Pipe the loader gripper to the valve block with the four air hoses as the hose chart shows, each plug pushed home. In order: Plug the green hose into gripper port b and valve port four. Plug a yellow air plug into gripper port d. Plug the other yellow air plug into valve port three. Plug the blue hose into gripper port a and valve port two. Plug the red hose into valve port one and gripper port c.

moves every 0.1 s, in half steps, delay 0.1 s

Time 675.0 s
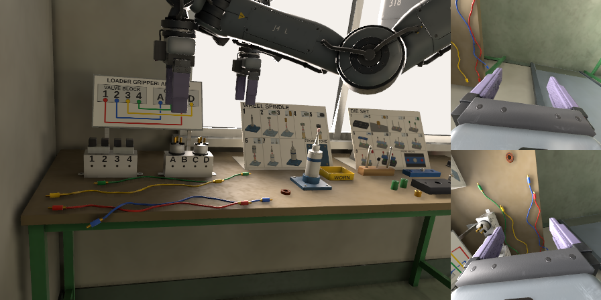C515 R518535531500600500526500404094e558429581 L478528429500600500526500403094e559498401

hold
R500494500 L500494500
R500480500e500480500 L500480500e500482500
R500464500e500464500 L500464500e500464500
R499456502e500456500 L500456500e500456500
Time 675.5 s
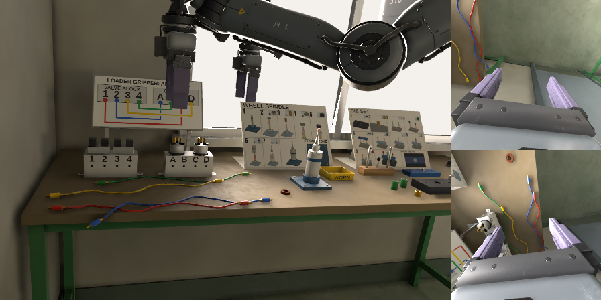C515 R518531531500600500526500404094e558426581 L478525429500600500526500403094e559496401

R500462500e500460500 L500460500e500458500
R500472500e499472502 L500470500e502466501
R500486500
hold
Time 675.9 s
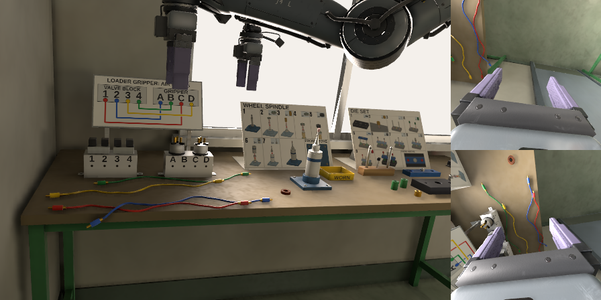C515 R518524532500600500526500403094e558418581 L478517429500600500526500403094e559487401

hold
hold
hold
hold
R499502497499500502500
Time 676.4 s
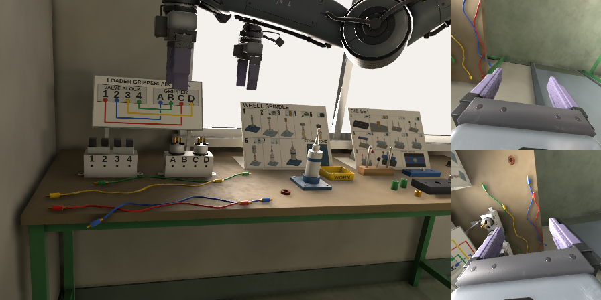C515 R518524532500600500526500404094e558418581 L478517429500600500526500403094e559487401

R492506490498498503500
R483510482493498507500
R475516472490496512500
R467518464489496517500
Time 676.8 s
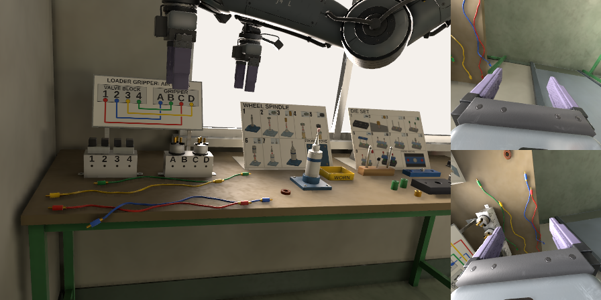C515 R515526528494600495528497404094e558421582 L478517429500600500526500403094e559487401

R459520454487496520500
R452522449485498523500
R444520444484500528500
R439518440483502529500
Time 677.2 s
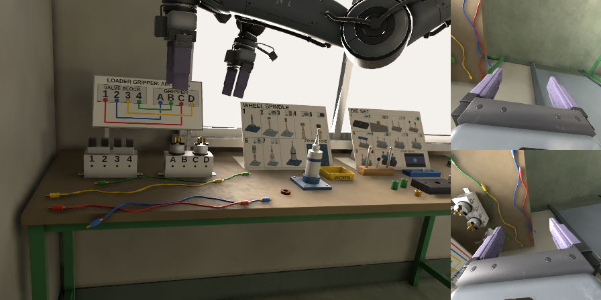C515 R506530519480597486531492405094e560431583 L478517429500600500526500403094e559487401

R436514441483504532500
R434512447487508534500
R435510453488514533500e523590487
R437508461490520529500e526598479
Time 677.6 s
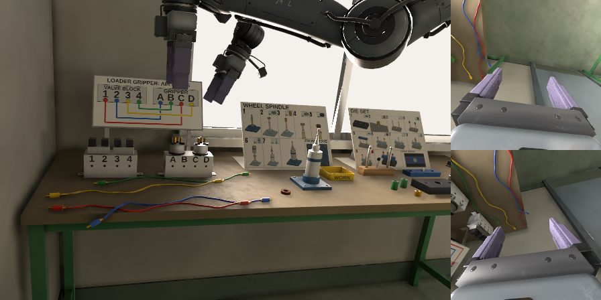C515 R490534505454586477527489404094e564454582 L478517429500600500526500403094e559487401

R442508471494526527500e529598474
R450510481496530524500e532596466
R462516492498532518500e536594459
R474522500501534513500e541592453
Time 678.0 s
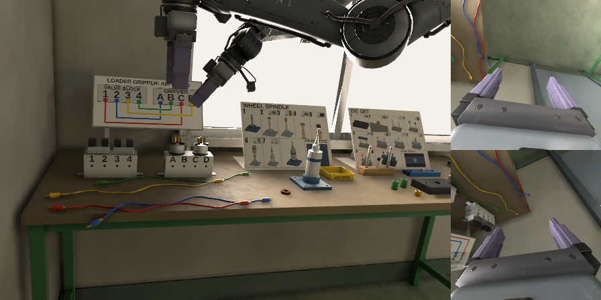C515 R479536501437576486508489401094e571476574 L478517429500600500526500403094e559487401

R488528507502538504500e538586446
R503536509503538495500e537580441
R516540508504536491500e537574436
R531544504503534485500e537564436
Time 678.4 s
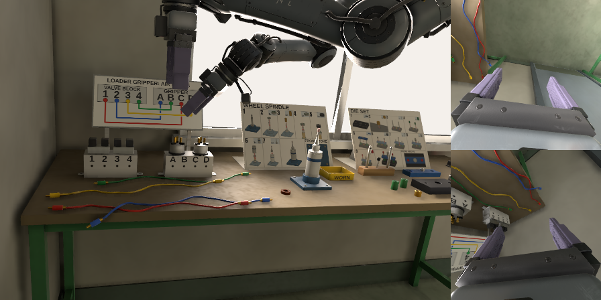C515 R479544503437578506480491402094e579494561 L478517429500600500526500403094e559487401

R540546500502532479500e533556436
R548548496502528475500e529548438
R553546489500524474500e528540439
R556540484498520474500e525534444
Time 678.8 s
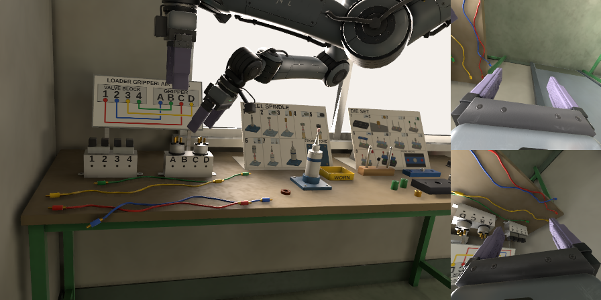C515 R488553502452586517461497408094e585503550 L478517429500600500526500403094e559487401

R554534480498518474500e521528449
R548528482498514477500e519522453
R544524477496510481500e518516459
R534518484497508483500e513512470 L500500500
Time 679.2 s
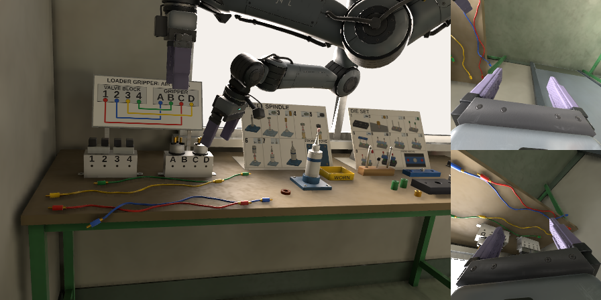C515 R500560497471594520450503413094e591510538 L478517429500600500526500403094e559487401

R525512488497506486500e507510478
R516506491
R505502496499502497500
hold
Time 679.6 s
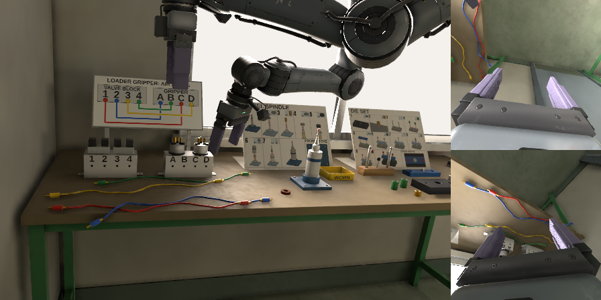C515 R505563495479596519447505415094e592512533 L478517429500600500526500403094e559487401

hold
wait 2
B501501497
B504502492
B509504485
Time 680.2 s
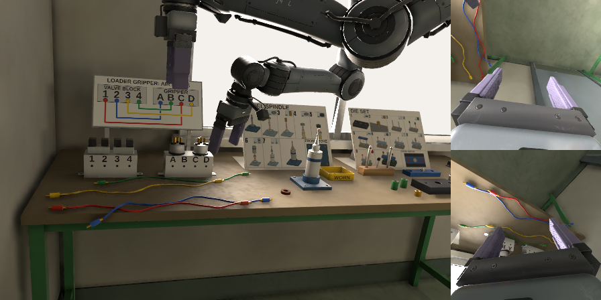C515 R505563495480596519446505416094e593512532 L478517430500600500526500403094e559487401

B513506478
B516507472
B519509466
B523510459
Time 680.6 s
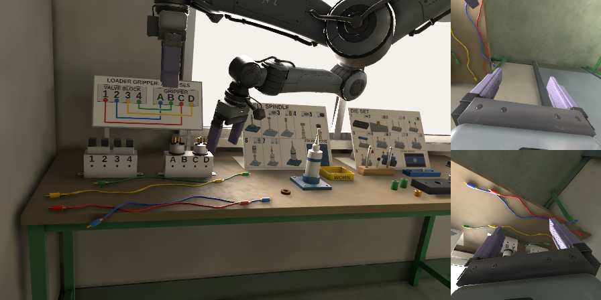C515 R503563499481596520440505420094e594512529 L472517436500600500518500402094e548487401

B527511453
B530513448
B532514443
R501500498 B535515439
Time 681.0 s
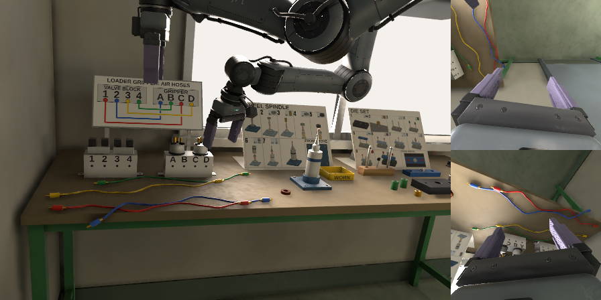C515 R502563506484596523430505428094e596512525 L463517448500600500506500400094e536487403

B538515434
B541516429
B542517427
B543518424
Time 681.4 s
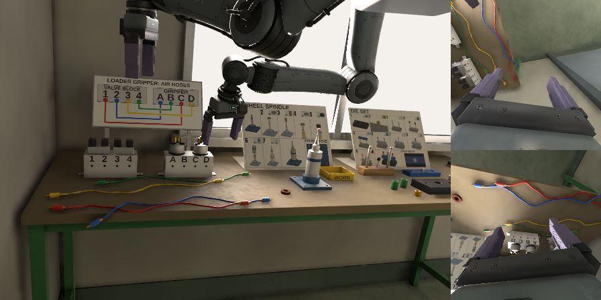C515 R501563517489596525417505444094e597512517 L451517468500600500485500401094e514487409

B545518422
B547518419
B547519418
B548519417
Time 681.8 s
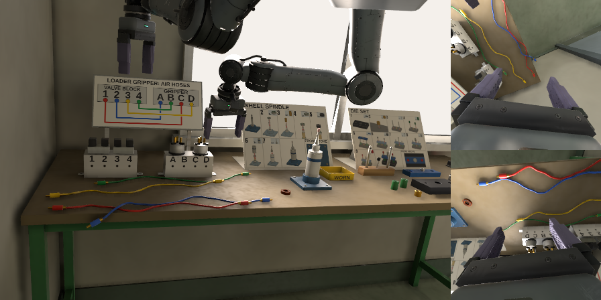C515 R504563531495596527406505465094e597512507 L443517494500600500462500407094e490487423

B548519417
B547518418
B546518418
B546518419
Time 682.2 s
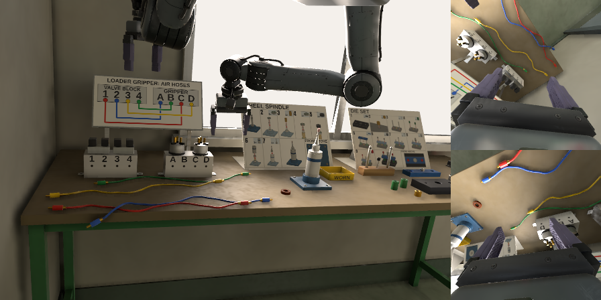C515 R511563545503596527400505493094e593512495 L442517528500600500437500422094e465487449

B545518422
B544518425
B542517428
B539516431
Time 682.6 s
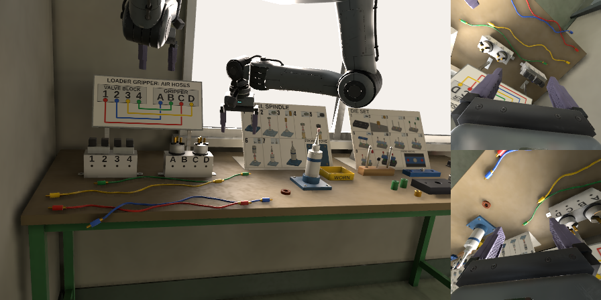C515 R519563554509596526401505514094e589512489 L448517552500600500422500437094e455487466

B537515435
B534515440
B531514445
B528512450
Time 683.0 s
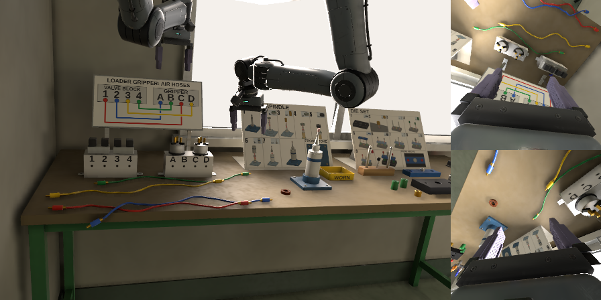C515 R527563561514596524406505534094e583512483 L458517573500600500411500454094e447487488

B525511455
B522510461
B519508467
B515506474
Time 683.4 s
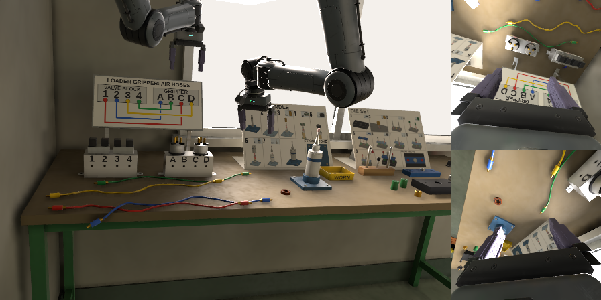C515 R535563565517596521412505548094e578512479 L468517587500600500405500468094e444487506

B511505481
B507504487
hold
hold
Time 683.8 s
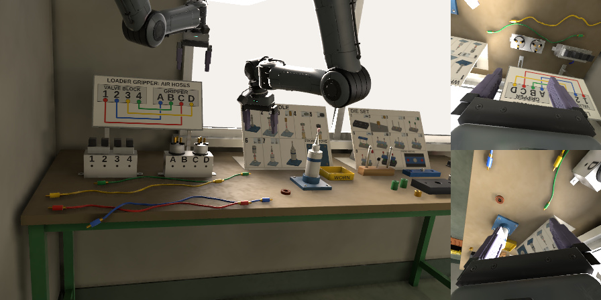C515 R538563566519596521415505553094e576512478 L472517592500600500404500473094e444487511

hold
hold
hold
E503500
E518501
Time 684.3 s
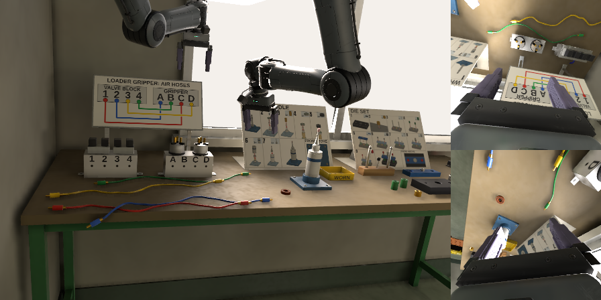C515 R538563566519596521415505553094e576512478 L472517592500600500404500473094e444487511

E544503
E576506
E606508
E631510
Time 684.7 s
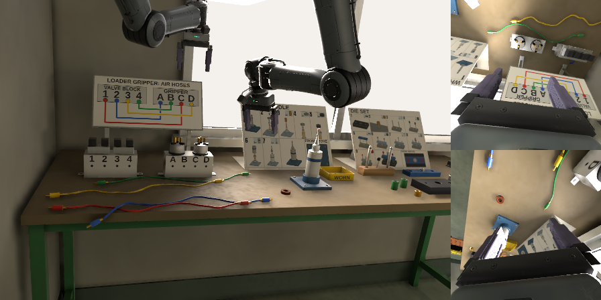C515 R538563566519596521415505553094e576512478 L472517592500600500404500473094e444487511

E648511
E655512
E653512
E642511
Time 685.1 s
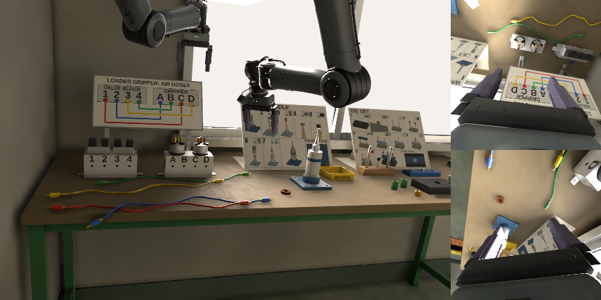C515 R538563566519596521415505553094e576512478 L472517592500600500404500473094e444487511

E622509
E594507
E561505
hold
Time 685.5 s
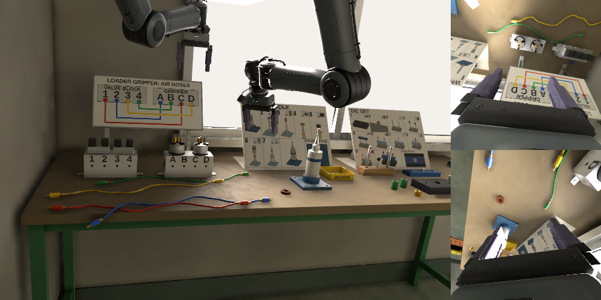C515 R538563566519596521415505553094e576512478 L472517592500600500404500473094e444487511

hold
hold
hold
hold
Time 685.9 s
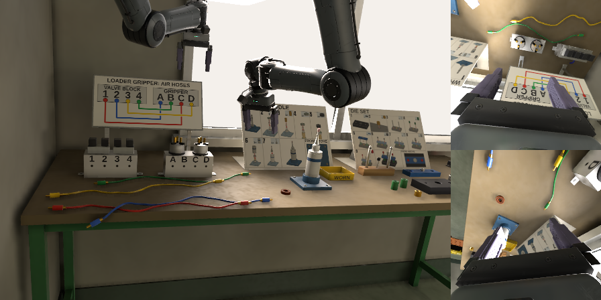C515 R538563566519596521415505553094e576512478 L472517592500600500404500473094e444487511

hold
R500500500500500500460 L498502499500500500460
R498504504500502500460 L493510496506500501460
R496510507500504500460 L483522489515500501460
R496518512499508502500 L469540482526500502460
R495524515499512502500 L457554474533498501460
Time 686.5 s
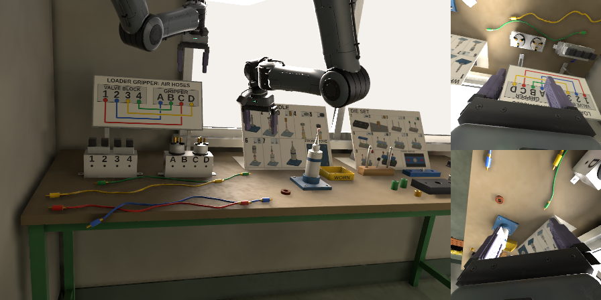C515 R537563567519596520416505554094e576512479 L470519591500600506404501473074e442491508

R492530521501514503460 L446568461535490502470
R492534525501516503460 L437576455530478502500
R491536527498516504500 L436580450520464501500
R490536529498516504500 L434580449509454500500
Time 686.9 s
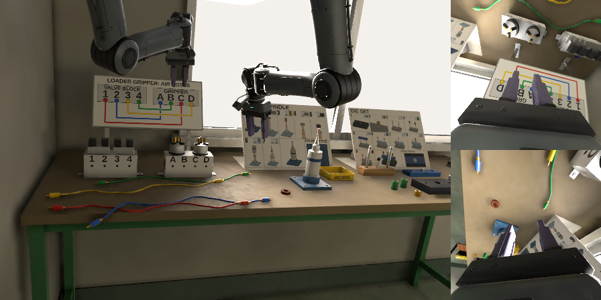C515 R536571572519597517423504564034e569514485 L457536582495595531408508463030e425509484

R492534529501518503500 L433582446501446498500
R491534527501518503500 L434584444496440496500
R491536527500516504500 L434582444494438495500
R491536527500516504500 L435580443494438495500
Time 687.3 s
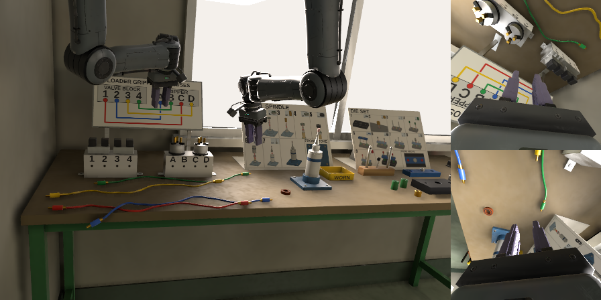C515 R534579578519597514432502573030e563515491 L442554570485595527431510428030e418512474

R491534527499516502500 L435582443494438495500
R491534527499516502500 L437582444492438494500
R491534527501518503500 L437582444494438495500
R491536527500518504500 L438582442493438496500
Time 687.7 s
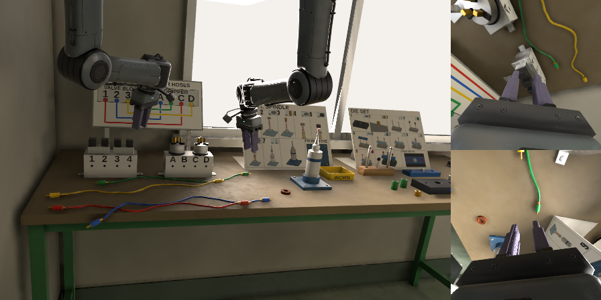C515 R532586584518598512441502580030e557515496 L429570559480597515467508406030e420514469

R491536527500516504500 L438582440493438496500
R491534527501516503500 L440578445494440495500
R493530523499514502500 L447570449494446495500
R492526521499512502500 L455560455495454497500
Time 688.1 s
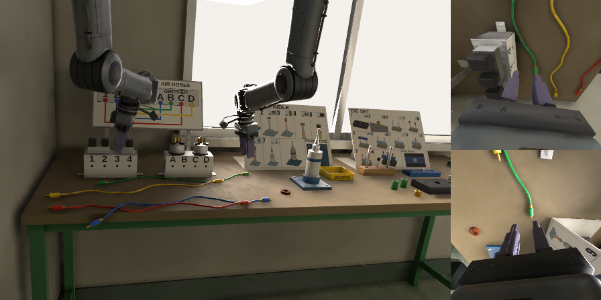C515 R530595590517598509453500588030e548514505 L414590545481598499520503402030e431515465

R495518515501508503500 L469544469496468498500
R496512507502506501500 L480526481498480499500
L491512491500490500500
R499500502
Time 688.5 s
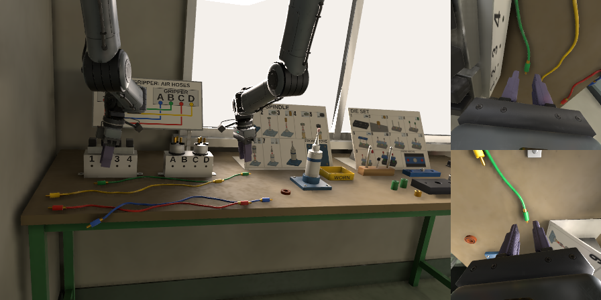C515 R529599593517598508458500591030e545513508 L408598539483598492540500409030e434515466

hold
hold
hold
R502514501 L498514499
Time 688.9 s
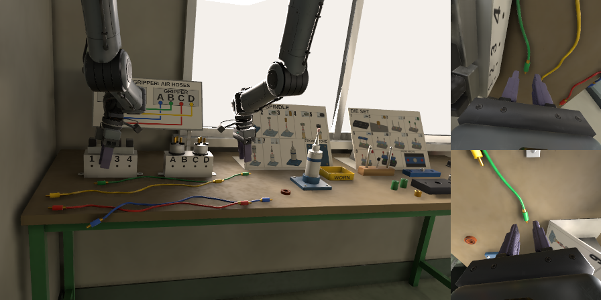C515 R529599593517598508458500591030e545513508 L408599538483598492541500409030e434515465

R502530501 L498528499
R500542500497500501500 L499544497
R499550502 L499552497
R499548502 L501548498
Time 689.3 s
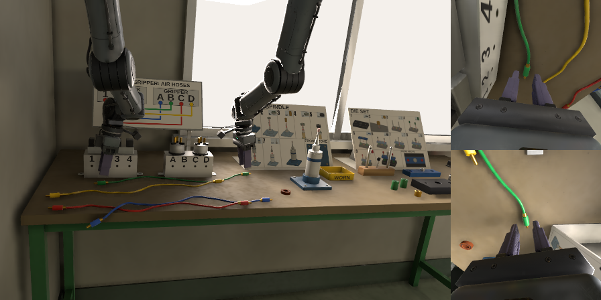C515 R529608593516598507458501591030e542511513 L407608538483598492541500409030e437514469

R500538500 L500536500
R500524500 L500526500
R500514500 L500514500
L500506500
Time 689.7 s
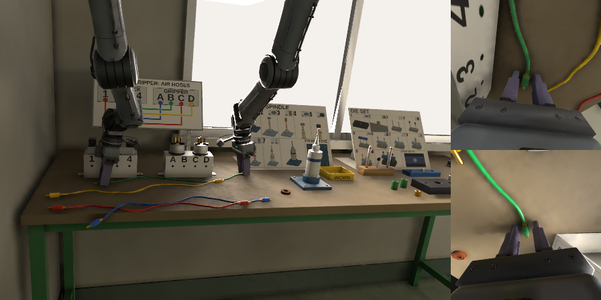C515 R529613593516598507458501591030e539509517 L407614538483598492541500409030e437513471

hold
hold
R500500500500500500470 L500500500500500500470
hold
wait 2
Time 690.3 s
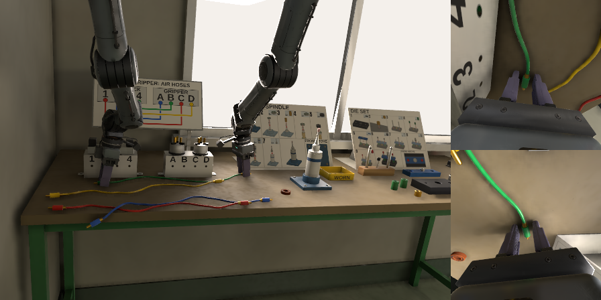C515 R529614593516598507458500591030e539508518 L407614538483598492541500409030e437513472

hold
hold
hold
hold
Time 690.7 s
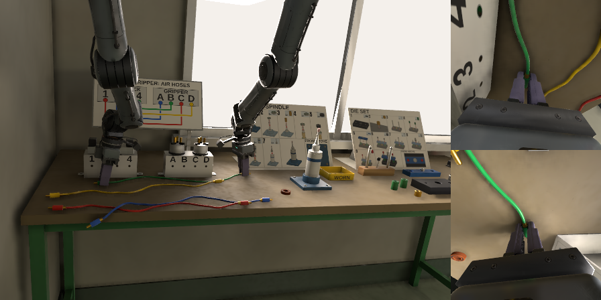C515 R529614593516598507458500591012e539508518 L407614538483598492541500409013e437513472

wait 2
R498486499500498500500 L500486500500504500500
R497470496500496500500 L500468500500506500500
R497450492500492500500 L500444500500510500500
R494430490500486500500 L502424501500516500500
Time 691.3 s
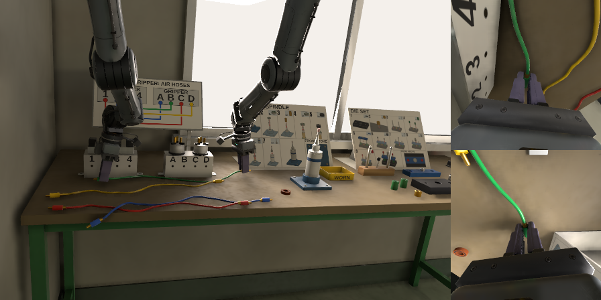C515 R529609593516598507456500590012e541510514 L407609538483598493538500408013e437514469

R484416483500480500500 L505410503500524500500
R473416478500474500500 L511410505498532499500e441508461
R461426471500466500500 L515424505498542499500
R450440466500460500500 L517442506498550499500
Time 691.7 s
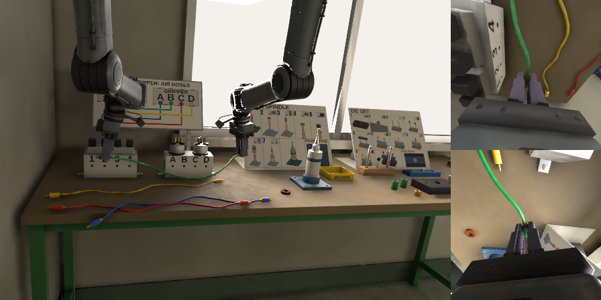C515 R524591589514598511441500581012e548514503 L409590539482598497518501402013e429516460

R441454461498454499500 L524456505498558499500
R433464460498448499500 L526466506500562500500
R427472459500446500500 L527474509500564500500
R427478454500448500500 L527480509500566500500
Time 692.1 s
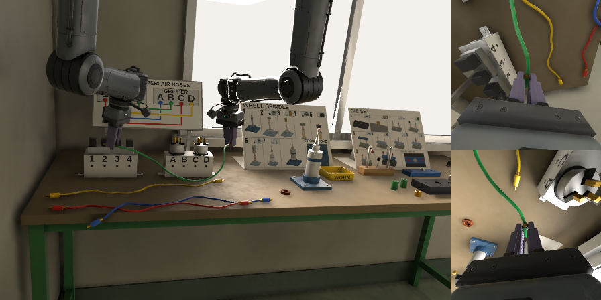C515 R508581579509598516413500550012e553516495 L415580540482598506467500406012e419516452

R426490452499450502500 L529492510500564500500
R420502449499448502500 L529504510501564498500
R418514445500448500500 L531518509501564498500
R418524445500450500500e493500505 L533528510500562500500
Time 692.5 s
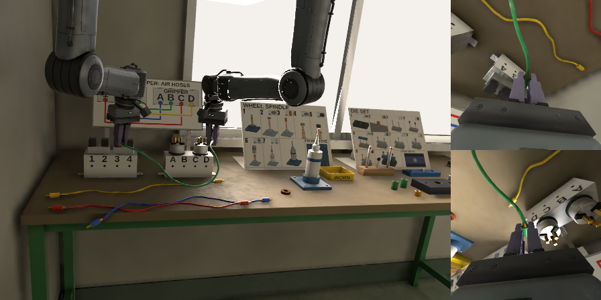C515 R493580569503598518401500517012e552516493 L421580542487598513430500428012e422517448

R426534452499454502500e488500510 L529536510500556500500
R436542463499460502500e481500511 L523542512501550498500
R451552478499468502500 L516552513501538498500
R465558494499478502500 L508558515500528500500
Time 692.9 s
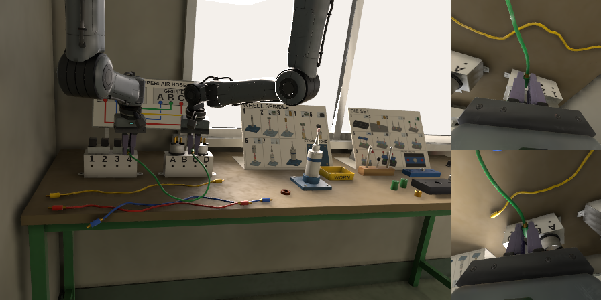C515 R478589560497598518401500484012e550516495 L427589544493598516407500463013e428517447

R479556510500488500500 L503558521502518501500
R491554518500492500500 L496554521502508501500
R495544518 L495542518500504500500
R497528514 L496528513
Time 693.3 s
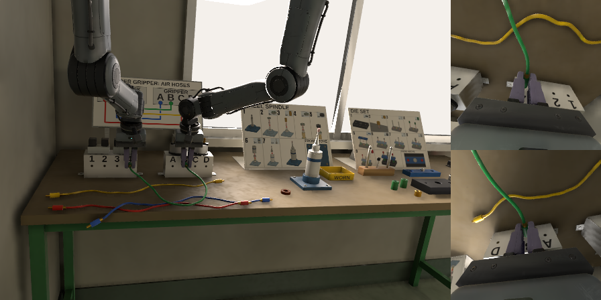C515 R474601562496598517403500475012e544515500 L427601549495598517404499474013e431517453

R497516510 L496516509
R497508505 L499508506
hold
hold
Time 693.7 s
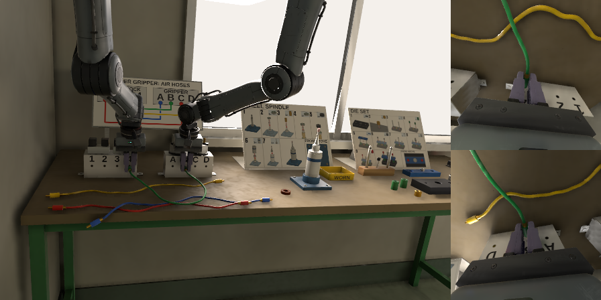C515 R473604564495598517403500475012e541514503 L426605551495598517403499474013e431517457

hold
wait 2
R500500504500498500500 L496500503501500498500
R501500507 L494500508
R499500511 L496500512
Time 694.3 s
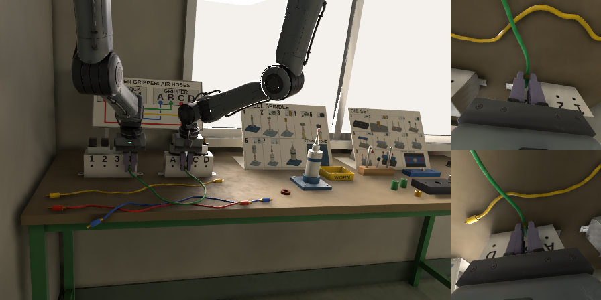C515 R473604564495598517403500474012e541514503 L426605551495598518403500474013e431517457

R496500512 L498498513
R496498512 L496498512
R496498512 L495498511
hold
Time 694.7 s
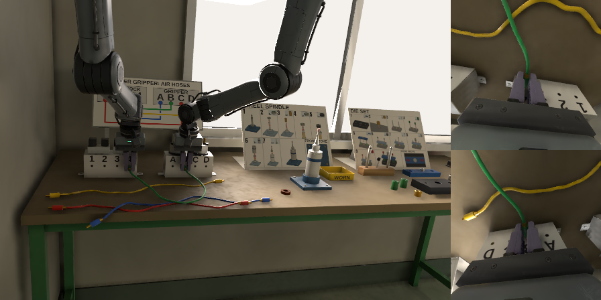C515 R473604566495598517404500474012e539513504 L425605553496598518403500474013e431516460

L496498507
R499498506
hold
R498498508 L496498507
R497496514 L495498513
R495496520 L493496519
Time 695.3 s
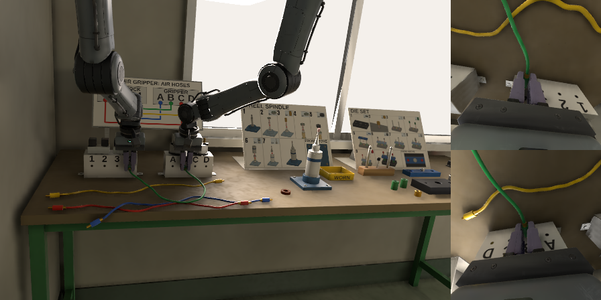C515 R473604566495599517404500474012e539513505 L425605553496598517403500474013e431516460

R495494524 L492494525
R493492528 L491492527
R491488531504500502500 L490490533
R491486536 L488488537
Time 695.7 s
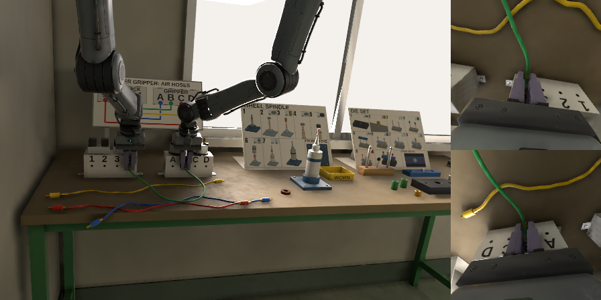C515 R472604567496599515404500473012e537513506 L425604554496599516403500474013e431516463

hold
R493488528
R495492518 L493492519
R498496508 L496498507
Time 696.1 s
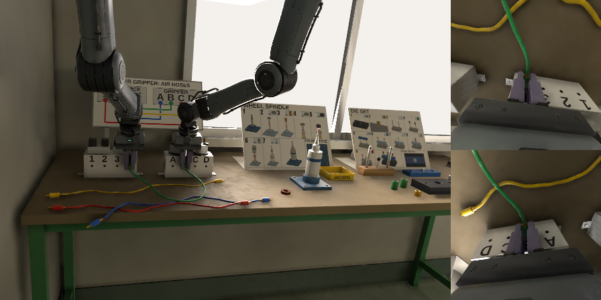C515 R472604568496599515404500473012e536512507 L425604555496599515403500474013e430515464

R500500500 L498500499
R503502495 L501502494
R504502493 L501502494
hold
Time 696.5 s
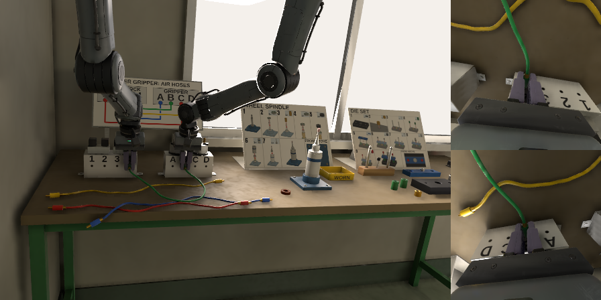C515 R472604568495598518404499473012e538513506 L425605555496598518403500474013e431516462

L501502494
hold
R504502493498500499514 L501502494498500499514
hold
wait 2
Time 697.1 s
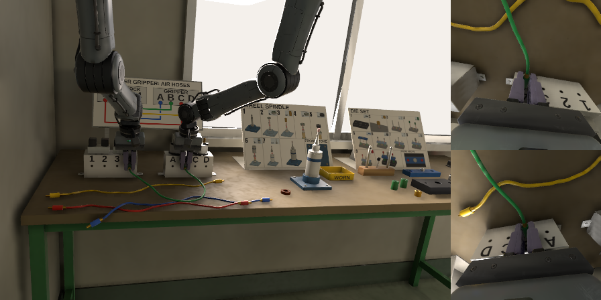C515 R472604568494598518404499474012e538513505 L425605555496598518403501474021e431516461

hold
hold
R498498499 L500498500
R499492497 L500492496
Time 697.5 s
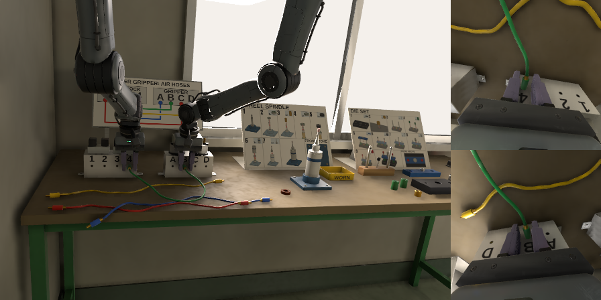C515 R473604567495598517404499474026e539513505 L425605554496598518403501474027e431516461

R504482493500500500504 L500482491500500500504
R509474491500506500500 L496474485500494500500
R512470490500512500500 L491470478500484500500
R518472491500522500500 L479472465500472500500
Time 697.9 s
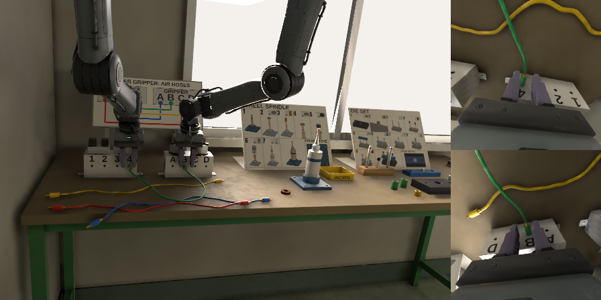C515 R474600566495598517403499476030e541514503 L424600552495598517404501471027e431516458

R526478493500532500500 L467478454500460500500
R533490496501542498500 L455492446499446502500
R536500500501548498500 L447500444499438502500
R537504503500550500500 L444504443500434500500
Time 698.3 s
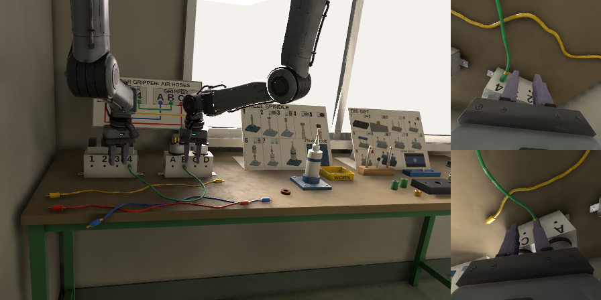C515 R480596565500598518400500503030e545515498 L416597541489598515420500440031e431517449

R538506501500550500500 L443504440500434500500
R537504503500552500500 L443504440499434502500
R537504503500552500500 L445504441499434502500
R538504501500550500500 L446506442498434499500
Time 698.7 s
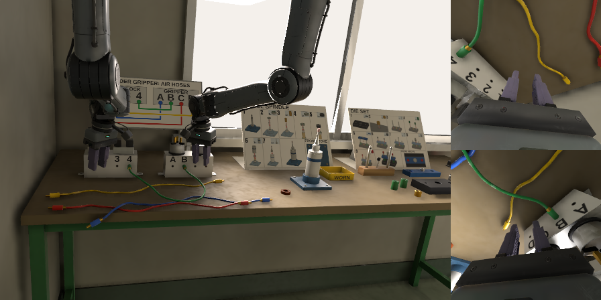C515 R489597565508598516411499546030e545516495 L402598527483598507466501406031e434517443

R538506499501550498500 L446506442498434499500
R538504501501550498500 L445504441499434502500
R536504500500550500500e501500498 L447504440499436502500
R531504500500546500500 L454504445500444500500
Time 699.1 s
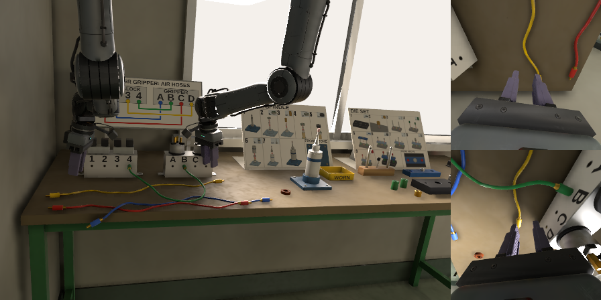C515 R497598565513598512435499576030e545516493 L390599513482598497516500401031e438516443

R529504501500538500500 L462502456500452500500
R518502500500526500500 L471502470499464502500
R512502499498516499500 L480502481497478501500
R506500501500508500500 L493500492500490500500
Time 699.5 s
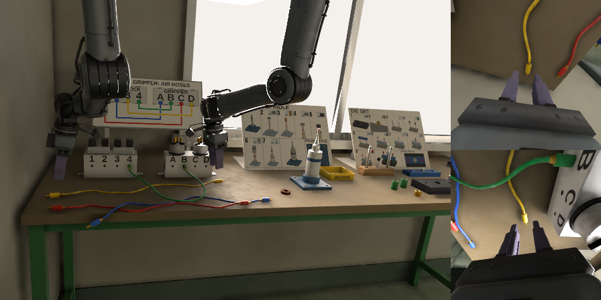C515 R502599565516598508454500589030e544516493 L383599506484598492543500410031e439516445

L497500496500498500500
R503500499501500498500
hold
hold
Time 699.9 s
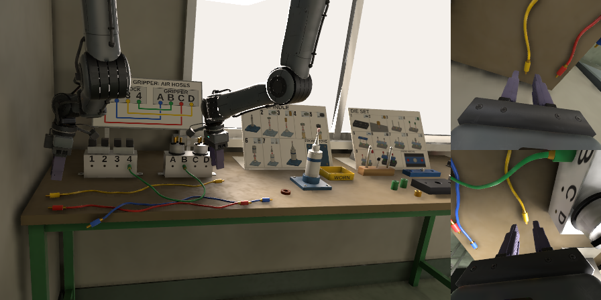C515 R502599565516598509455499589030e544516493 L383599506484598492544500410031e439516445

R501514498 L503512499
R503528499 L502528496
R504542500 L502542496500498500500
R504552500498500499500 L502550496
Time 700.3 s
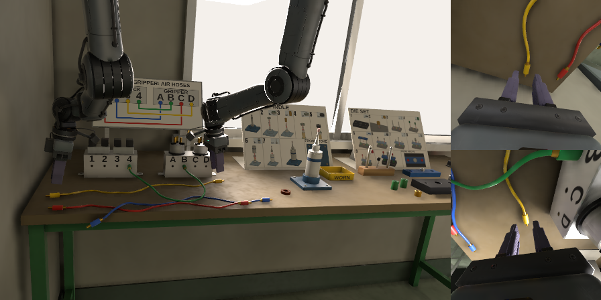C515 R503603565516598509455500589030e543516493 L383603505484598492544500410031e440516446

R501548498 L504546497
R500536500 L501536498
R500524500 L500524500
R502514501 L500514500
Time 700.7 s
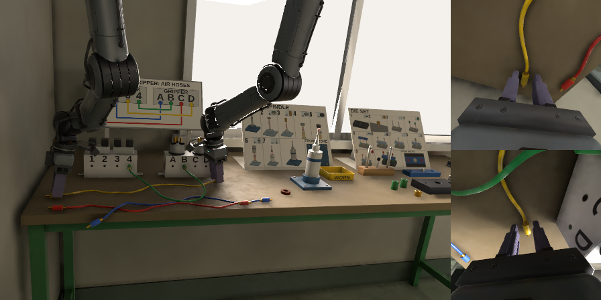C515 R503613565517598508455501589030e537515496 L383613505484598492545500410031e441516451

R499506502
R498502499
L500500500
R500500500500500500470 L500500500499500502470
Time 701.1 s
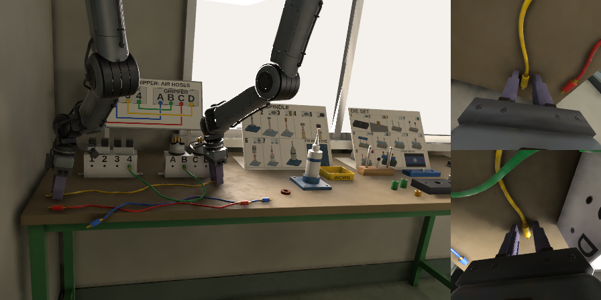C515 R503614565517598508455500589030e537515496 L383614505484598492545500411031e441516451

hold
R500500500 L500500500500500500500
hold
hold
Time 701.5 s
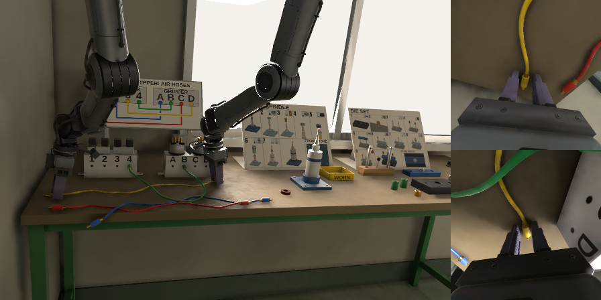C515 R503614565517598508455500589019e537515496 L383614505483598492545500411026e441516451

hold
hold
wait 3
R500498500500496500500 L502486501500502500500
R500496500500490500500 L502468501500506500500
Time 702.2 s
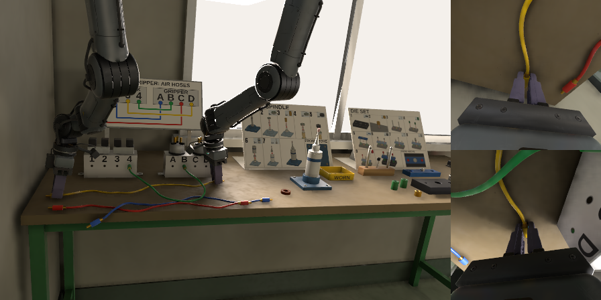C515 R503614565517598508454500589012e537515496 L383614505484598492544500410013e441516451

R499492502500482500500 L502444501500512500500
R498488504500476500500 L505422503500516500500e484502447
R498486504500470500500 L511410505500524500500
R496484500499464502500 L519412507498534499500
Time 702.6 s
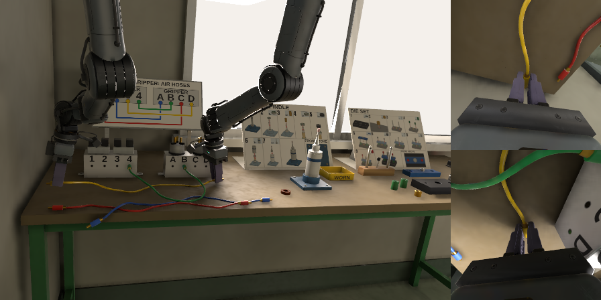C515 R503612566516598510444500583012e540515495 L384602505483598494537501407014e440516443

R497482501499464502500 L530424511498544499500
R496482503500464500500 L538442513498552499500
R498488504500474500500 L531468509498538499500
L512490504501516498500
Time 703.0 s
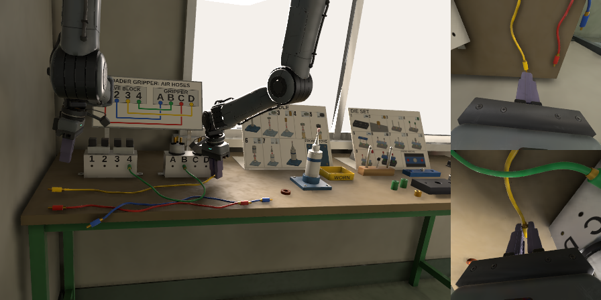C515 R502609566512598514423500564012e545516494 L390585507481598499506500400000e429515430

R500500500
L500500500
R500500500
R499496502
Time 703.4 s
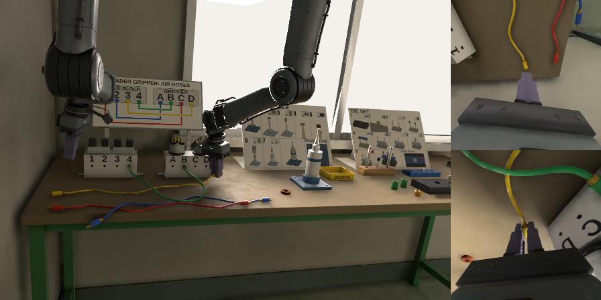C515 R502608566511598514421500561012e546516494 L392584508482598500499500400000e429515429

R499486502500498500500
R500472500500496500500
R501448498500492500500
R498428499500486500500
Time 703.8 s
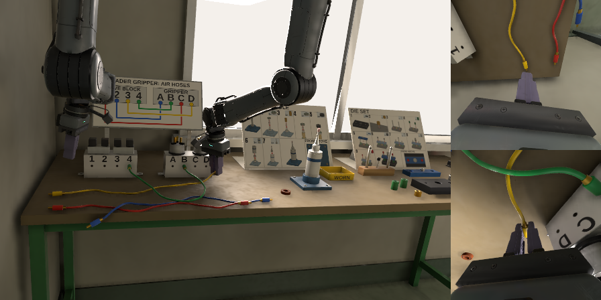C515 R502605566511598514420500560012e548516493 L392584508482598500499500400000e429515429

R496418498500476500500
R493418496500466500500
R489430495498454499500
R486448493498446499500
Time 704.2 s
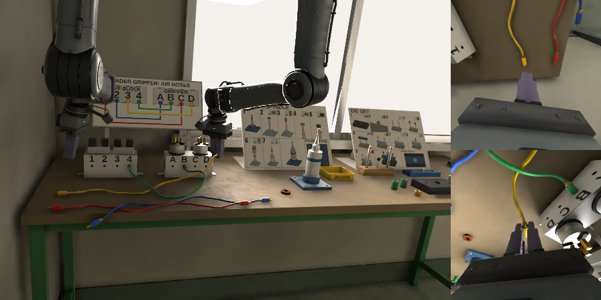C515 R501588565508598517410500545012e555516490 L392584508482598500499500400000e429515429

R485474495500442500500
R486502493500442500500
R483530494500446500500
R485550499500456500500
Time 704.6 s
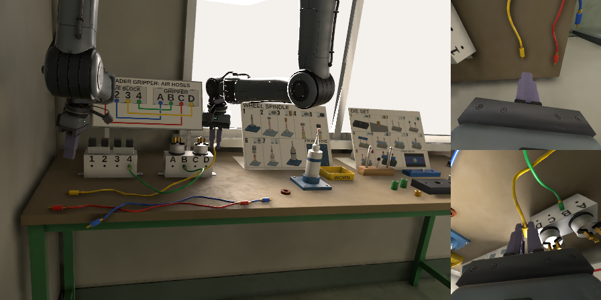C515 R498581564501598518400500503012e557516487 L392584508482598500499500400000e429515429

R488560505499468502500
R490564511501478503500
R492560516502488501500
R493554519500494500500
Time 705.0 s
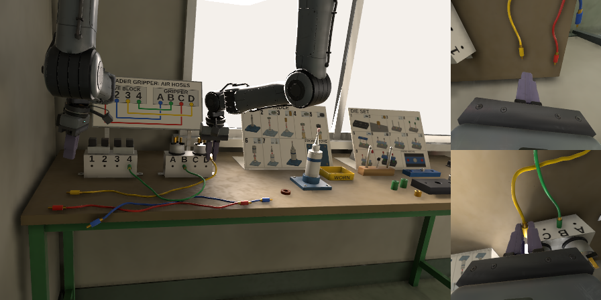C515 R495596565495598518403500475012e555516492 L392584508482598500499500400000e429515429

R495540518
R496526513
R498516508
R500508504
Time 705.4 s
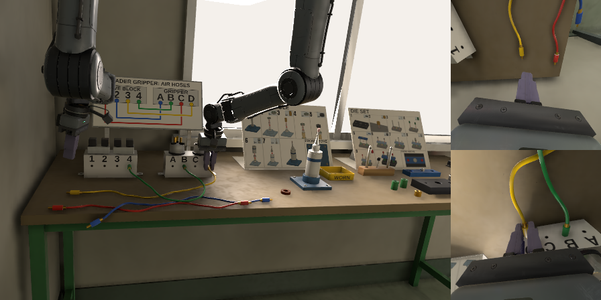C515 R494604569495598517403500474012e551516496 L392584508482598500499500400000e429515429

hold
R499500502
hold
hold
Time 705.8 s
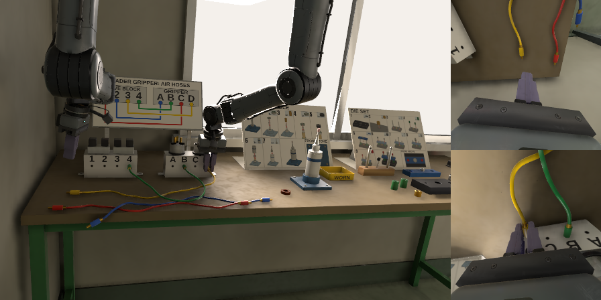C515 R494605569495598518403500474012e551516497 L392584508482598500499500400000e429515429

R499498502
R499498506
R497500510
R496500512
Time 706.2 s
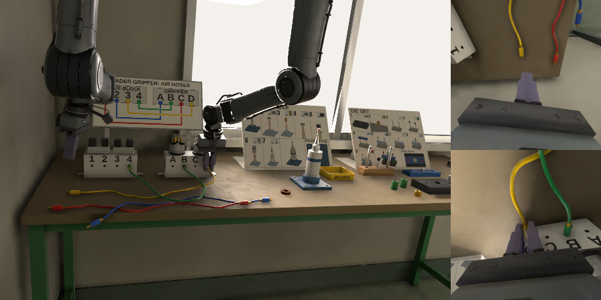C515 R494604570495598518403500474012e551516497 L392584508482598500499500400000e429515429

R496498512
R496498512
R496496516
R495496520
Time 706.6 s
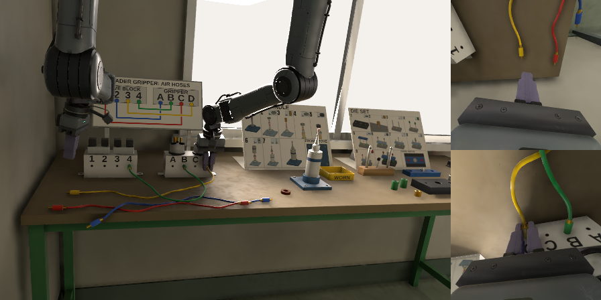C515 R493605572495598517403500474012e549515499 L392584507482598500499500400000e429515429

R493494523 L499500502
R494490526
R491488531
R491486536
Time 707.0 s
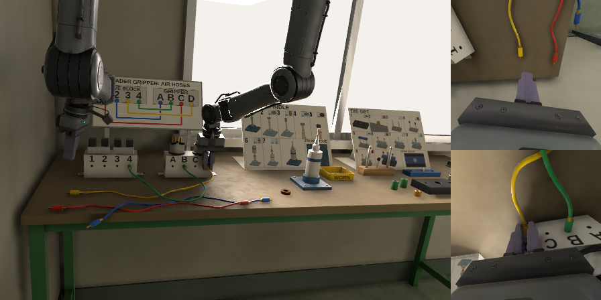C515 R493604573496599515404500474012e547515501 L392584507482598500499500400000e429515429

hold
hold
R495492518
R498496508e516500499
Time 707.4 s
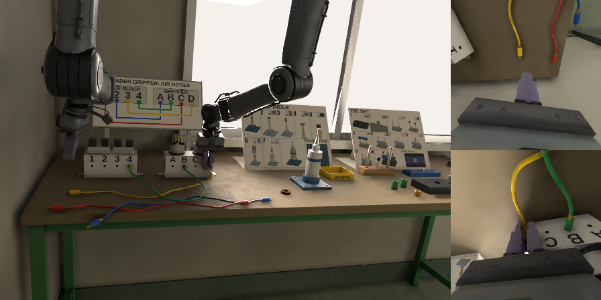C515 R492604574496599515404500474012e546514502 L392584507482598500499500400000e429515429

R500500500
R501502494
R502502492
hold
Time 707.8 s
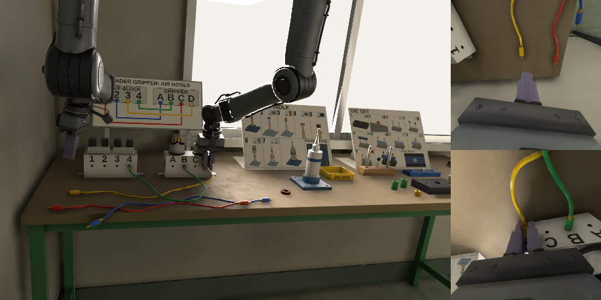C515 R492605574495598518403500474012e549515501 L392584508482598501499500400000e429515429

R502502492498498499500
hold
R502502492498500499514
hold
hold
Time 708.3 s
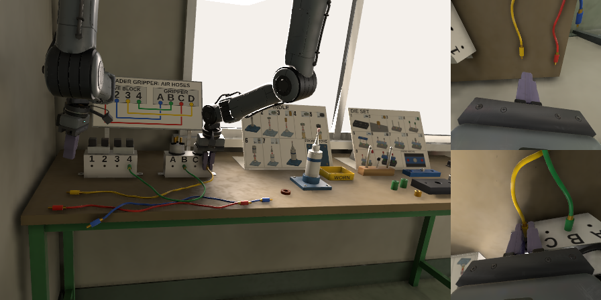C515 R492605574495598518403500474012e549515501 L392584508482598501499500400000e430515429

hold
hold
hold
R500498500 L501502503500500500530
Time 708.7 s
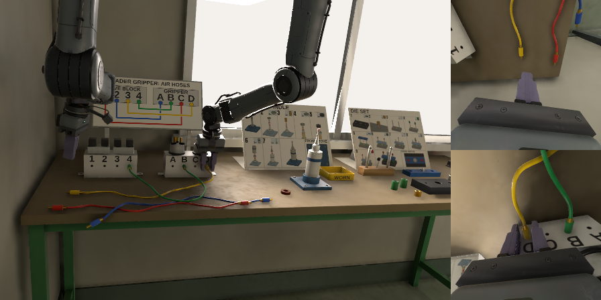C515 R493605573495598517403500474026e549515501 L392584508482598500499500400000e430515429

R502490496 L504514506500496500500
R503482495 L506530510500490500500
R504472491 L509548518500484500500
R504466488 L511558523500480500500
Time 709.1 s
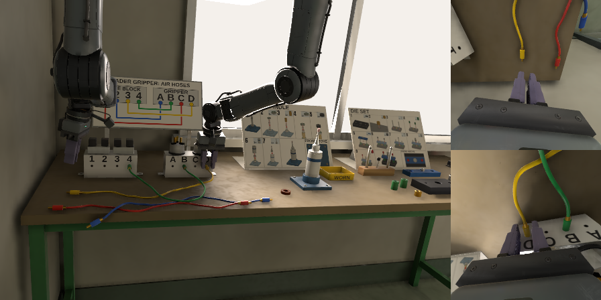C515 R493602572495598517403500474026e550515499 L393589509482598499504500400018e432515431

R504470491 L512552520500482500500
R504478493 L509538513499486502500
R500488496 L504520506
hold
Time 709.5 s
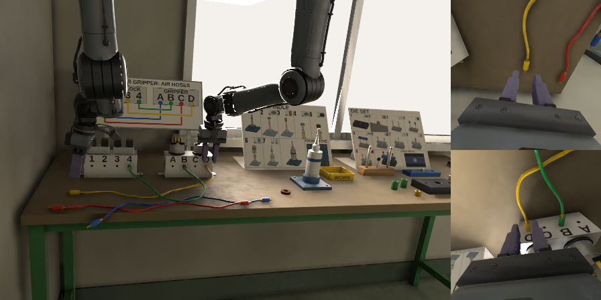C515 R494596570495598517403500474026e553516496 L395599513482598497516500401030e439516442

hold
hold
L500512500
L500528500501500498500
L502542501
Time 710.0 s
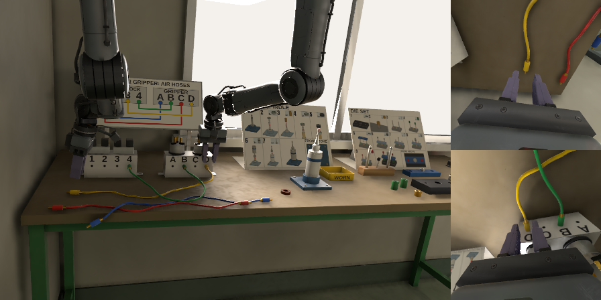C515 R493596570495598517403500474026e553516495 L395600513482598497516500401030e440516443

L502550501
L502546501
L502536501
L500524500
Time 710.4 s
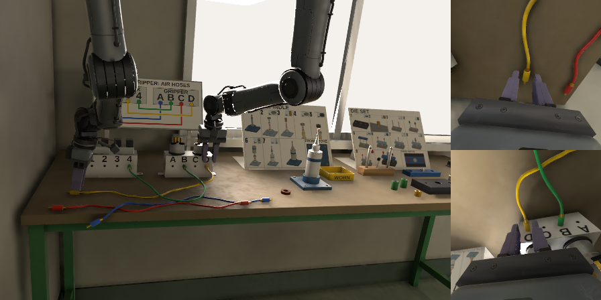C515 R494596570495598517403500474026e553516495 L395610513482598497517500401030e442516447

L498514499
hold
L500502500
L500500500500500500470
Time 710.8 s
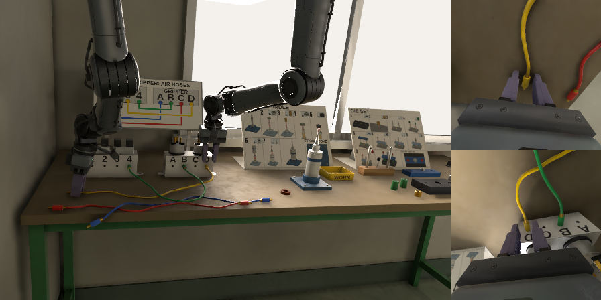C515 R494596570495598517403500474026e553516495 L395614513482598497516500401030e442516449

L500500500
hold
hold
hold
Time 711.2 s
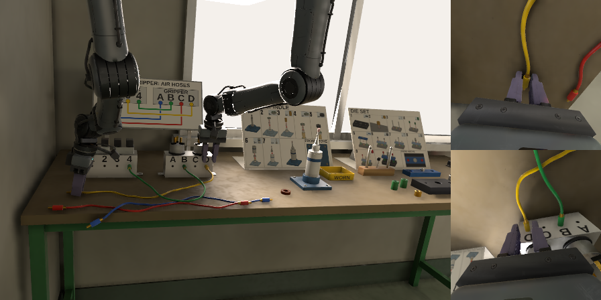C515 R494596570495598517403500474026e553516495 L395614513482598497516500401014e442516449

hold
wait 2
L502486501500502500500
L501468503500504500500
L501444503500508500500
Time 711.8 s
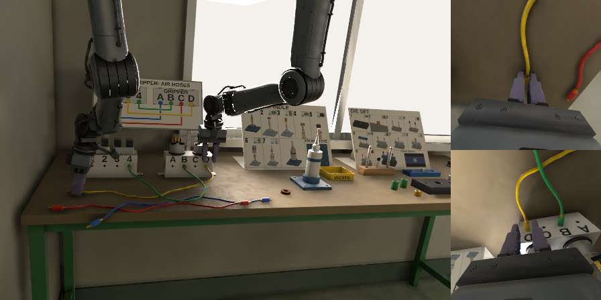C515 R494596570495598517403500474026e553516495 L395612513482598497515500401013e442516447

L502422505500514500500
L506410510500522500500e459502453
L512408517500530500500
L519422525500542500500
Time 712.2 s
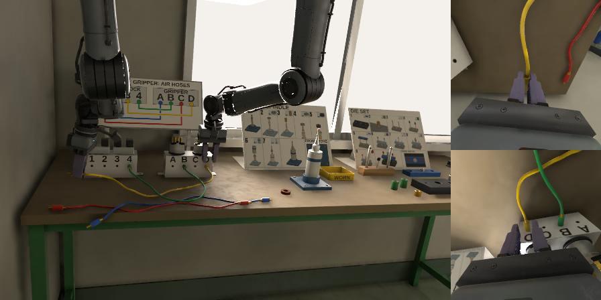C515 R494596570495598517403500474026e553516495 L396594515482598500502501400013e434516437

L524438532498552499500
L530452538498558499500
L532462543500562500500
L537476547501564498500
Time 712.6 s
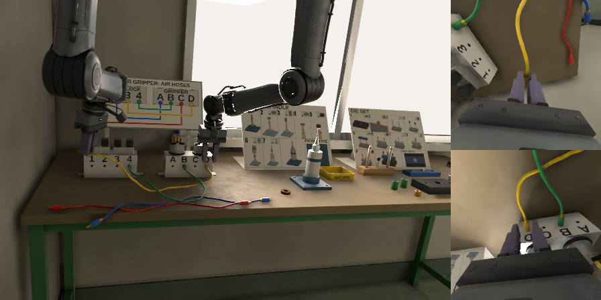C515 R493596570495598517403500474026e553516495 L402581522483598507462500407013e424516435

L538490548501566498500
L540508549500566500500
L541524547500564500500
L537534547503558499500
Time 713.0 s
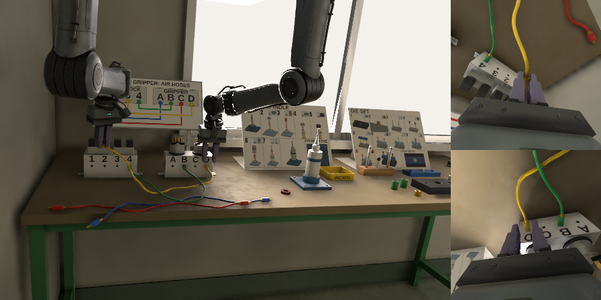C515 R494596570495598517403500474026e553516495 L410580532488598513426500432013e427516437

L531544545503550499500
L521554538500538500500
L511560532500528500500
L503560526500516500500
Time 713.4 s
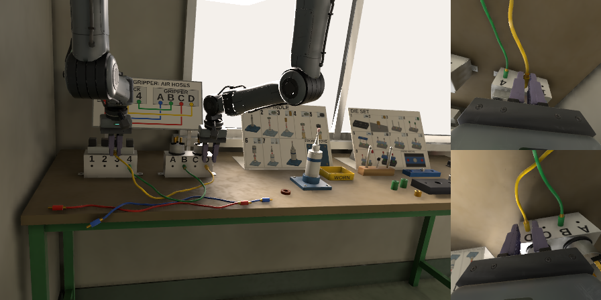C515 R494596570495598517403500474026e553516495 L417590541494598517406500465012e433517445

L498556521501508498500
L495544518
L496530513502502501500
L497516510
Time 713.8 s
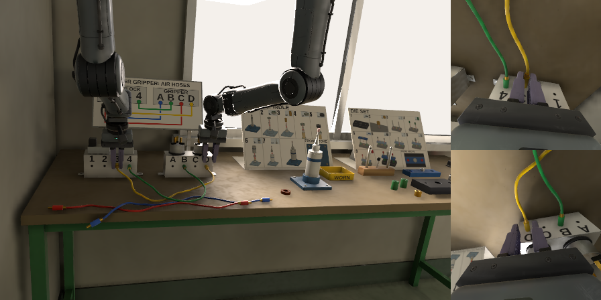C515 R494596570495598517403500474026e553516495 L417602547496598518404501473012e434517453

L497506505
L499502502
hold
hold
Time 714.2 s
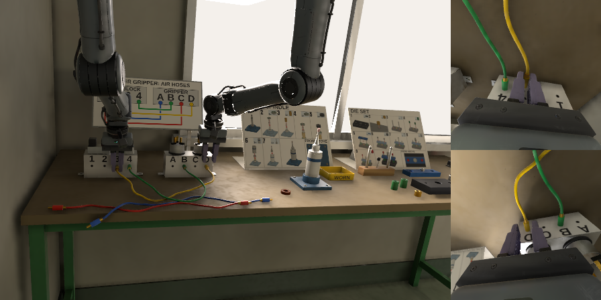C515 R494596570495598517403500474026e553516495 L416604548495598518404500474013e433517455

hold
L496502503498500499500
L495502506
L496500512
L498500513
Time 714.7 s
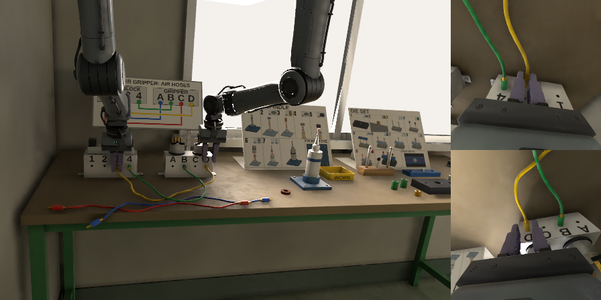C515 R493596570495598517403500474026e553516495 L415605549496598518404500474013e433516456

L496498512499500502500
L496498512
L495498515
L495498520
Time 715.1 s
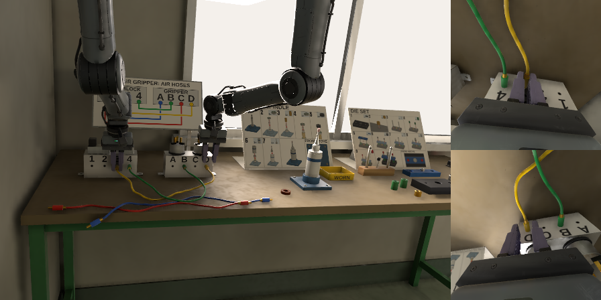C515 R494596570495598517403500474026e553516495 L415604551495598517404500474013e432516459

L493496523
L491492527
L491490531
L490488533
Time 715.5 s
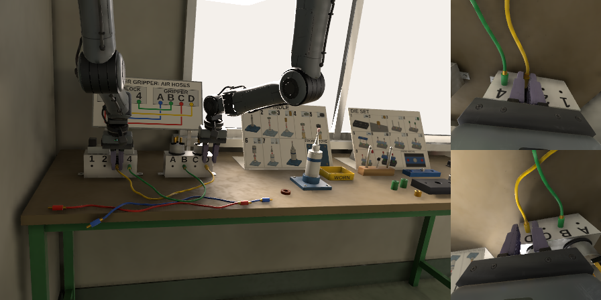C515 R494596569495598517403500474026e553516495 L415604552496599515404500474013e432516462

hold
hold
L493494519
L496498509
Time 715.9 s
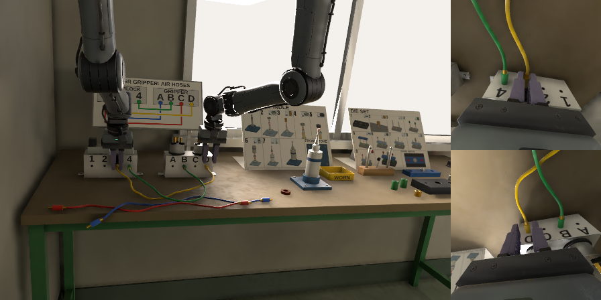C515 R494596569495598517403500474026e553516495 L415604552496599514404500474013e431516463

L499502502
L500504496
L501504494
hold
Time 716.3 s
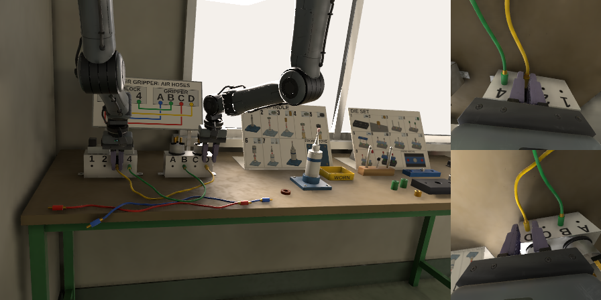C515 R494596570495598517403500474026e553516495 L415605553495598518404500474013e432516461

hold
L501504494498500499514
hold
hold
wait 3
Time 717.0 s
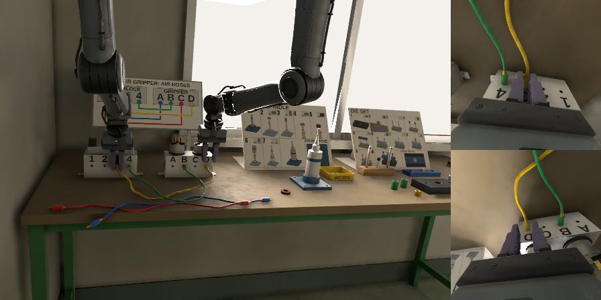C515 R493596570495598517403500474026e553516495 L415605552495598518404500474022e432516460

R502500501500500500504 L500498500
R507500495500506500500 L501490498
R512500490500510500500 L503482495
R508500493500508500500 Le480504486
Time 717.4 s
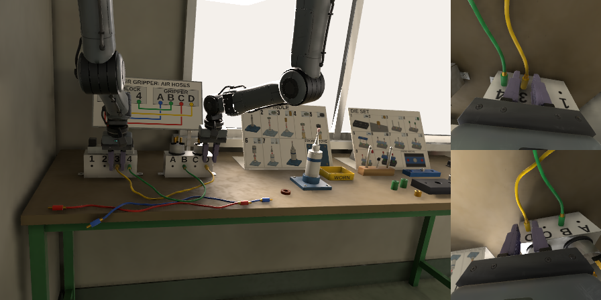C515 R494596570496598517403500476027e553516495 L415604552495598517404500474027e432516459

L500496500e459502488
Le452500494
Le453498496
Le453496501
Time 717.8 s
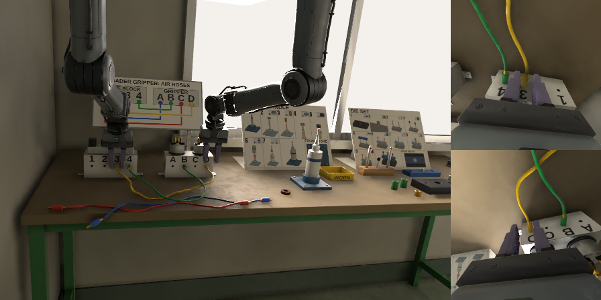C515 R495596569496598518402500479030e554516494 L415602551495598517404499474027e425517457

Le451494504
Le452492507
Le452490512
R509502491500508500500 L502492492501496498504e465494498
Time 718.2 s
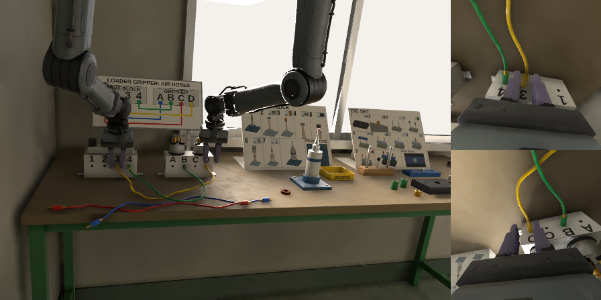C515 R495596569496598518402500479030e554516494 L415602551495598517404499474027e414515458

R526502479500522500500 L502478479502490496500e489500472
R542504465500536500500 L506476456501478494500
R552504459500544500500 L506482438503464490500
R556504456500548500500 L506492425504450488500
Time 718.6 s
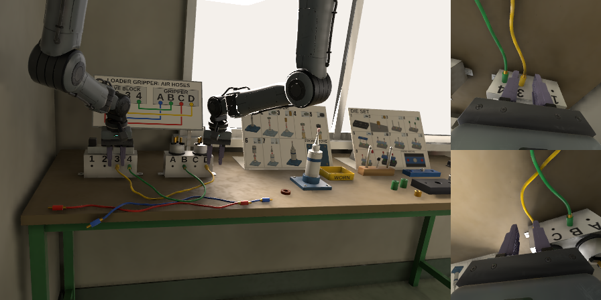C515 R500596565499598518400500495030e557516489 L416599546496598517406502465031e411515452

R556504454500550500500 L505504415504440487500
R556504454501550498500 L504512412505436485500
R556504454501550498500 L506514409504434484500
R556504456500550500500 L506514409503434486500
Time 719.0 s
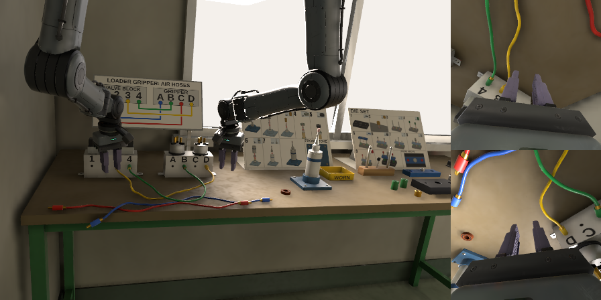C515 R513597555506598517405500532030e564515478 L416599528498598519430513430031e419515432

R556504456500550500500 L505514411505434487500e557478421
R555504454500550500500 L503514410504434487500
R555504454501548498500 L503512410505434485500e566470435
R556504456501548498500 L505512411505434485500e568466445
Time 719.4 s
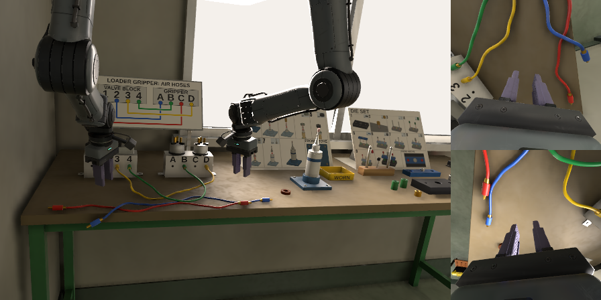C515 R526598543512598513428500569030e568513465 L417602505499598522482521404031e437509412

R554504455500548500500 L504514412504434487500e576462455
R550504458500546500500 L505512415505438487500
R546504463501542498500 L503510423504446488500e562466475
R535502471500532500500 L503508441503458490500e528476476
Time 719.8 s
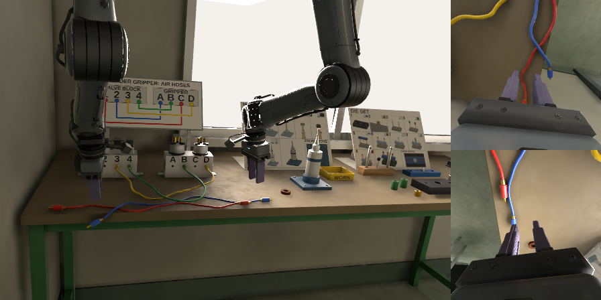C515 R537599534516598509453500588030e568511458 L418604488499597525526524407031e450502405

R522502479500520500500 L502506461503470495500e508484479
R513502488498512499500 L500504478502484496500e505490489
L501502494501494498500e504496497
hold
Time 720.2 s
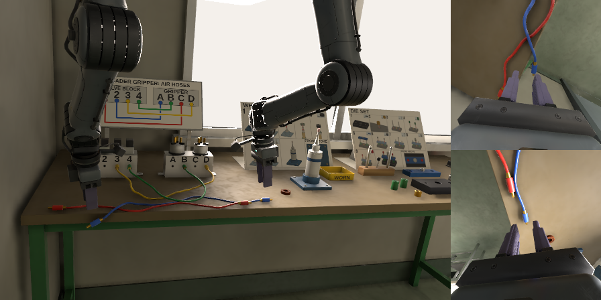C515 R542599529517598506470500595030e567510452 L419606479498596526549524416031e454498401

L500500500
hold
R500502500 L499506497496502498494
R500508500 L496514494493504496500
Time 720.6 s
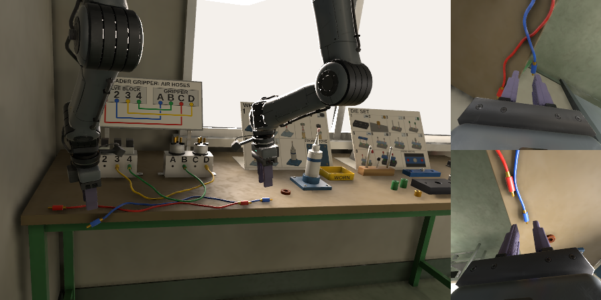C515 R542599529517598505470500595030e567510453 L419606478498597526550524416031e454498401

R500516500502502501500 L491526491487506494500
R502524501 L488538485485506490500
R504528502501502498500 L488542487487506491500
R504530502 L493540492491504496500
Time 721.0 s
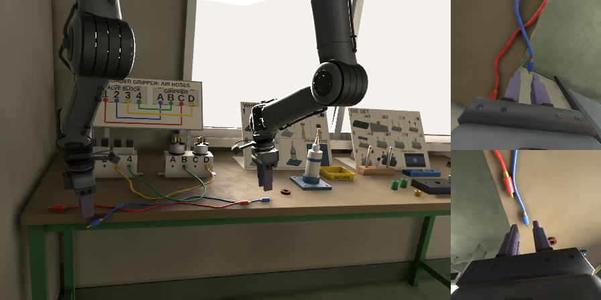C515 R543603529517598506471500596030e564510452 L416613476504598517547513413025e450502404

R502528501 L501536498495502497500
R500524500500502500500e493504505 L507528499
R500520500 L513518502
R502516501 L518510505
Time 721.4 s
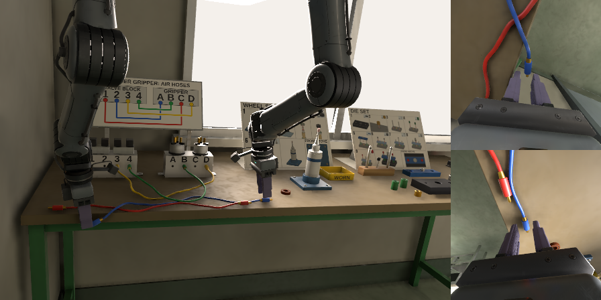C515 R543609530518598506472500596030e562511454 L417620475506599513546509412025e447506409

R500512500 L521502506
R500512500 L520500505
R501512498 L518500505
R500512500 L515498505
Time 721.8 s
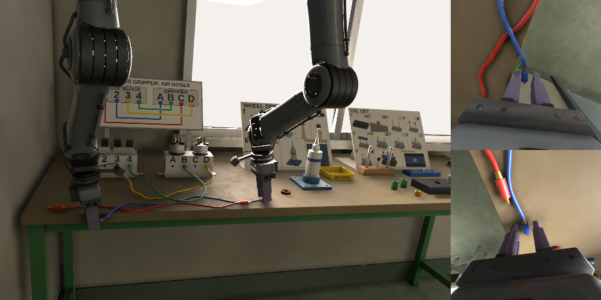C515 R543612530518598505472500596030e560512455 L421621477506599513546509412025e448506409

R499508502 L513498504
R500506500 L510500503
hold
R500502500 L503500499
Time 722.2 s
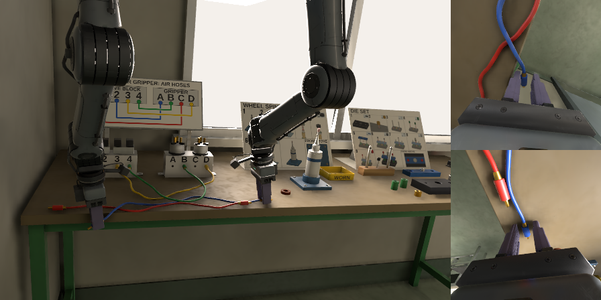C515 R543614530518598506472500596030e559512456 L424620477506599513546509412025e449505409

R499500502500500500470 L500500500500500500476
hold
R500500500
hold
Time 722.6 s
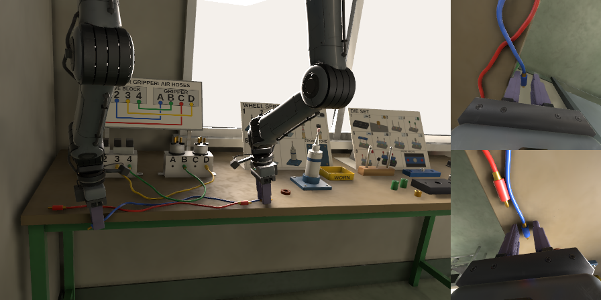C515 R543614530518598506472500596025e559512456 L424620477506599513546509412024e449505409

hold
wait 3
L500500500500500500510
hold
hold
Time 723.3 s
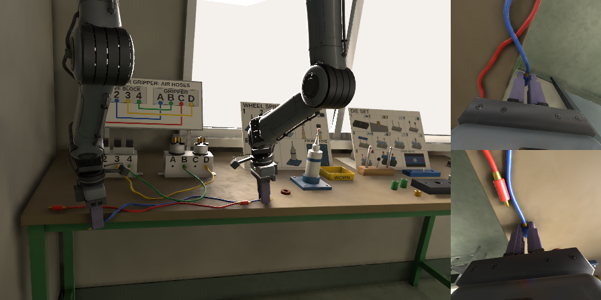C515 R543614530518598506472500596012e559512456 L424620477506599513546509412013e449505409

hold
hold
hold
L502500501
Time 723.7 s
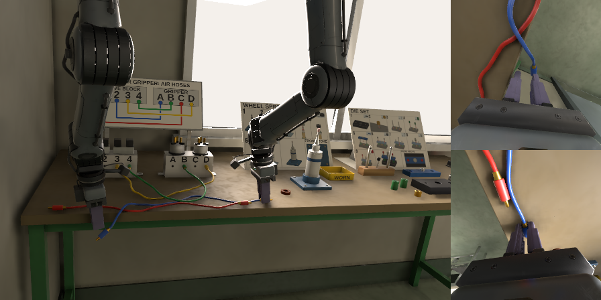C515 R543614530518598506472500596012e559512456 L424620477506599513546509412023e449505409

hold
L504502500
L504504500
L504506502
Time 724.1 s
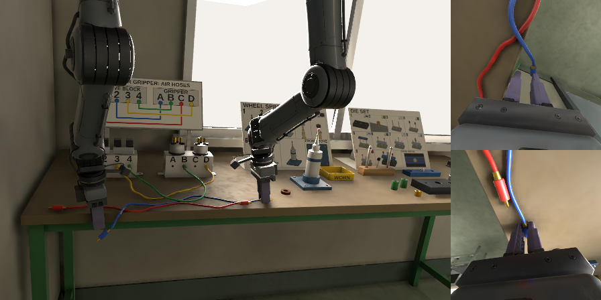C515 R543614530518598506472500596012e559512456 L424621477506599513546509412023e449505410

L504504502
L502502501
hold
L500500500500500500477
hold
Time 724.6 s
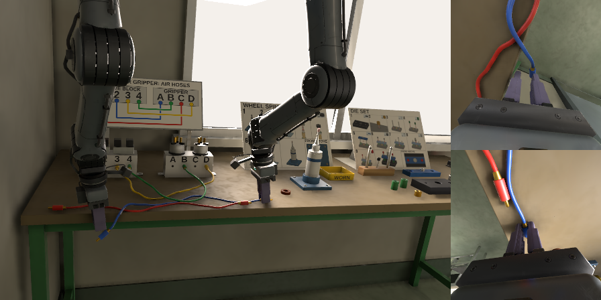C515 R543614530518598506472500596012e559512456 L425622478506599513546509412023e449506410

hold
hold
hold
hold
hold
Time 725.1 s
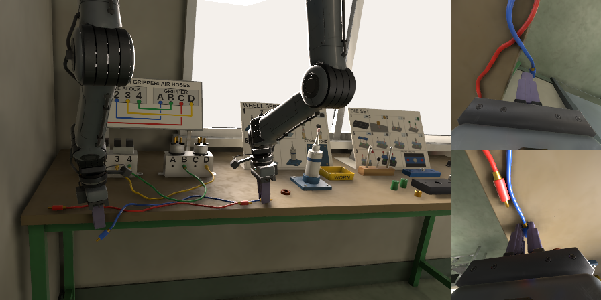C515 R543614530518598506472500596012e559512456 L425621478506599513546509412000e449506410

hold
L503500499503496499528
L504500497508492497500
L508502493513486493500e513492493
L512502490519480489500e515490492
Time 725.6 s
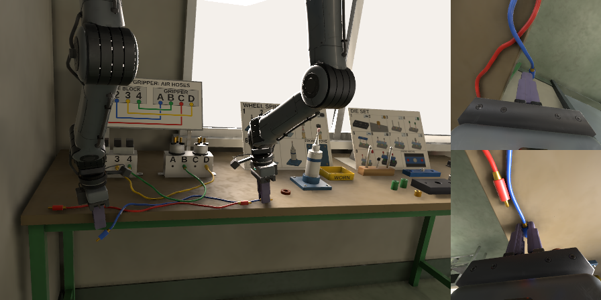C515 R543614530518598506472500596012e559512456 L426622477507598518550512414000e450505410

L513502491521476488500e509490487
L513500493519478489500e497492483
L507500495515484492500e497494487
L506500496509488496500e503496495
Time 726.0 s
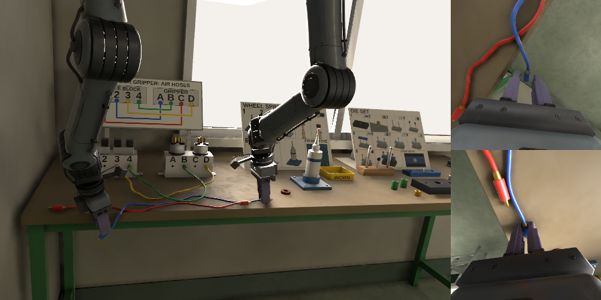C515 R543614530518598506472500596012e559512456 L428622475511593534565519427028e452503406

L504500500505494498500
hold
hold
hold
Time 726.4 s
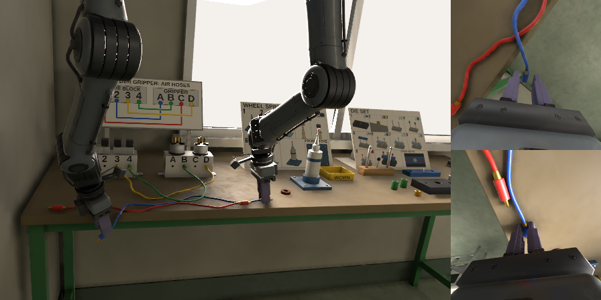C515 R543614530518598506472500596012e559512456 L429622475511592536568520429028e452502406

hold
L501504503
L501508503
L500512504
L501514507498498499500
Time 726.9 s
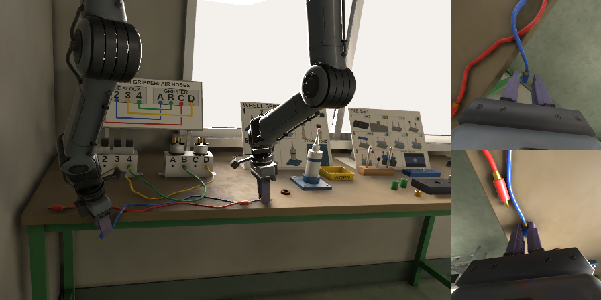C515 R543614530518598506472500596012e559512456 L429623476511592536567520429028e452503407

L503516508
L504516506500498500500
L500514504
L500508504
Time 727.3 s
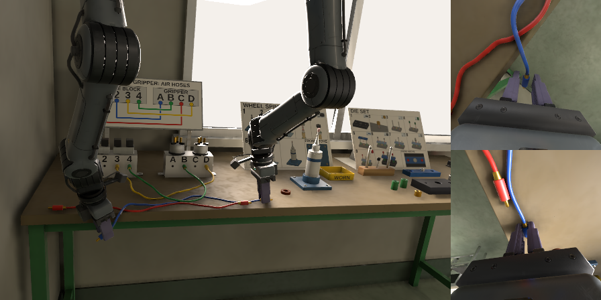C515 R543614530518598506472500596012e559512456 L429627477511593536569520430028e451505410

L499504502
hold
hold
L500500500500500500472
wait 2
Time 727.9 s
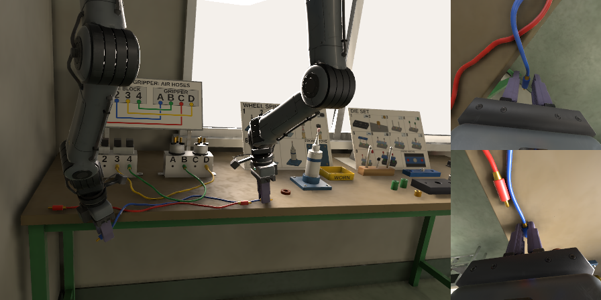C515 R543614530518598506472500596012e559512456 L429627477511593536568519430028e451505410

hold
hold
hold
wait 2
R497490501500498500500 L499486502500502500500
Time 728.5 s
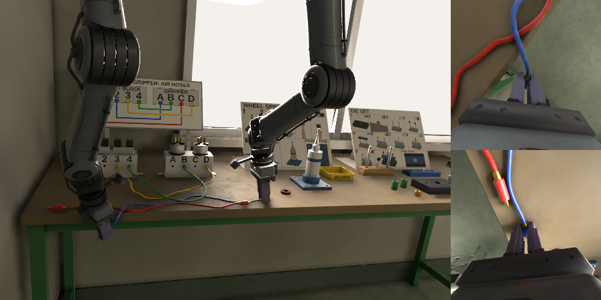C515 R543614530518598506472500596012e559512456 L429627477511593536569519430013e451505410

R497478501500496500500 L499468502499504502500
R496462500500494500500 L500442504499508502500
R495446502500490500500 L499420506500512504500e513470457
R489432504500488500500 L496400507501514507500e493462438
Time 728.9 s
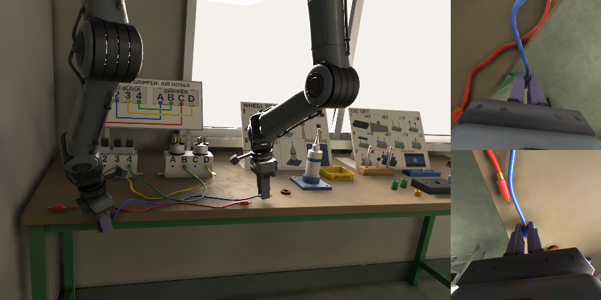C515 R543609530518598506469500595012e562512455 L429620478511593535566520427013e453503407

R486426506500486500500 L495390511501516507500e488462438
R476428508500482500500 L494394517501524507500e488470456
R467434512500476500500 L491408527501530512500e482482473
R451448518498468499500 L486428540501540516500
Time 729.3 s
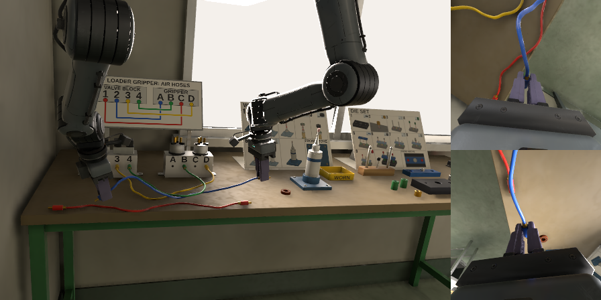C515 R538592532517598509456499590012e575509458 L428595481510594534551524418013e451494393

R438460520498462499500 L482448549499548520500
R425466525499456502500 L478460563500554522500
R418470526499454502500 L476470566500558522500
R413474526500452500500 L474476565499560524500
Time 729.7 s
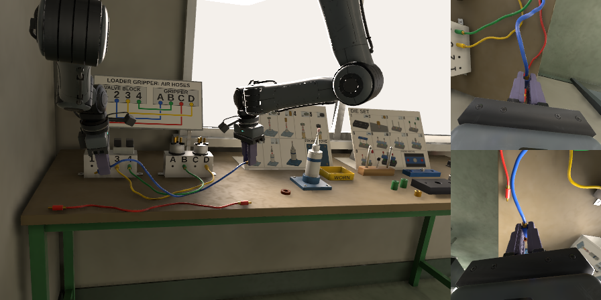C515 R524583536513598513431500573012e579510472 L424584493507595530513529405012e437499396

R414476528500452500500 L475478568499560524500e412536545
R412484528499452502500 L477484569499560524500
R413490526499454502500 L474490565500556522500
R445496515499472502500 L485496539500534513500
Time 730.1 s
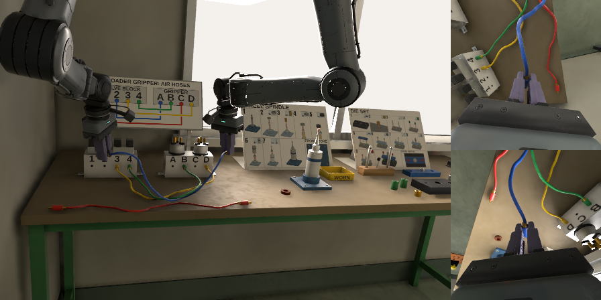C515 R507579542509598517412500547012e574513481 L419580506503596528470527409012e422505404

R484498505
L504502497498502499500
R501500498500500500500
hold
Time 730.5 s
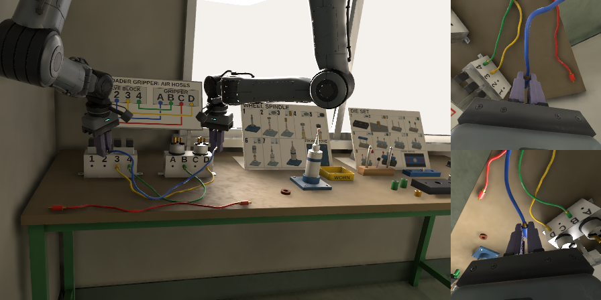C515 R500578543506598517406500535012e570514483 L417579511501596527454525415012e418507410

hold
hold
hold
hold
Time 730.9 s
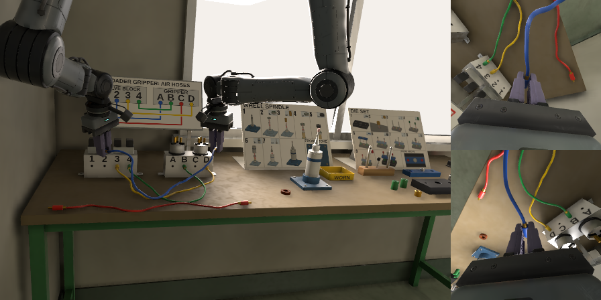C515 R500578544506598518406500535012e570514483 L417579511501596527454525415012e418507410

hold
hold
L502500501e508500497
Le532502498
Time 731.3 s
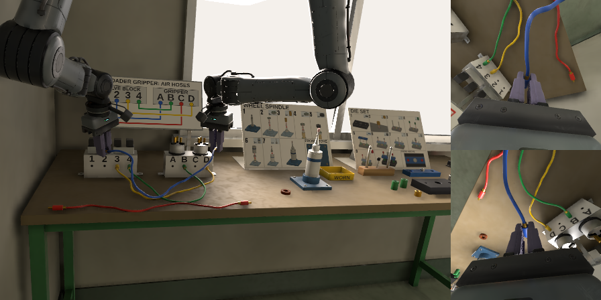C515 R500578544506598518406500535012e570514483 L417579511501596527454525415012e418507410

Le550504498
Le556504499
Le549502500
hold
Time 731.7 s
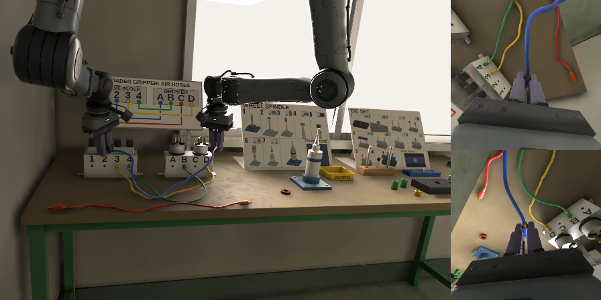C515 R500578544506598517406500535012e570514483 L417579511502596527454525415012e428508410

L498500499
hold
hold
L502500501
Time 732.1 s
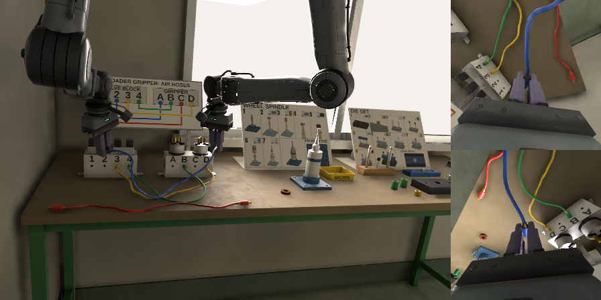C515 R500578544506598518406500535012e570514483 L417579511501596527454525415012e431508410

hold
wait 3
R498500499 L498500499 B500499500
R494500499 L494500499 B500497500
R488500496 L488500496 B500494500
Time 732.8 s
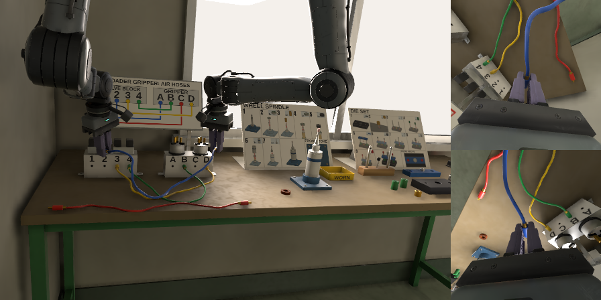C515 R500578544506598518406500535012e570514484 L417579511501596527454525415012e432508410

R482500495 L484500496 B500491500
R479500494 L479500494 B500489500
R476498495 L476500495 B500487500
R474498494 L475500492 B500486500
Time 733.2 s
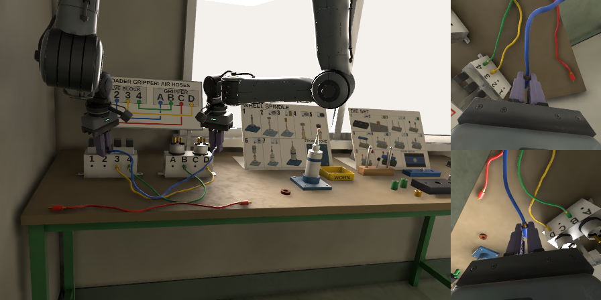C515 R500578544506598518406500535012e572514487 L417579511501596527454525415012e436509412

R474500494 L475500492 B500486500
R475500492 L477500493 B500487500
R477500493 L479500494 B500489500
R484500496 L482500495 B500492500
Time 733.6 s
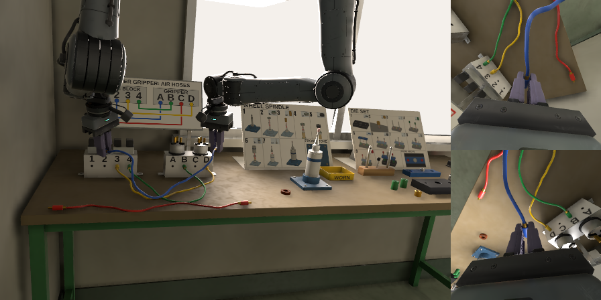C515 R500578544506598518406500535012e575515492 L417579511501596527454525415012e446509416

R488500496 L488500496 B500494500
L494500499
hold
R498500499
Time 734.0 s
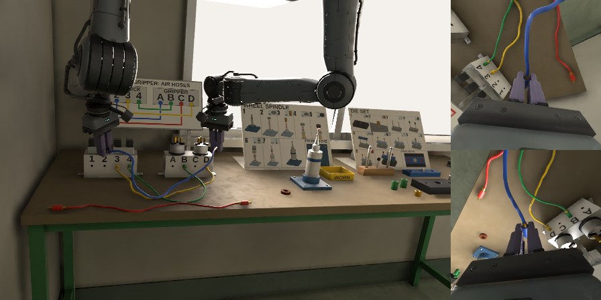C515 R500578544506598518406500535012e576515493 L417580511501596527454525415012e448510417

hold
hold
hold
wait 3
R487502503500494500500 L496502509501508503500
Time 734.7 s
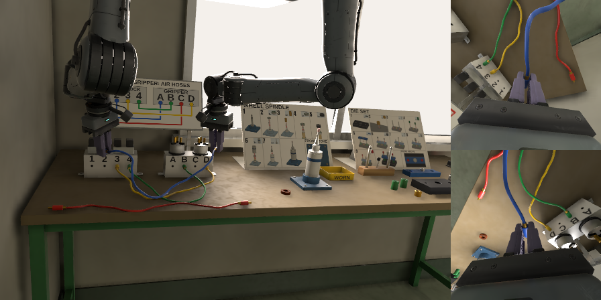C515 R500578544506598518406500535012e575515493 L417579511501596527454525415012e448510417

R471506508500486500500 L492506521499516506500
R450510515500476500500 L486510538498528513500
R434516520500468500500 L482514554500542518500
R414520524500460500500 L476518566501552521500
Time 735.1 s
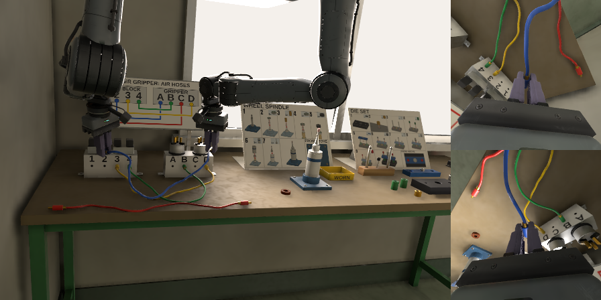C515 R492580546504598518402500522012e567516496 L415581517499596526439520423012e436511421

R405522528499454502500 L474522574502558523500
R409526530499454502500 L477528573500556522500
R419534527500460500500 L478534565501550521500
R438544525500470500500 L481544555501540516500
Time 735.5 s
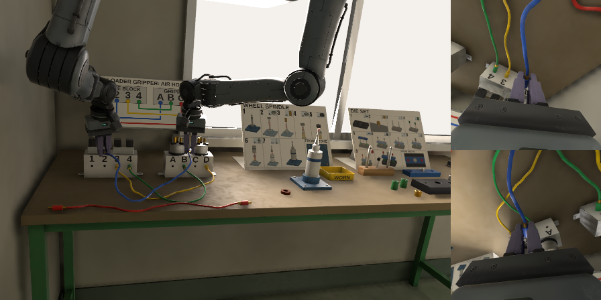C515 R472586552498598518401500489012e550515501 L410587533494596528411507456012e416511434

R457554523499478502500 L485554544499528511500
R476560521499486502500 L490558533500516504500
R489558521 L495556524501506503500
R495546518 L495544518501502503500
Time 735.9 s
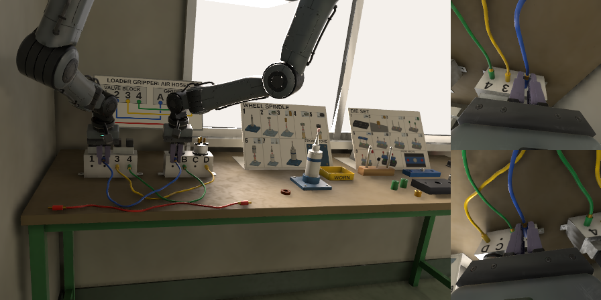C515 R464597557496598517403500475012e541513504 L407598542492595529404501473012e411511443

R497532514502498501500 L497532514
R499518511 L497518510
R499508506500500500500 L500508504
L501502503
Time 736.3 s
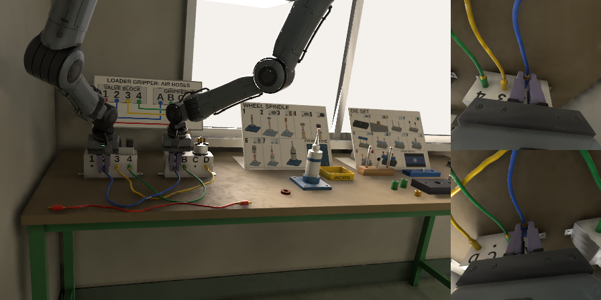C515 R463604561495598518404500474012e535510508 L406605545491595530404500474012e411512449

hold
hold
R500500500
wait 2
R499500506 L500500504
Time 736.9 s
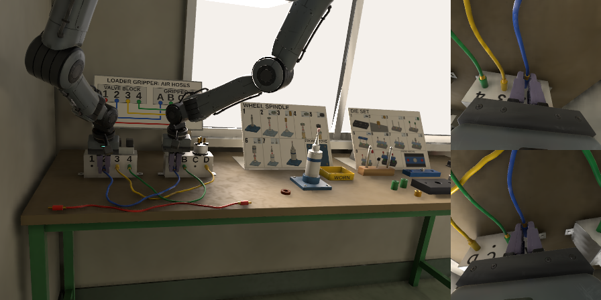C515 R463605561495598518403500474012e535510508 L406606545492595530404500474012e411512449

R497500510 L497500510501502498500
R498500513 L495500513
R496500512 L496500512
R496498512 L499498511
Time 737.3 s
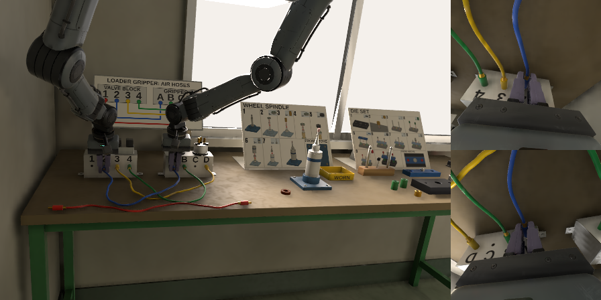C515 R463605563495598518403500474012e533509509 L405606547492595530403500474012e411512451

R497498510e495494515 L497498510
R497498510e500496513 L497498510
R498498508500500500500
hold
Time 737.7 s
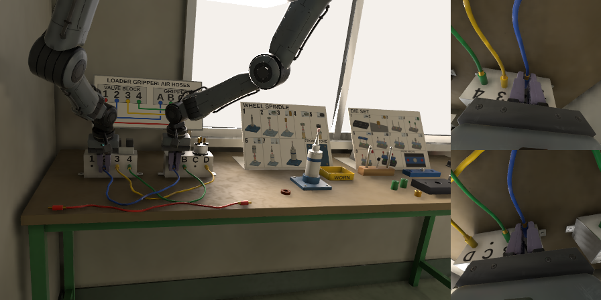C515 R463605564496598517403500474012e532508511 L405605548493595530403500474012e411512452

hold
R498498513 L495498513
R495498520 L495498520
R494494526 L494496526
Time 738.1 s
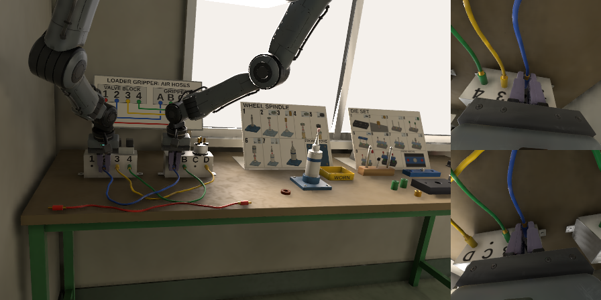C515 R463605564496598517404500474012e532508512 L405605548493595530403500474012e411512453

R493492528 L493492528
R491490531 L490490533
R491488536 L490488538
R490488533
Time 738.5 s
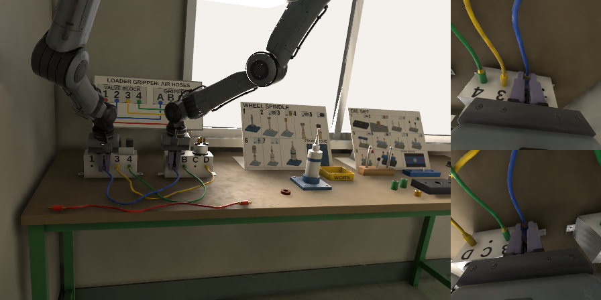C515 R462605565496599515404501474012e530506514 L405605549493596528403500475012e411512455

R493488528
R495492518 L495492520
R498498508 L498498508
R500500500 L500502500
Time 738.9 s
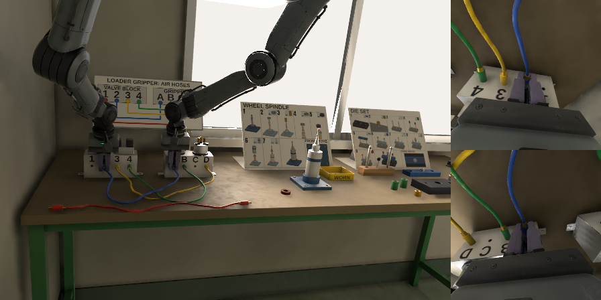C515 R462605566496599516404500474012e530507513 L405605550493596528403500474012e412512455

R503502495 L503504495
R503504495
hold
hold
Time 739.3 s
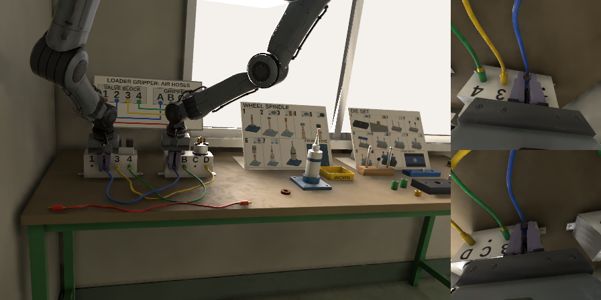C515 R462605566495598518403500474012e531507512 L405605550492595530403500474012e411512454

R504502493498500499514 L503504495498500499514
hold
hold
hold
hold
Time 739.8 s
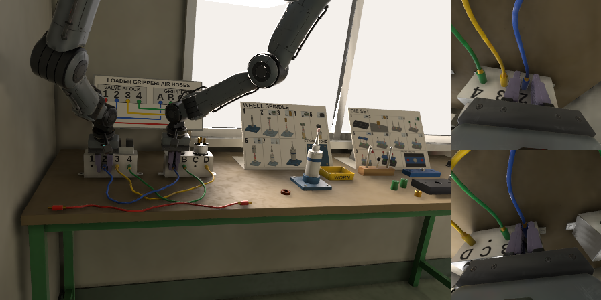C515 R462605565495598518403500474019e532508512 L405606549493595530403501474026e412512454

hold
R497494501 L498492499
R500486496 L500484496
R508478488500504500504 L500476487500496500504
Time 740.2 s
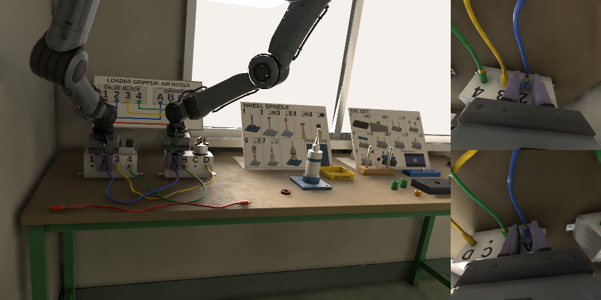C515 R462603564495598517403500474026e533508511 L405604549493595530403501474026e411512452

R519470480500510500500 L499470475500490500500
R536470469500524500500 L497470456498478499500
R556478456500538500500 L492476440499462497500
R572488446500550500500 L489486425497450496500
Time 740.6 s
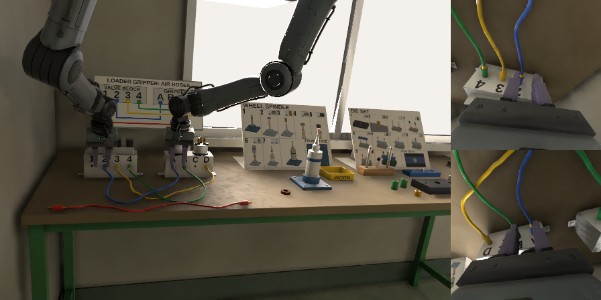C515 R470597558498598518400500491030e544514503 L404598540489595528409501458030e413512441

R585498442500562500500 L487498415496440496500e526496435
R591504438500568500500 L484504411496436494500
R594506438501570498500 L481504408498434495500
R592506437501568498500 L484504407497432496500
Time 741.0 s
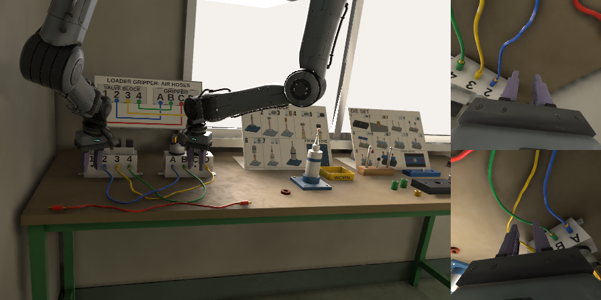C515 R486597546505598517406499533030e555516494 L401598523483597519434503425030e418511431

R592506437500568500500 L484504407496434496500
R592506437498568499500 L485504410496434496500
R592506437499568497500 L486504408496434496500
R585506442501564498500e550492458 L486504412497438496500
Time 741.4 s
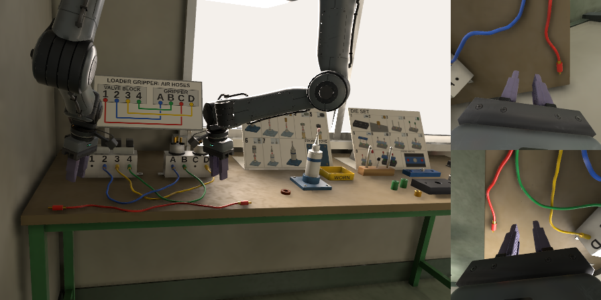C515 R509598530514598511440500580030e571516481 L397599500480598505486502401030e433510417

R575506448501558498500 L488504422497446496500
R559504458501544498500 L491504442497456496500
R539502472500530500500 L492502462498470499500
R522502487500518500500 L496500478498484499500e507496495
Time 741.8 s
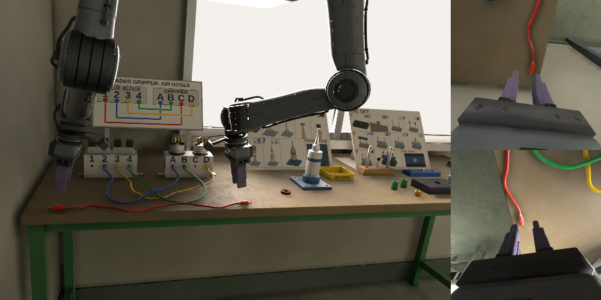C515 R522599521517598506469500595030e577515473 L395599487482598498518501402030e441509414

R509500496
hold
hold
R500502500
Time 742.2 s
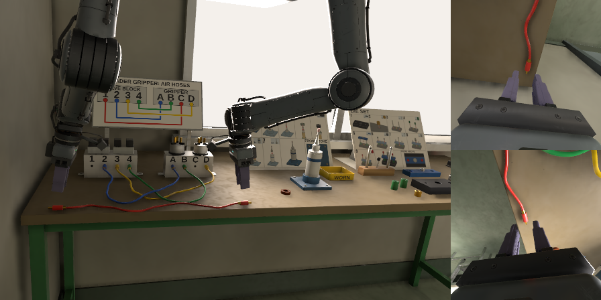C515 R524599520517598505474500597030e578514470 L394599485482598496523500403030e442508414

R501508498 L500506500
R504520497 L501518498500498500500
R505536498 L503534495
R505548498499498497500 L502548492500498500500
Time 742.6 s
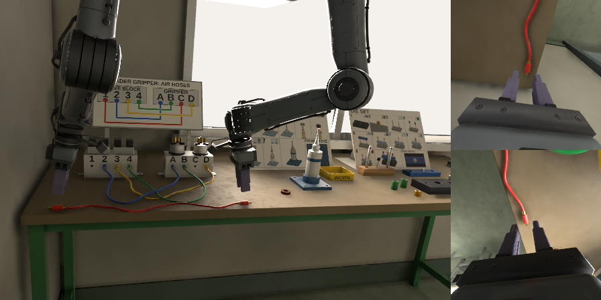C515 R524602520517598505474500597030e577514469 L394602485482598496523500403030e442509414

R504550496 L501548494
R503544499 L501542498
R501532498 L501530498
R500520500 L500520500
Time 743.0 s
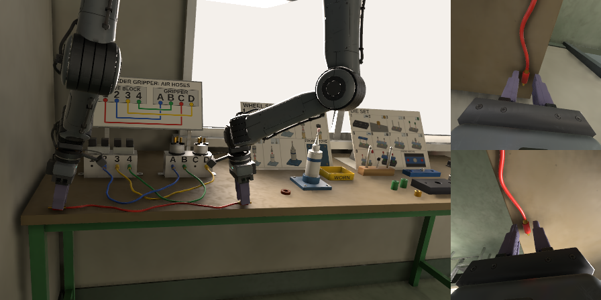C515 R525613519519598504473501596030e569514466 L395613484483598496524500403030e441510418

R501510503 L499510502
hold
hold
hold
R500502500500500500470 L500500500499500502470
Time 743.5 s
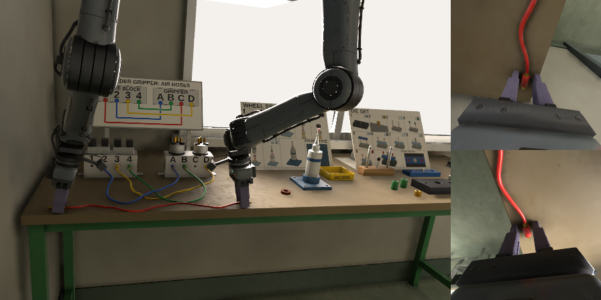C515 R525614519518598505473501596030e568514465 L395614484482598496524500403030e441511419

hold
hold
hold
hold
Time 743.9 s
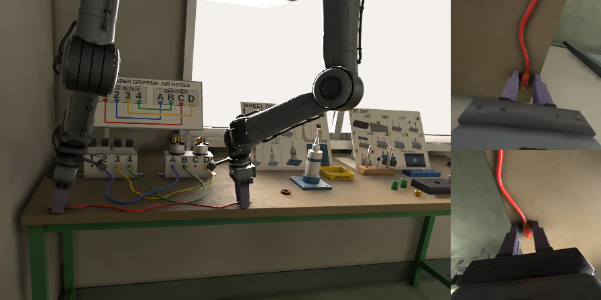C515 R525614519518598505473500596025e568514465 L395614484482598496524500403028e440511419

hold
hold
hold
hold
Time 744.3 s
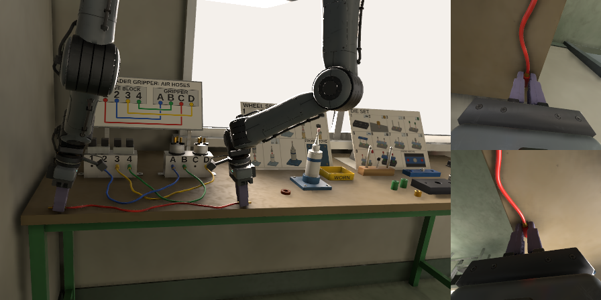C515 R525614520518598505473500596012e568514465 L395614484482598496524500403013e440511419

hold
R501486498500498500500 L500484500500502500500
R497468501500494500500 L501466503500504500500
R495442506500490500500e543498522 L502444505500510500500
R492420512500484500500e559498543 L501422512501516498500
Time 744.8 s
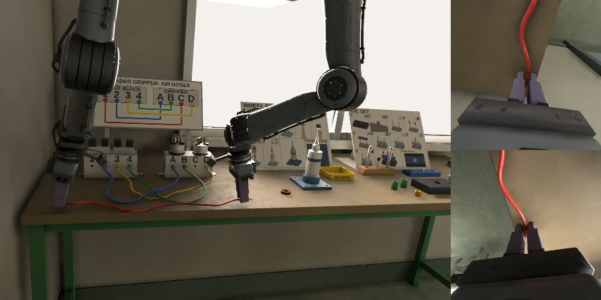C515 R525609520518598505470500595012e571514466 L395609484482598496521500402013e441510417

R485408517500476500500e562498569 L501410521499524497500
R478408522498468499500e554496592 L501408530498532499500
R467422535498456499500 L499420547500544500500
R458438544498446499500 L501438556500554500500
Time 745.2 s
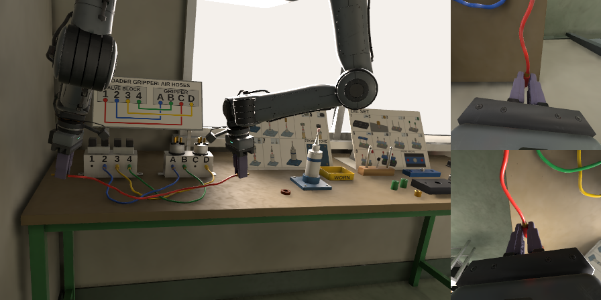C515 R521590524516598509451500587012e584513480 L395589489482598500500500400013e441507411

R448452550498438499500 L503454566500560500500
R443464556498434499500 L502464572500564500500
R438478561499434502500 L503478578500566500500
R435490563499434502500 L505492583500566500500
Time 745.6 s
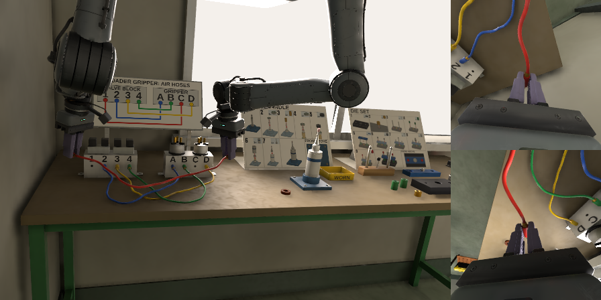C515 R509580536511598515416501554012e583513493 L396580505483598508455500411013e439510417

R432508564500434500500 L504508589500566500500
R430522572502434501500 L504520594501566498500e456520579
R435534572501438503500 L503532591501560498500e445512578
R440544566499446502500 L501544583500554500500e444504572
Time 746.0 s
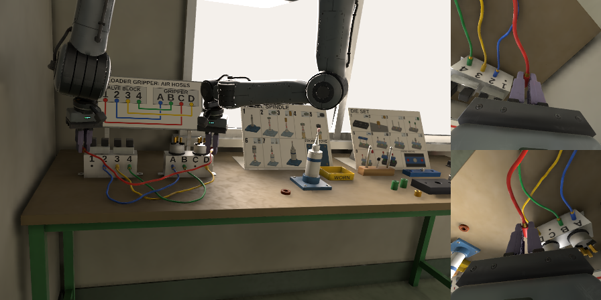C515 R493584553501598518400501502012e565517492 L397584527490598516414500448013e429515436

R454554555499458502500 L502554568500542500500e446498563
R467560544502468501500 L499560551501530498500e451494554
R481562529502480501500 L496562534501518498500e462494544
R491558522500490500500 L495558524500510500500
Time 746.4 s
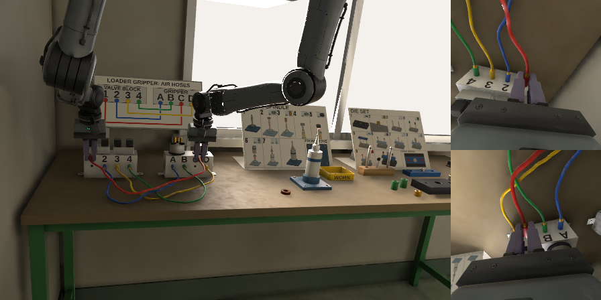C515 R485595562497598518403501477012e555516496 L397595538495598517404500470013e420514446

R497546519499496502500 L495546518
R498532517 L495532515502502501500
R497520510500498500500 L497518510
R499508506 L500508504
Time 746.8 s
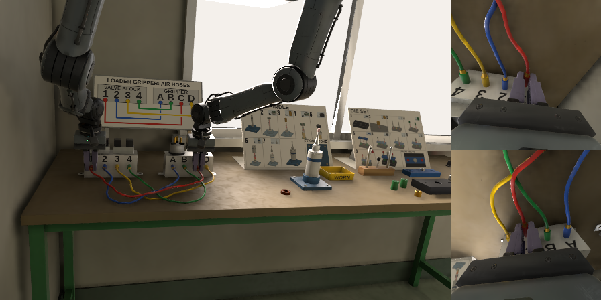C515 R484605566496598517403500474012e549515501 L396604542495598518403500474013e416513453

R500502504
hold
hold
hold
R500498504 L497500505
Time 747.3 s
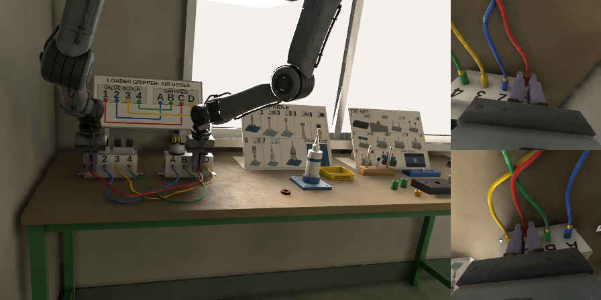C515 R484605567496598517404500473012e548514502 L396604543495598518403500474013e416513454

R498496508500502500500 L495500511
R496498512 L495500515
R496500512 L496500512
R496498512 L497500510
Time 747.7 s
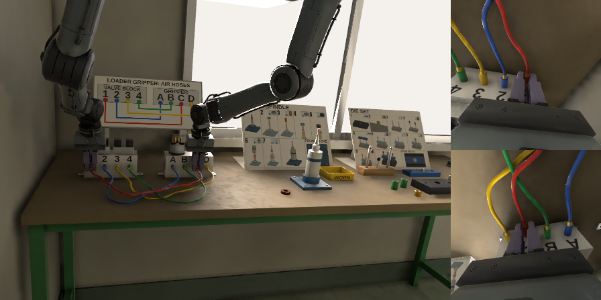C515 R483605568496598517403500474012e547514503 L395605545495598518404500474013e415513457

R495496513 L495498513
R496498516500500500500 L494498517
R495496520 L492496521500500500500
R495494524 L493494523
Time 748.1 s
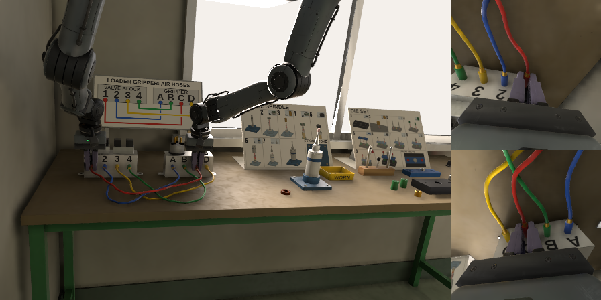C515 R483605570496599516403500474012e545513505 L395604546495598517403500474013e415513459

R493492528 L490492529
R493490532 L490490533
R491488536 L488488537
R492486534
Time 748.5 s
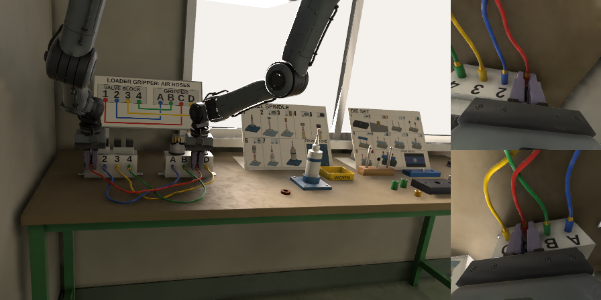C515 R482605571496599515404500474012e544513506 L394604547496599515403500474013e415512462

R493488528
R495492518 L493494519
R498498508 L496498509
R500500500 L499502502
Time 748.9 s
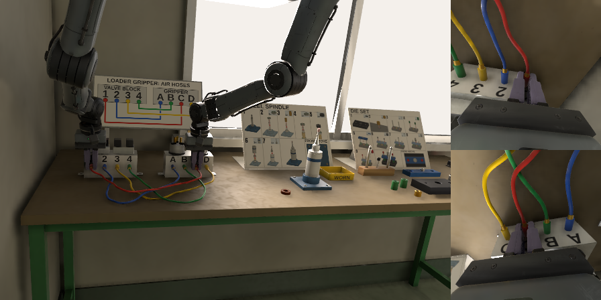C515 R482605571496599515403500474012e544513506 L394604547496599516403500474013e415512461

R503502495 L500504496
R504502493500500500500
hold
hold
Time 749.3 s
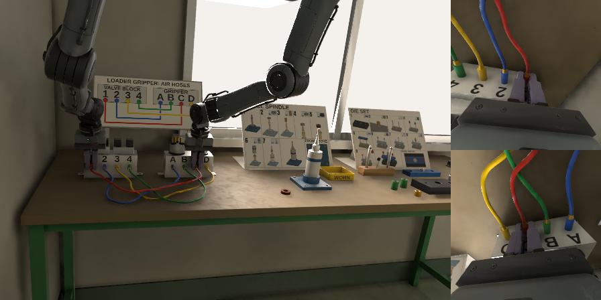C515 R482605571495598517403500474012e545513505 L394604548495598518403500474013e415513459

R504502493498500499514 L500504496498500499514
hold
hold
hold
hold
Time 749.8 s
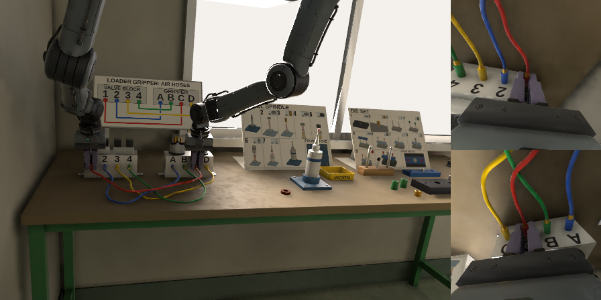C515 R482605571495598517403500474021e545513505 L394605547496598518403500474018e415513459

L499498502
R500496500 L500494500
R502488496 L503488495
R503476490502500501534 L505476489502500501534
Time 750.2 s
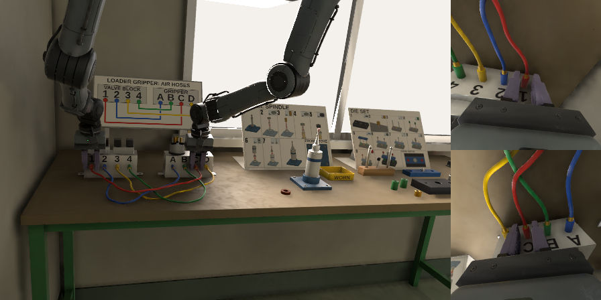C515 R483604570496599517403500474026e546514504 L394604547496598517403500474027e415513458

R504464484506500501500 L509462487505500503500
R504450475513500502500 L516450477512500504500
R504436466520500505500 L526436471520500505500
R504432457527500509500 L535434466526500506500
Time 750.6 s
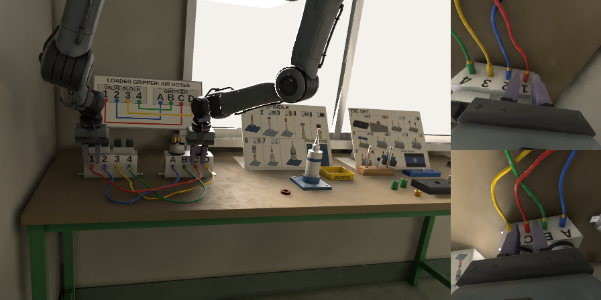C515 R483595566494597524403500474041e557516498 L397594543493597524403500474036e417514444

R502438456529500508500e589494515 L539438468529500508500
R500450464526500506500e568488534 L533450474526500506500
R500466478520500505500 L524464483520500505500
R500482487512500504500 L513480491512500504500
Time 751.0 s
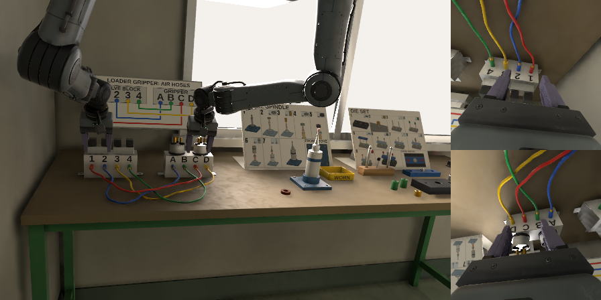C515 R484582558489590542403500474060e571514502 L404582536489590542404500474061e417509425

R501492494 L506492496
hold
R499500502
hold
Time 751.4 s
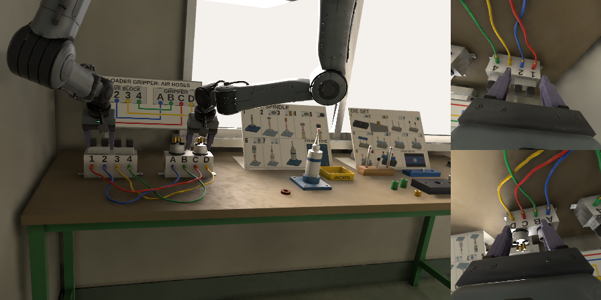C515 R484580556488588545403500474060e572514504 L406580536488589545404500474061e417509424

hold
hold
hold
hold
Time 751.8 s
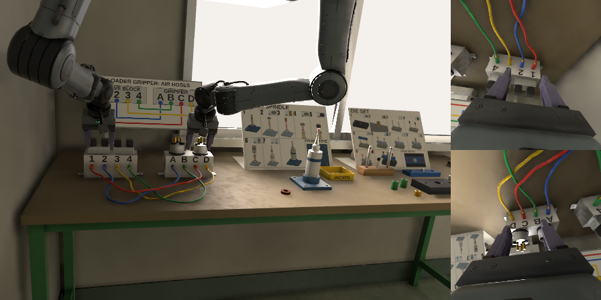C515 R484580556488588545403500474060e572514504 L406580536488589545404500474061e417509424

hold
hold
hold
hold
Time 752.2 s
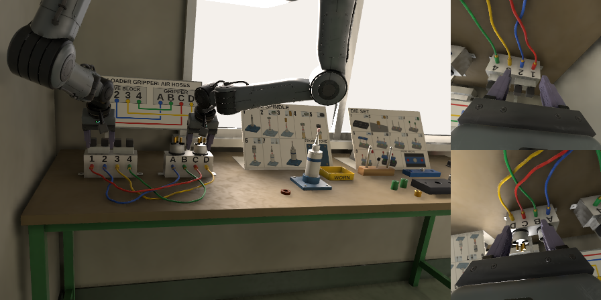C515 R484580556488588545403500474060e572514504 L406580536488589545404500474061e417509424

done
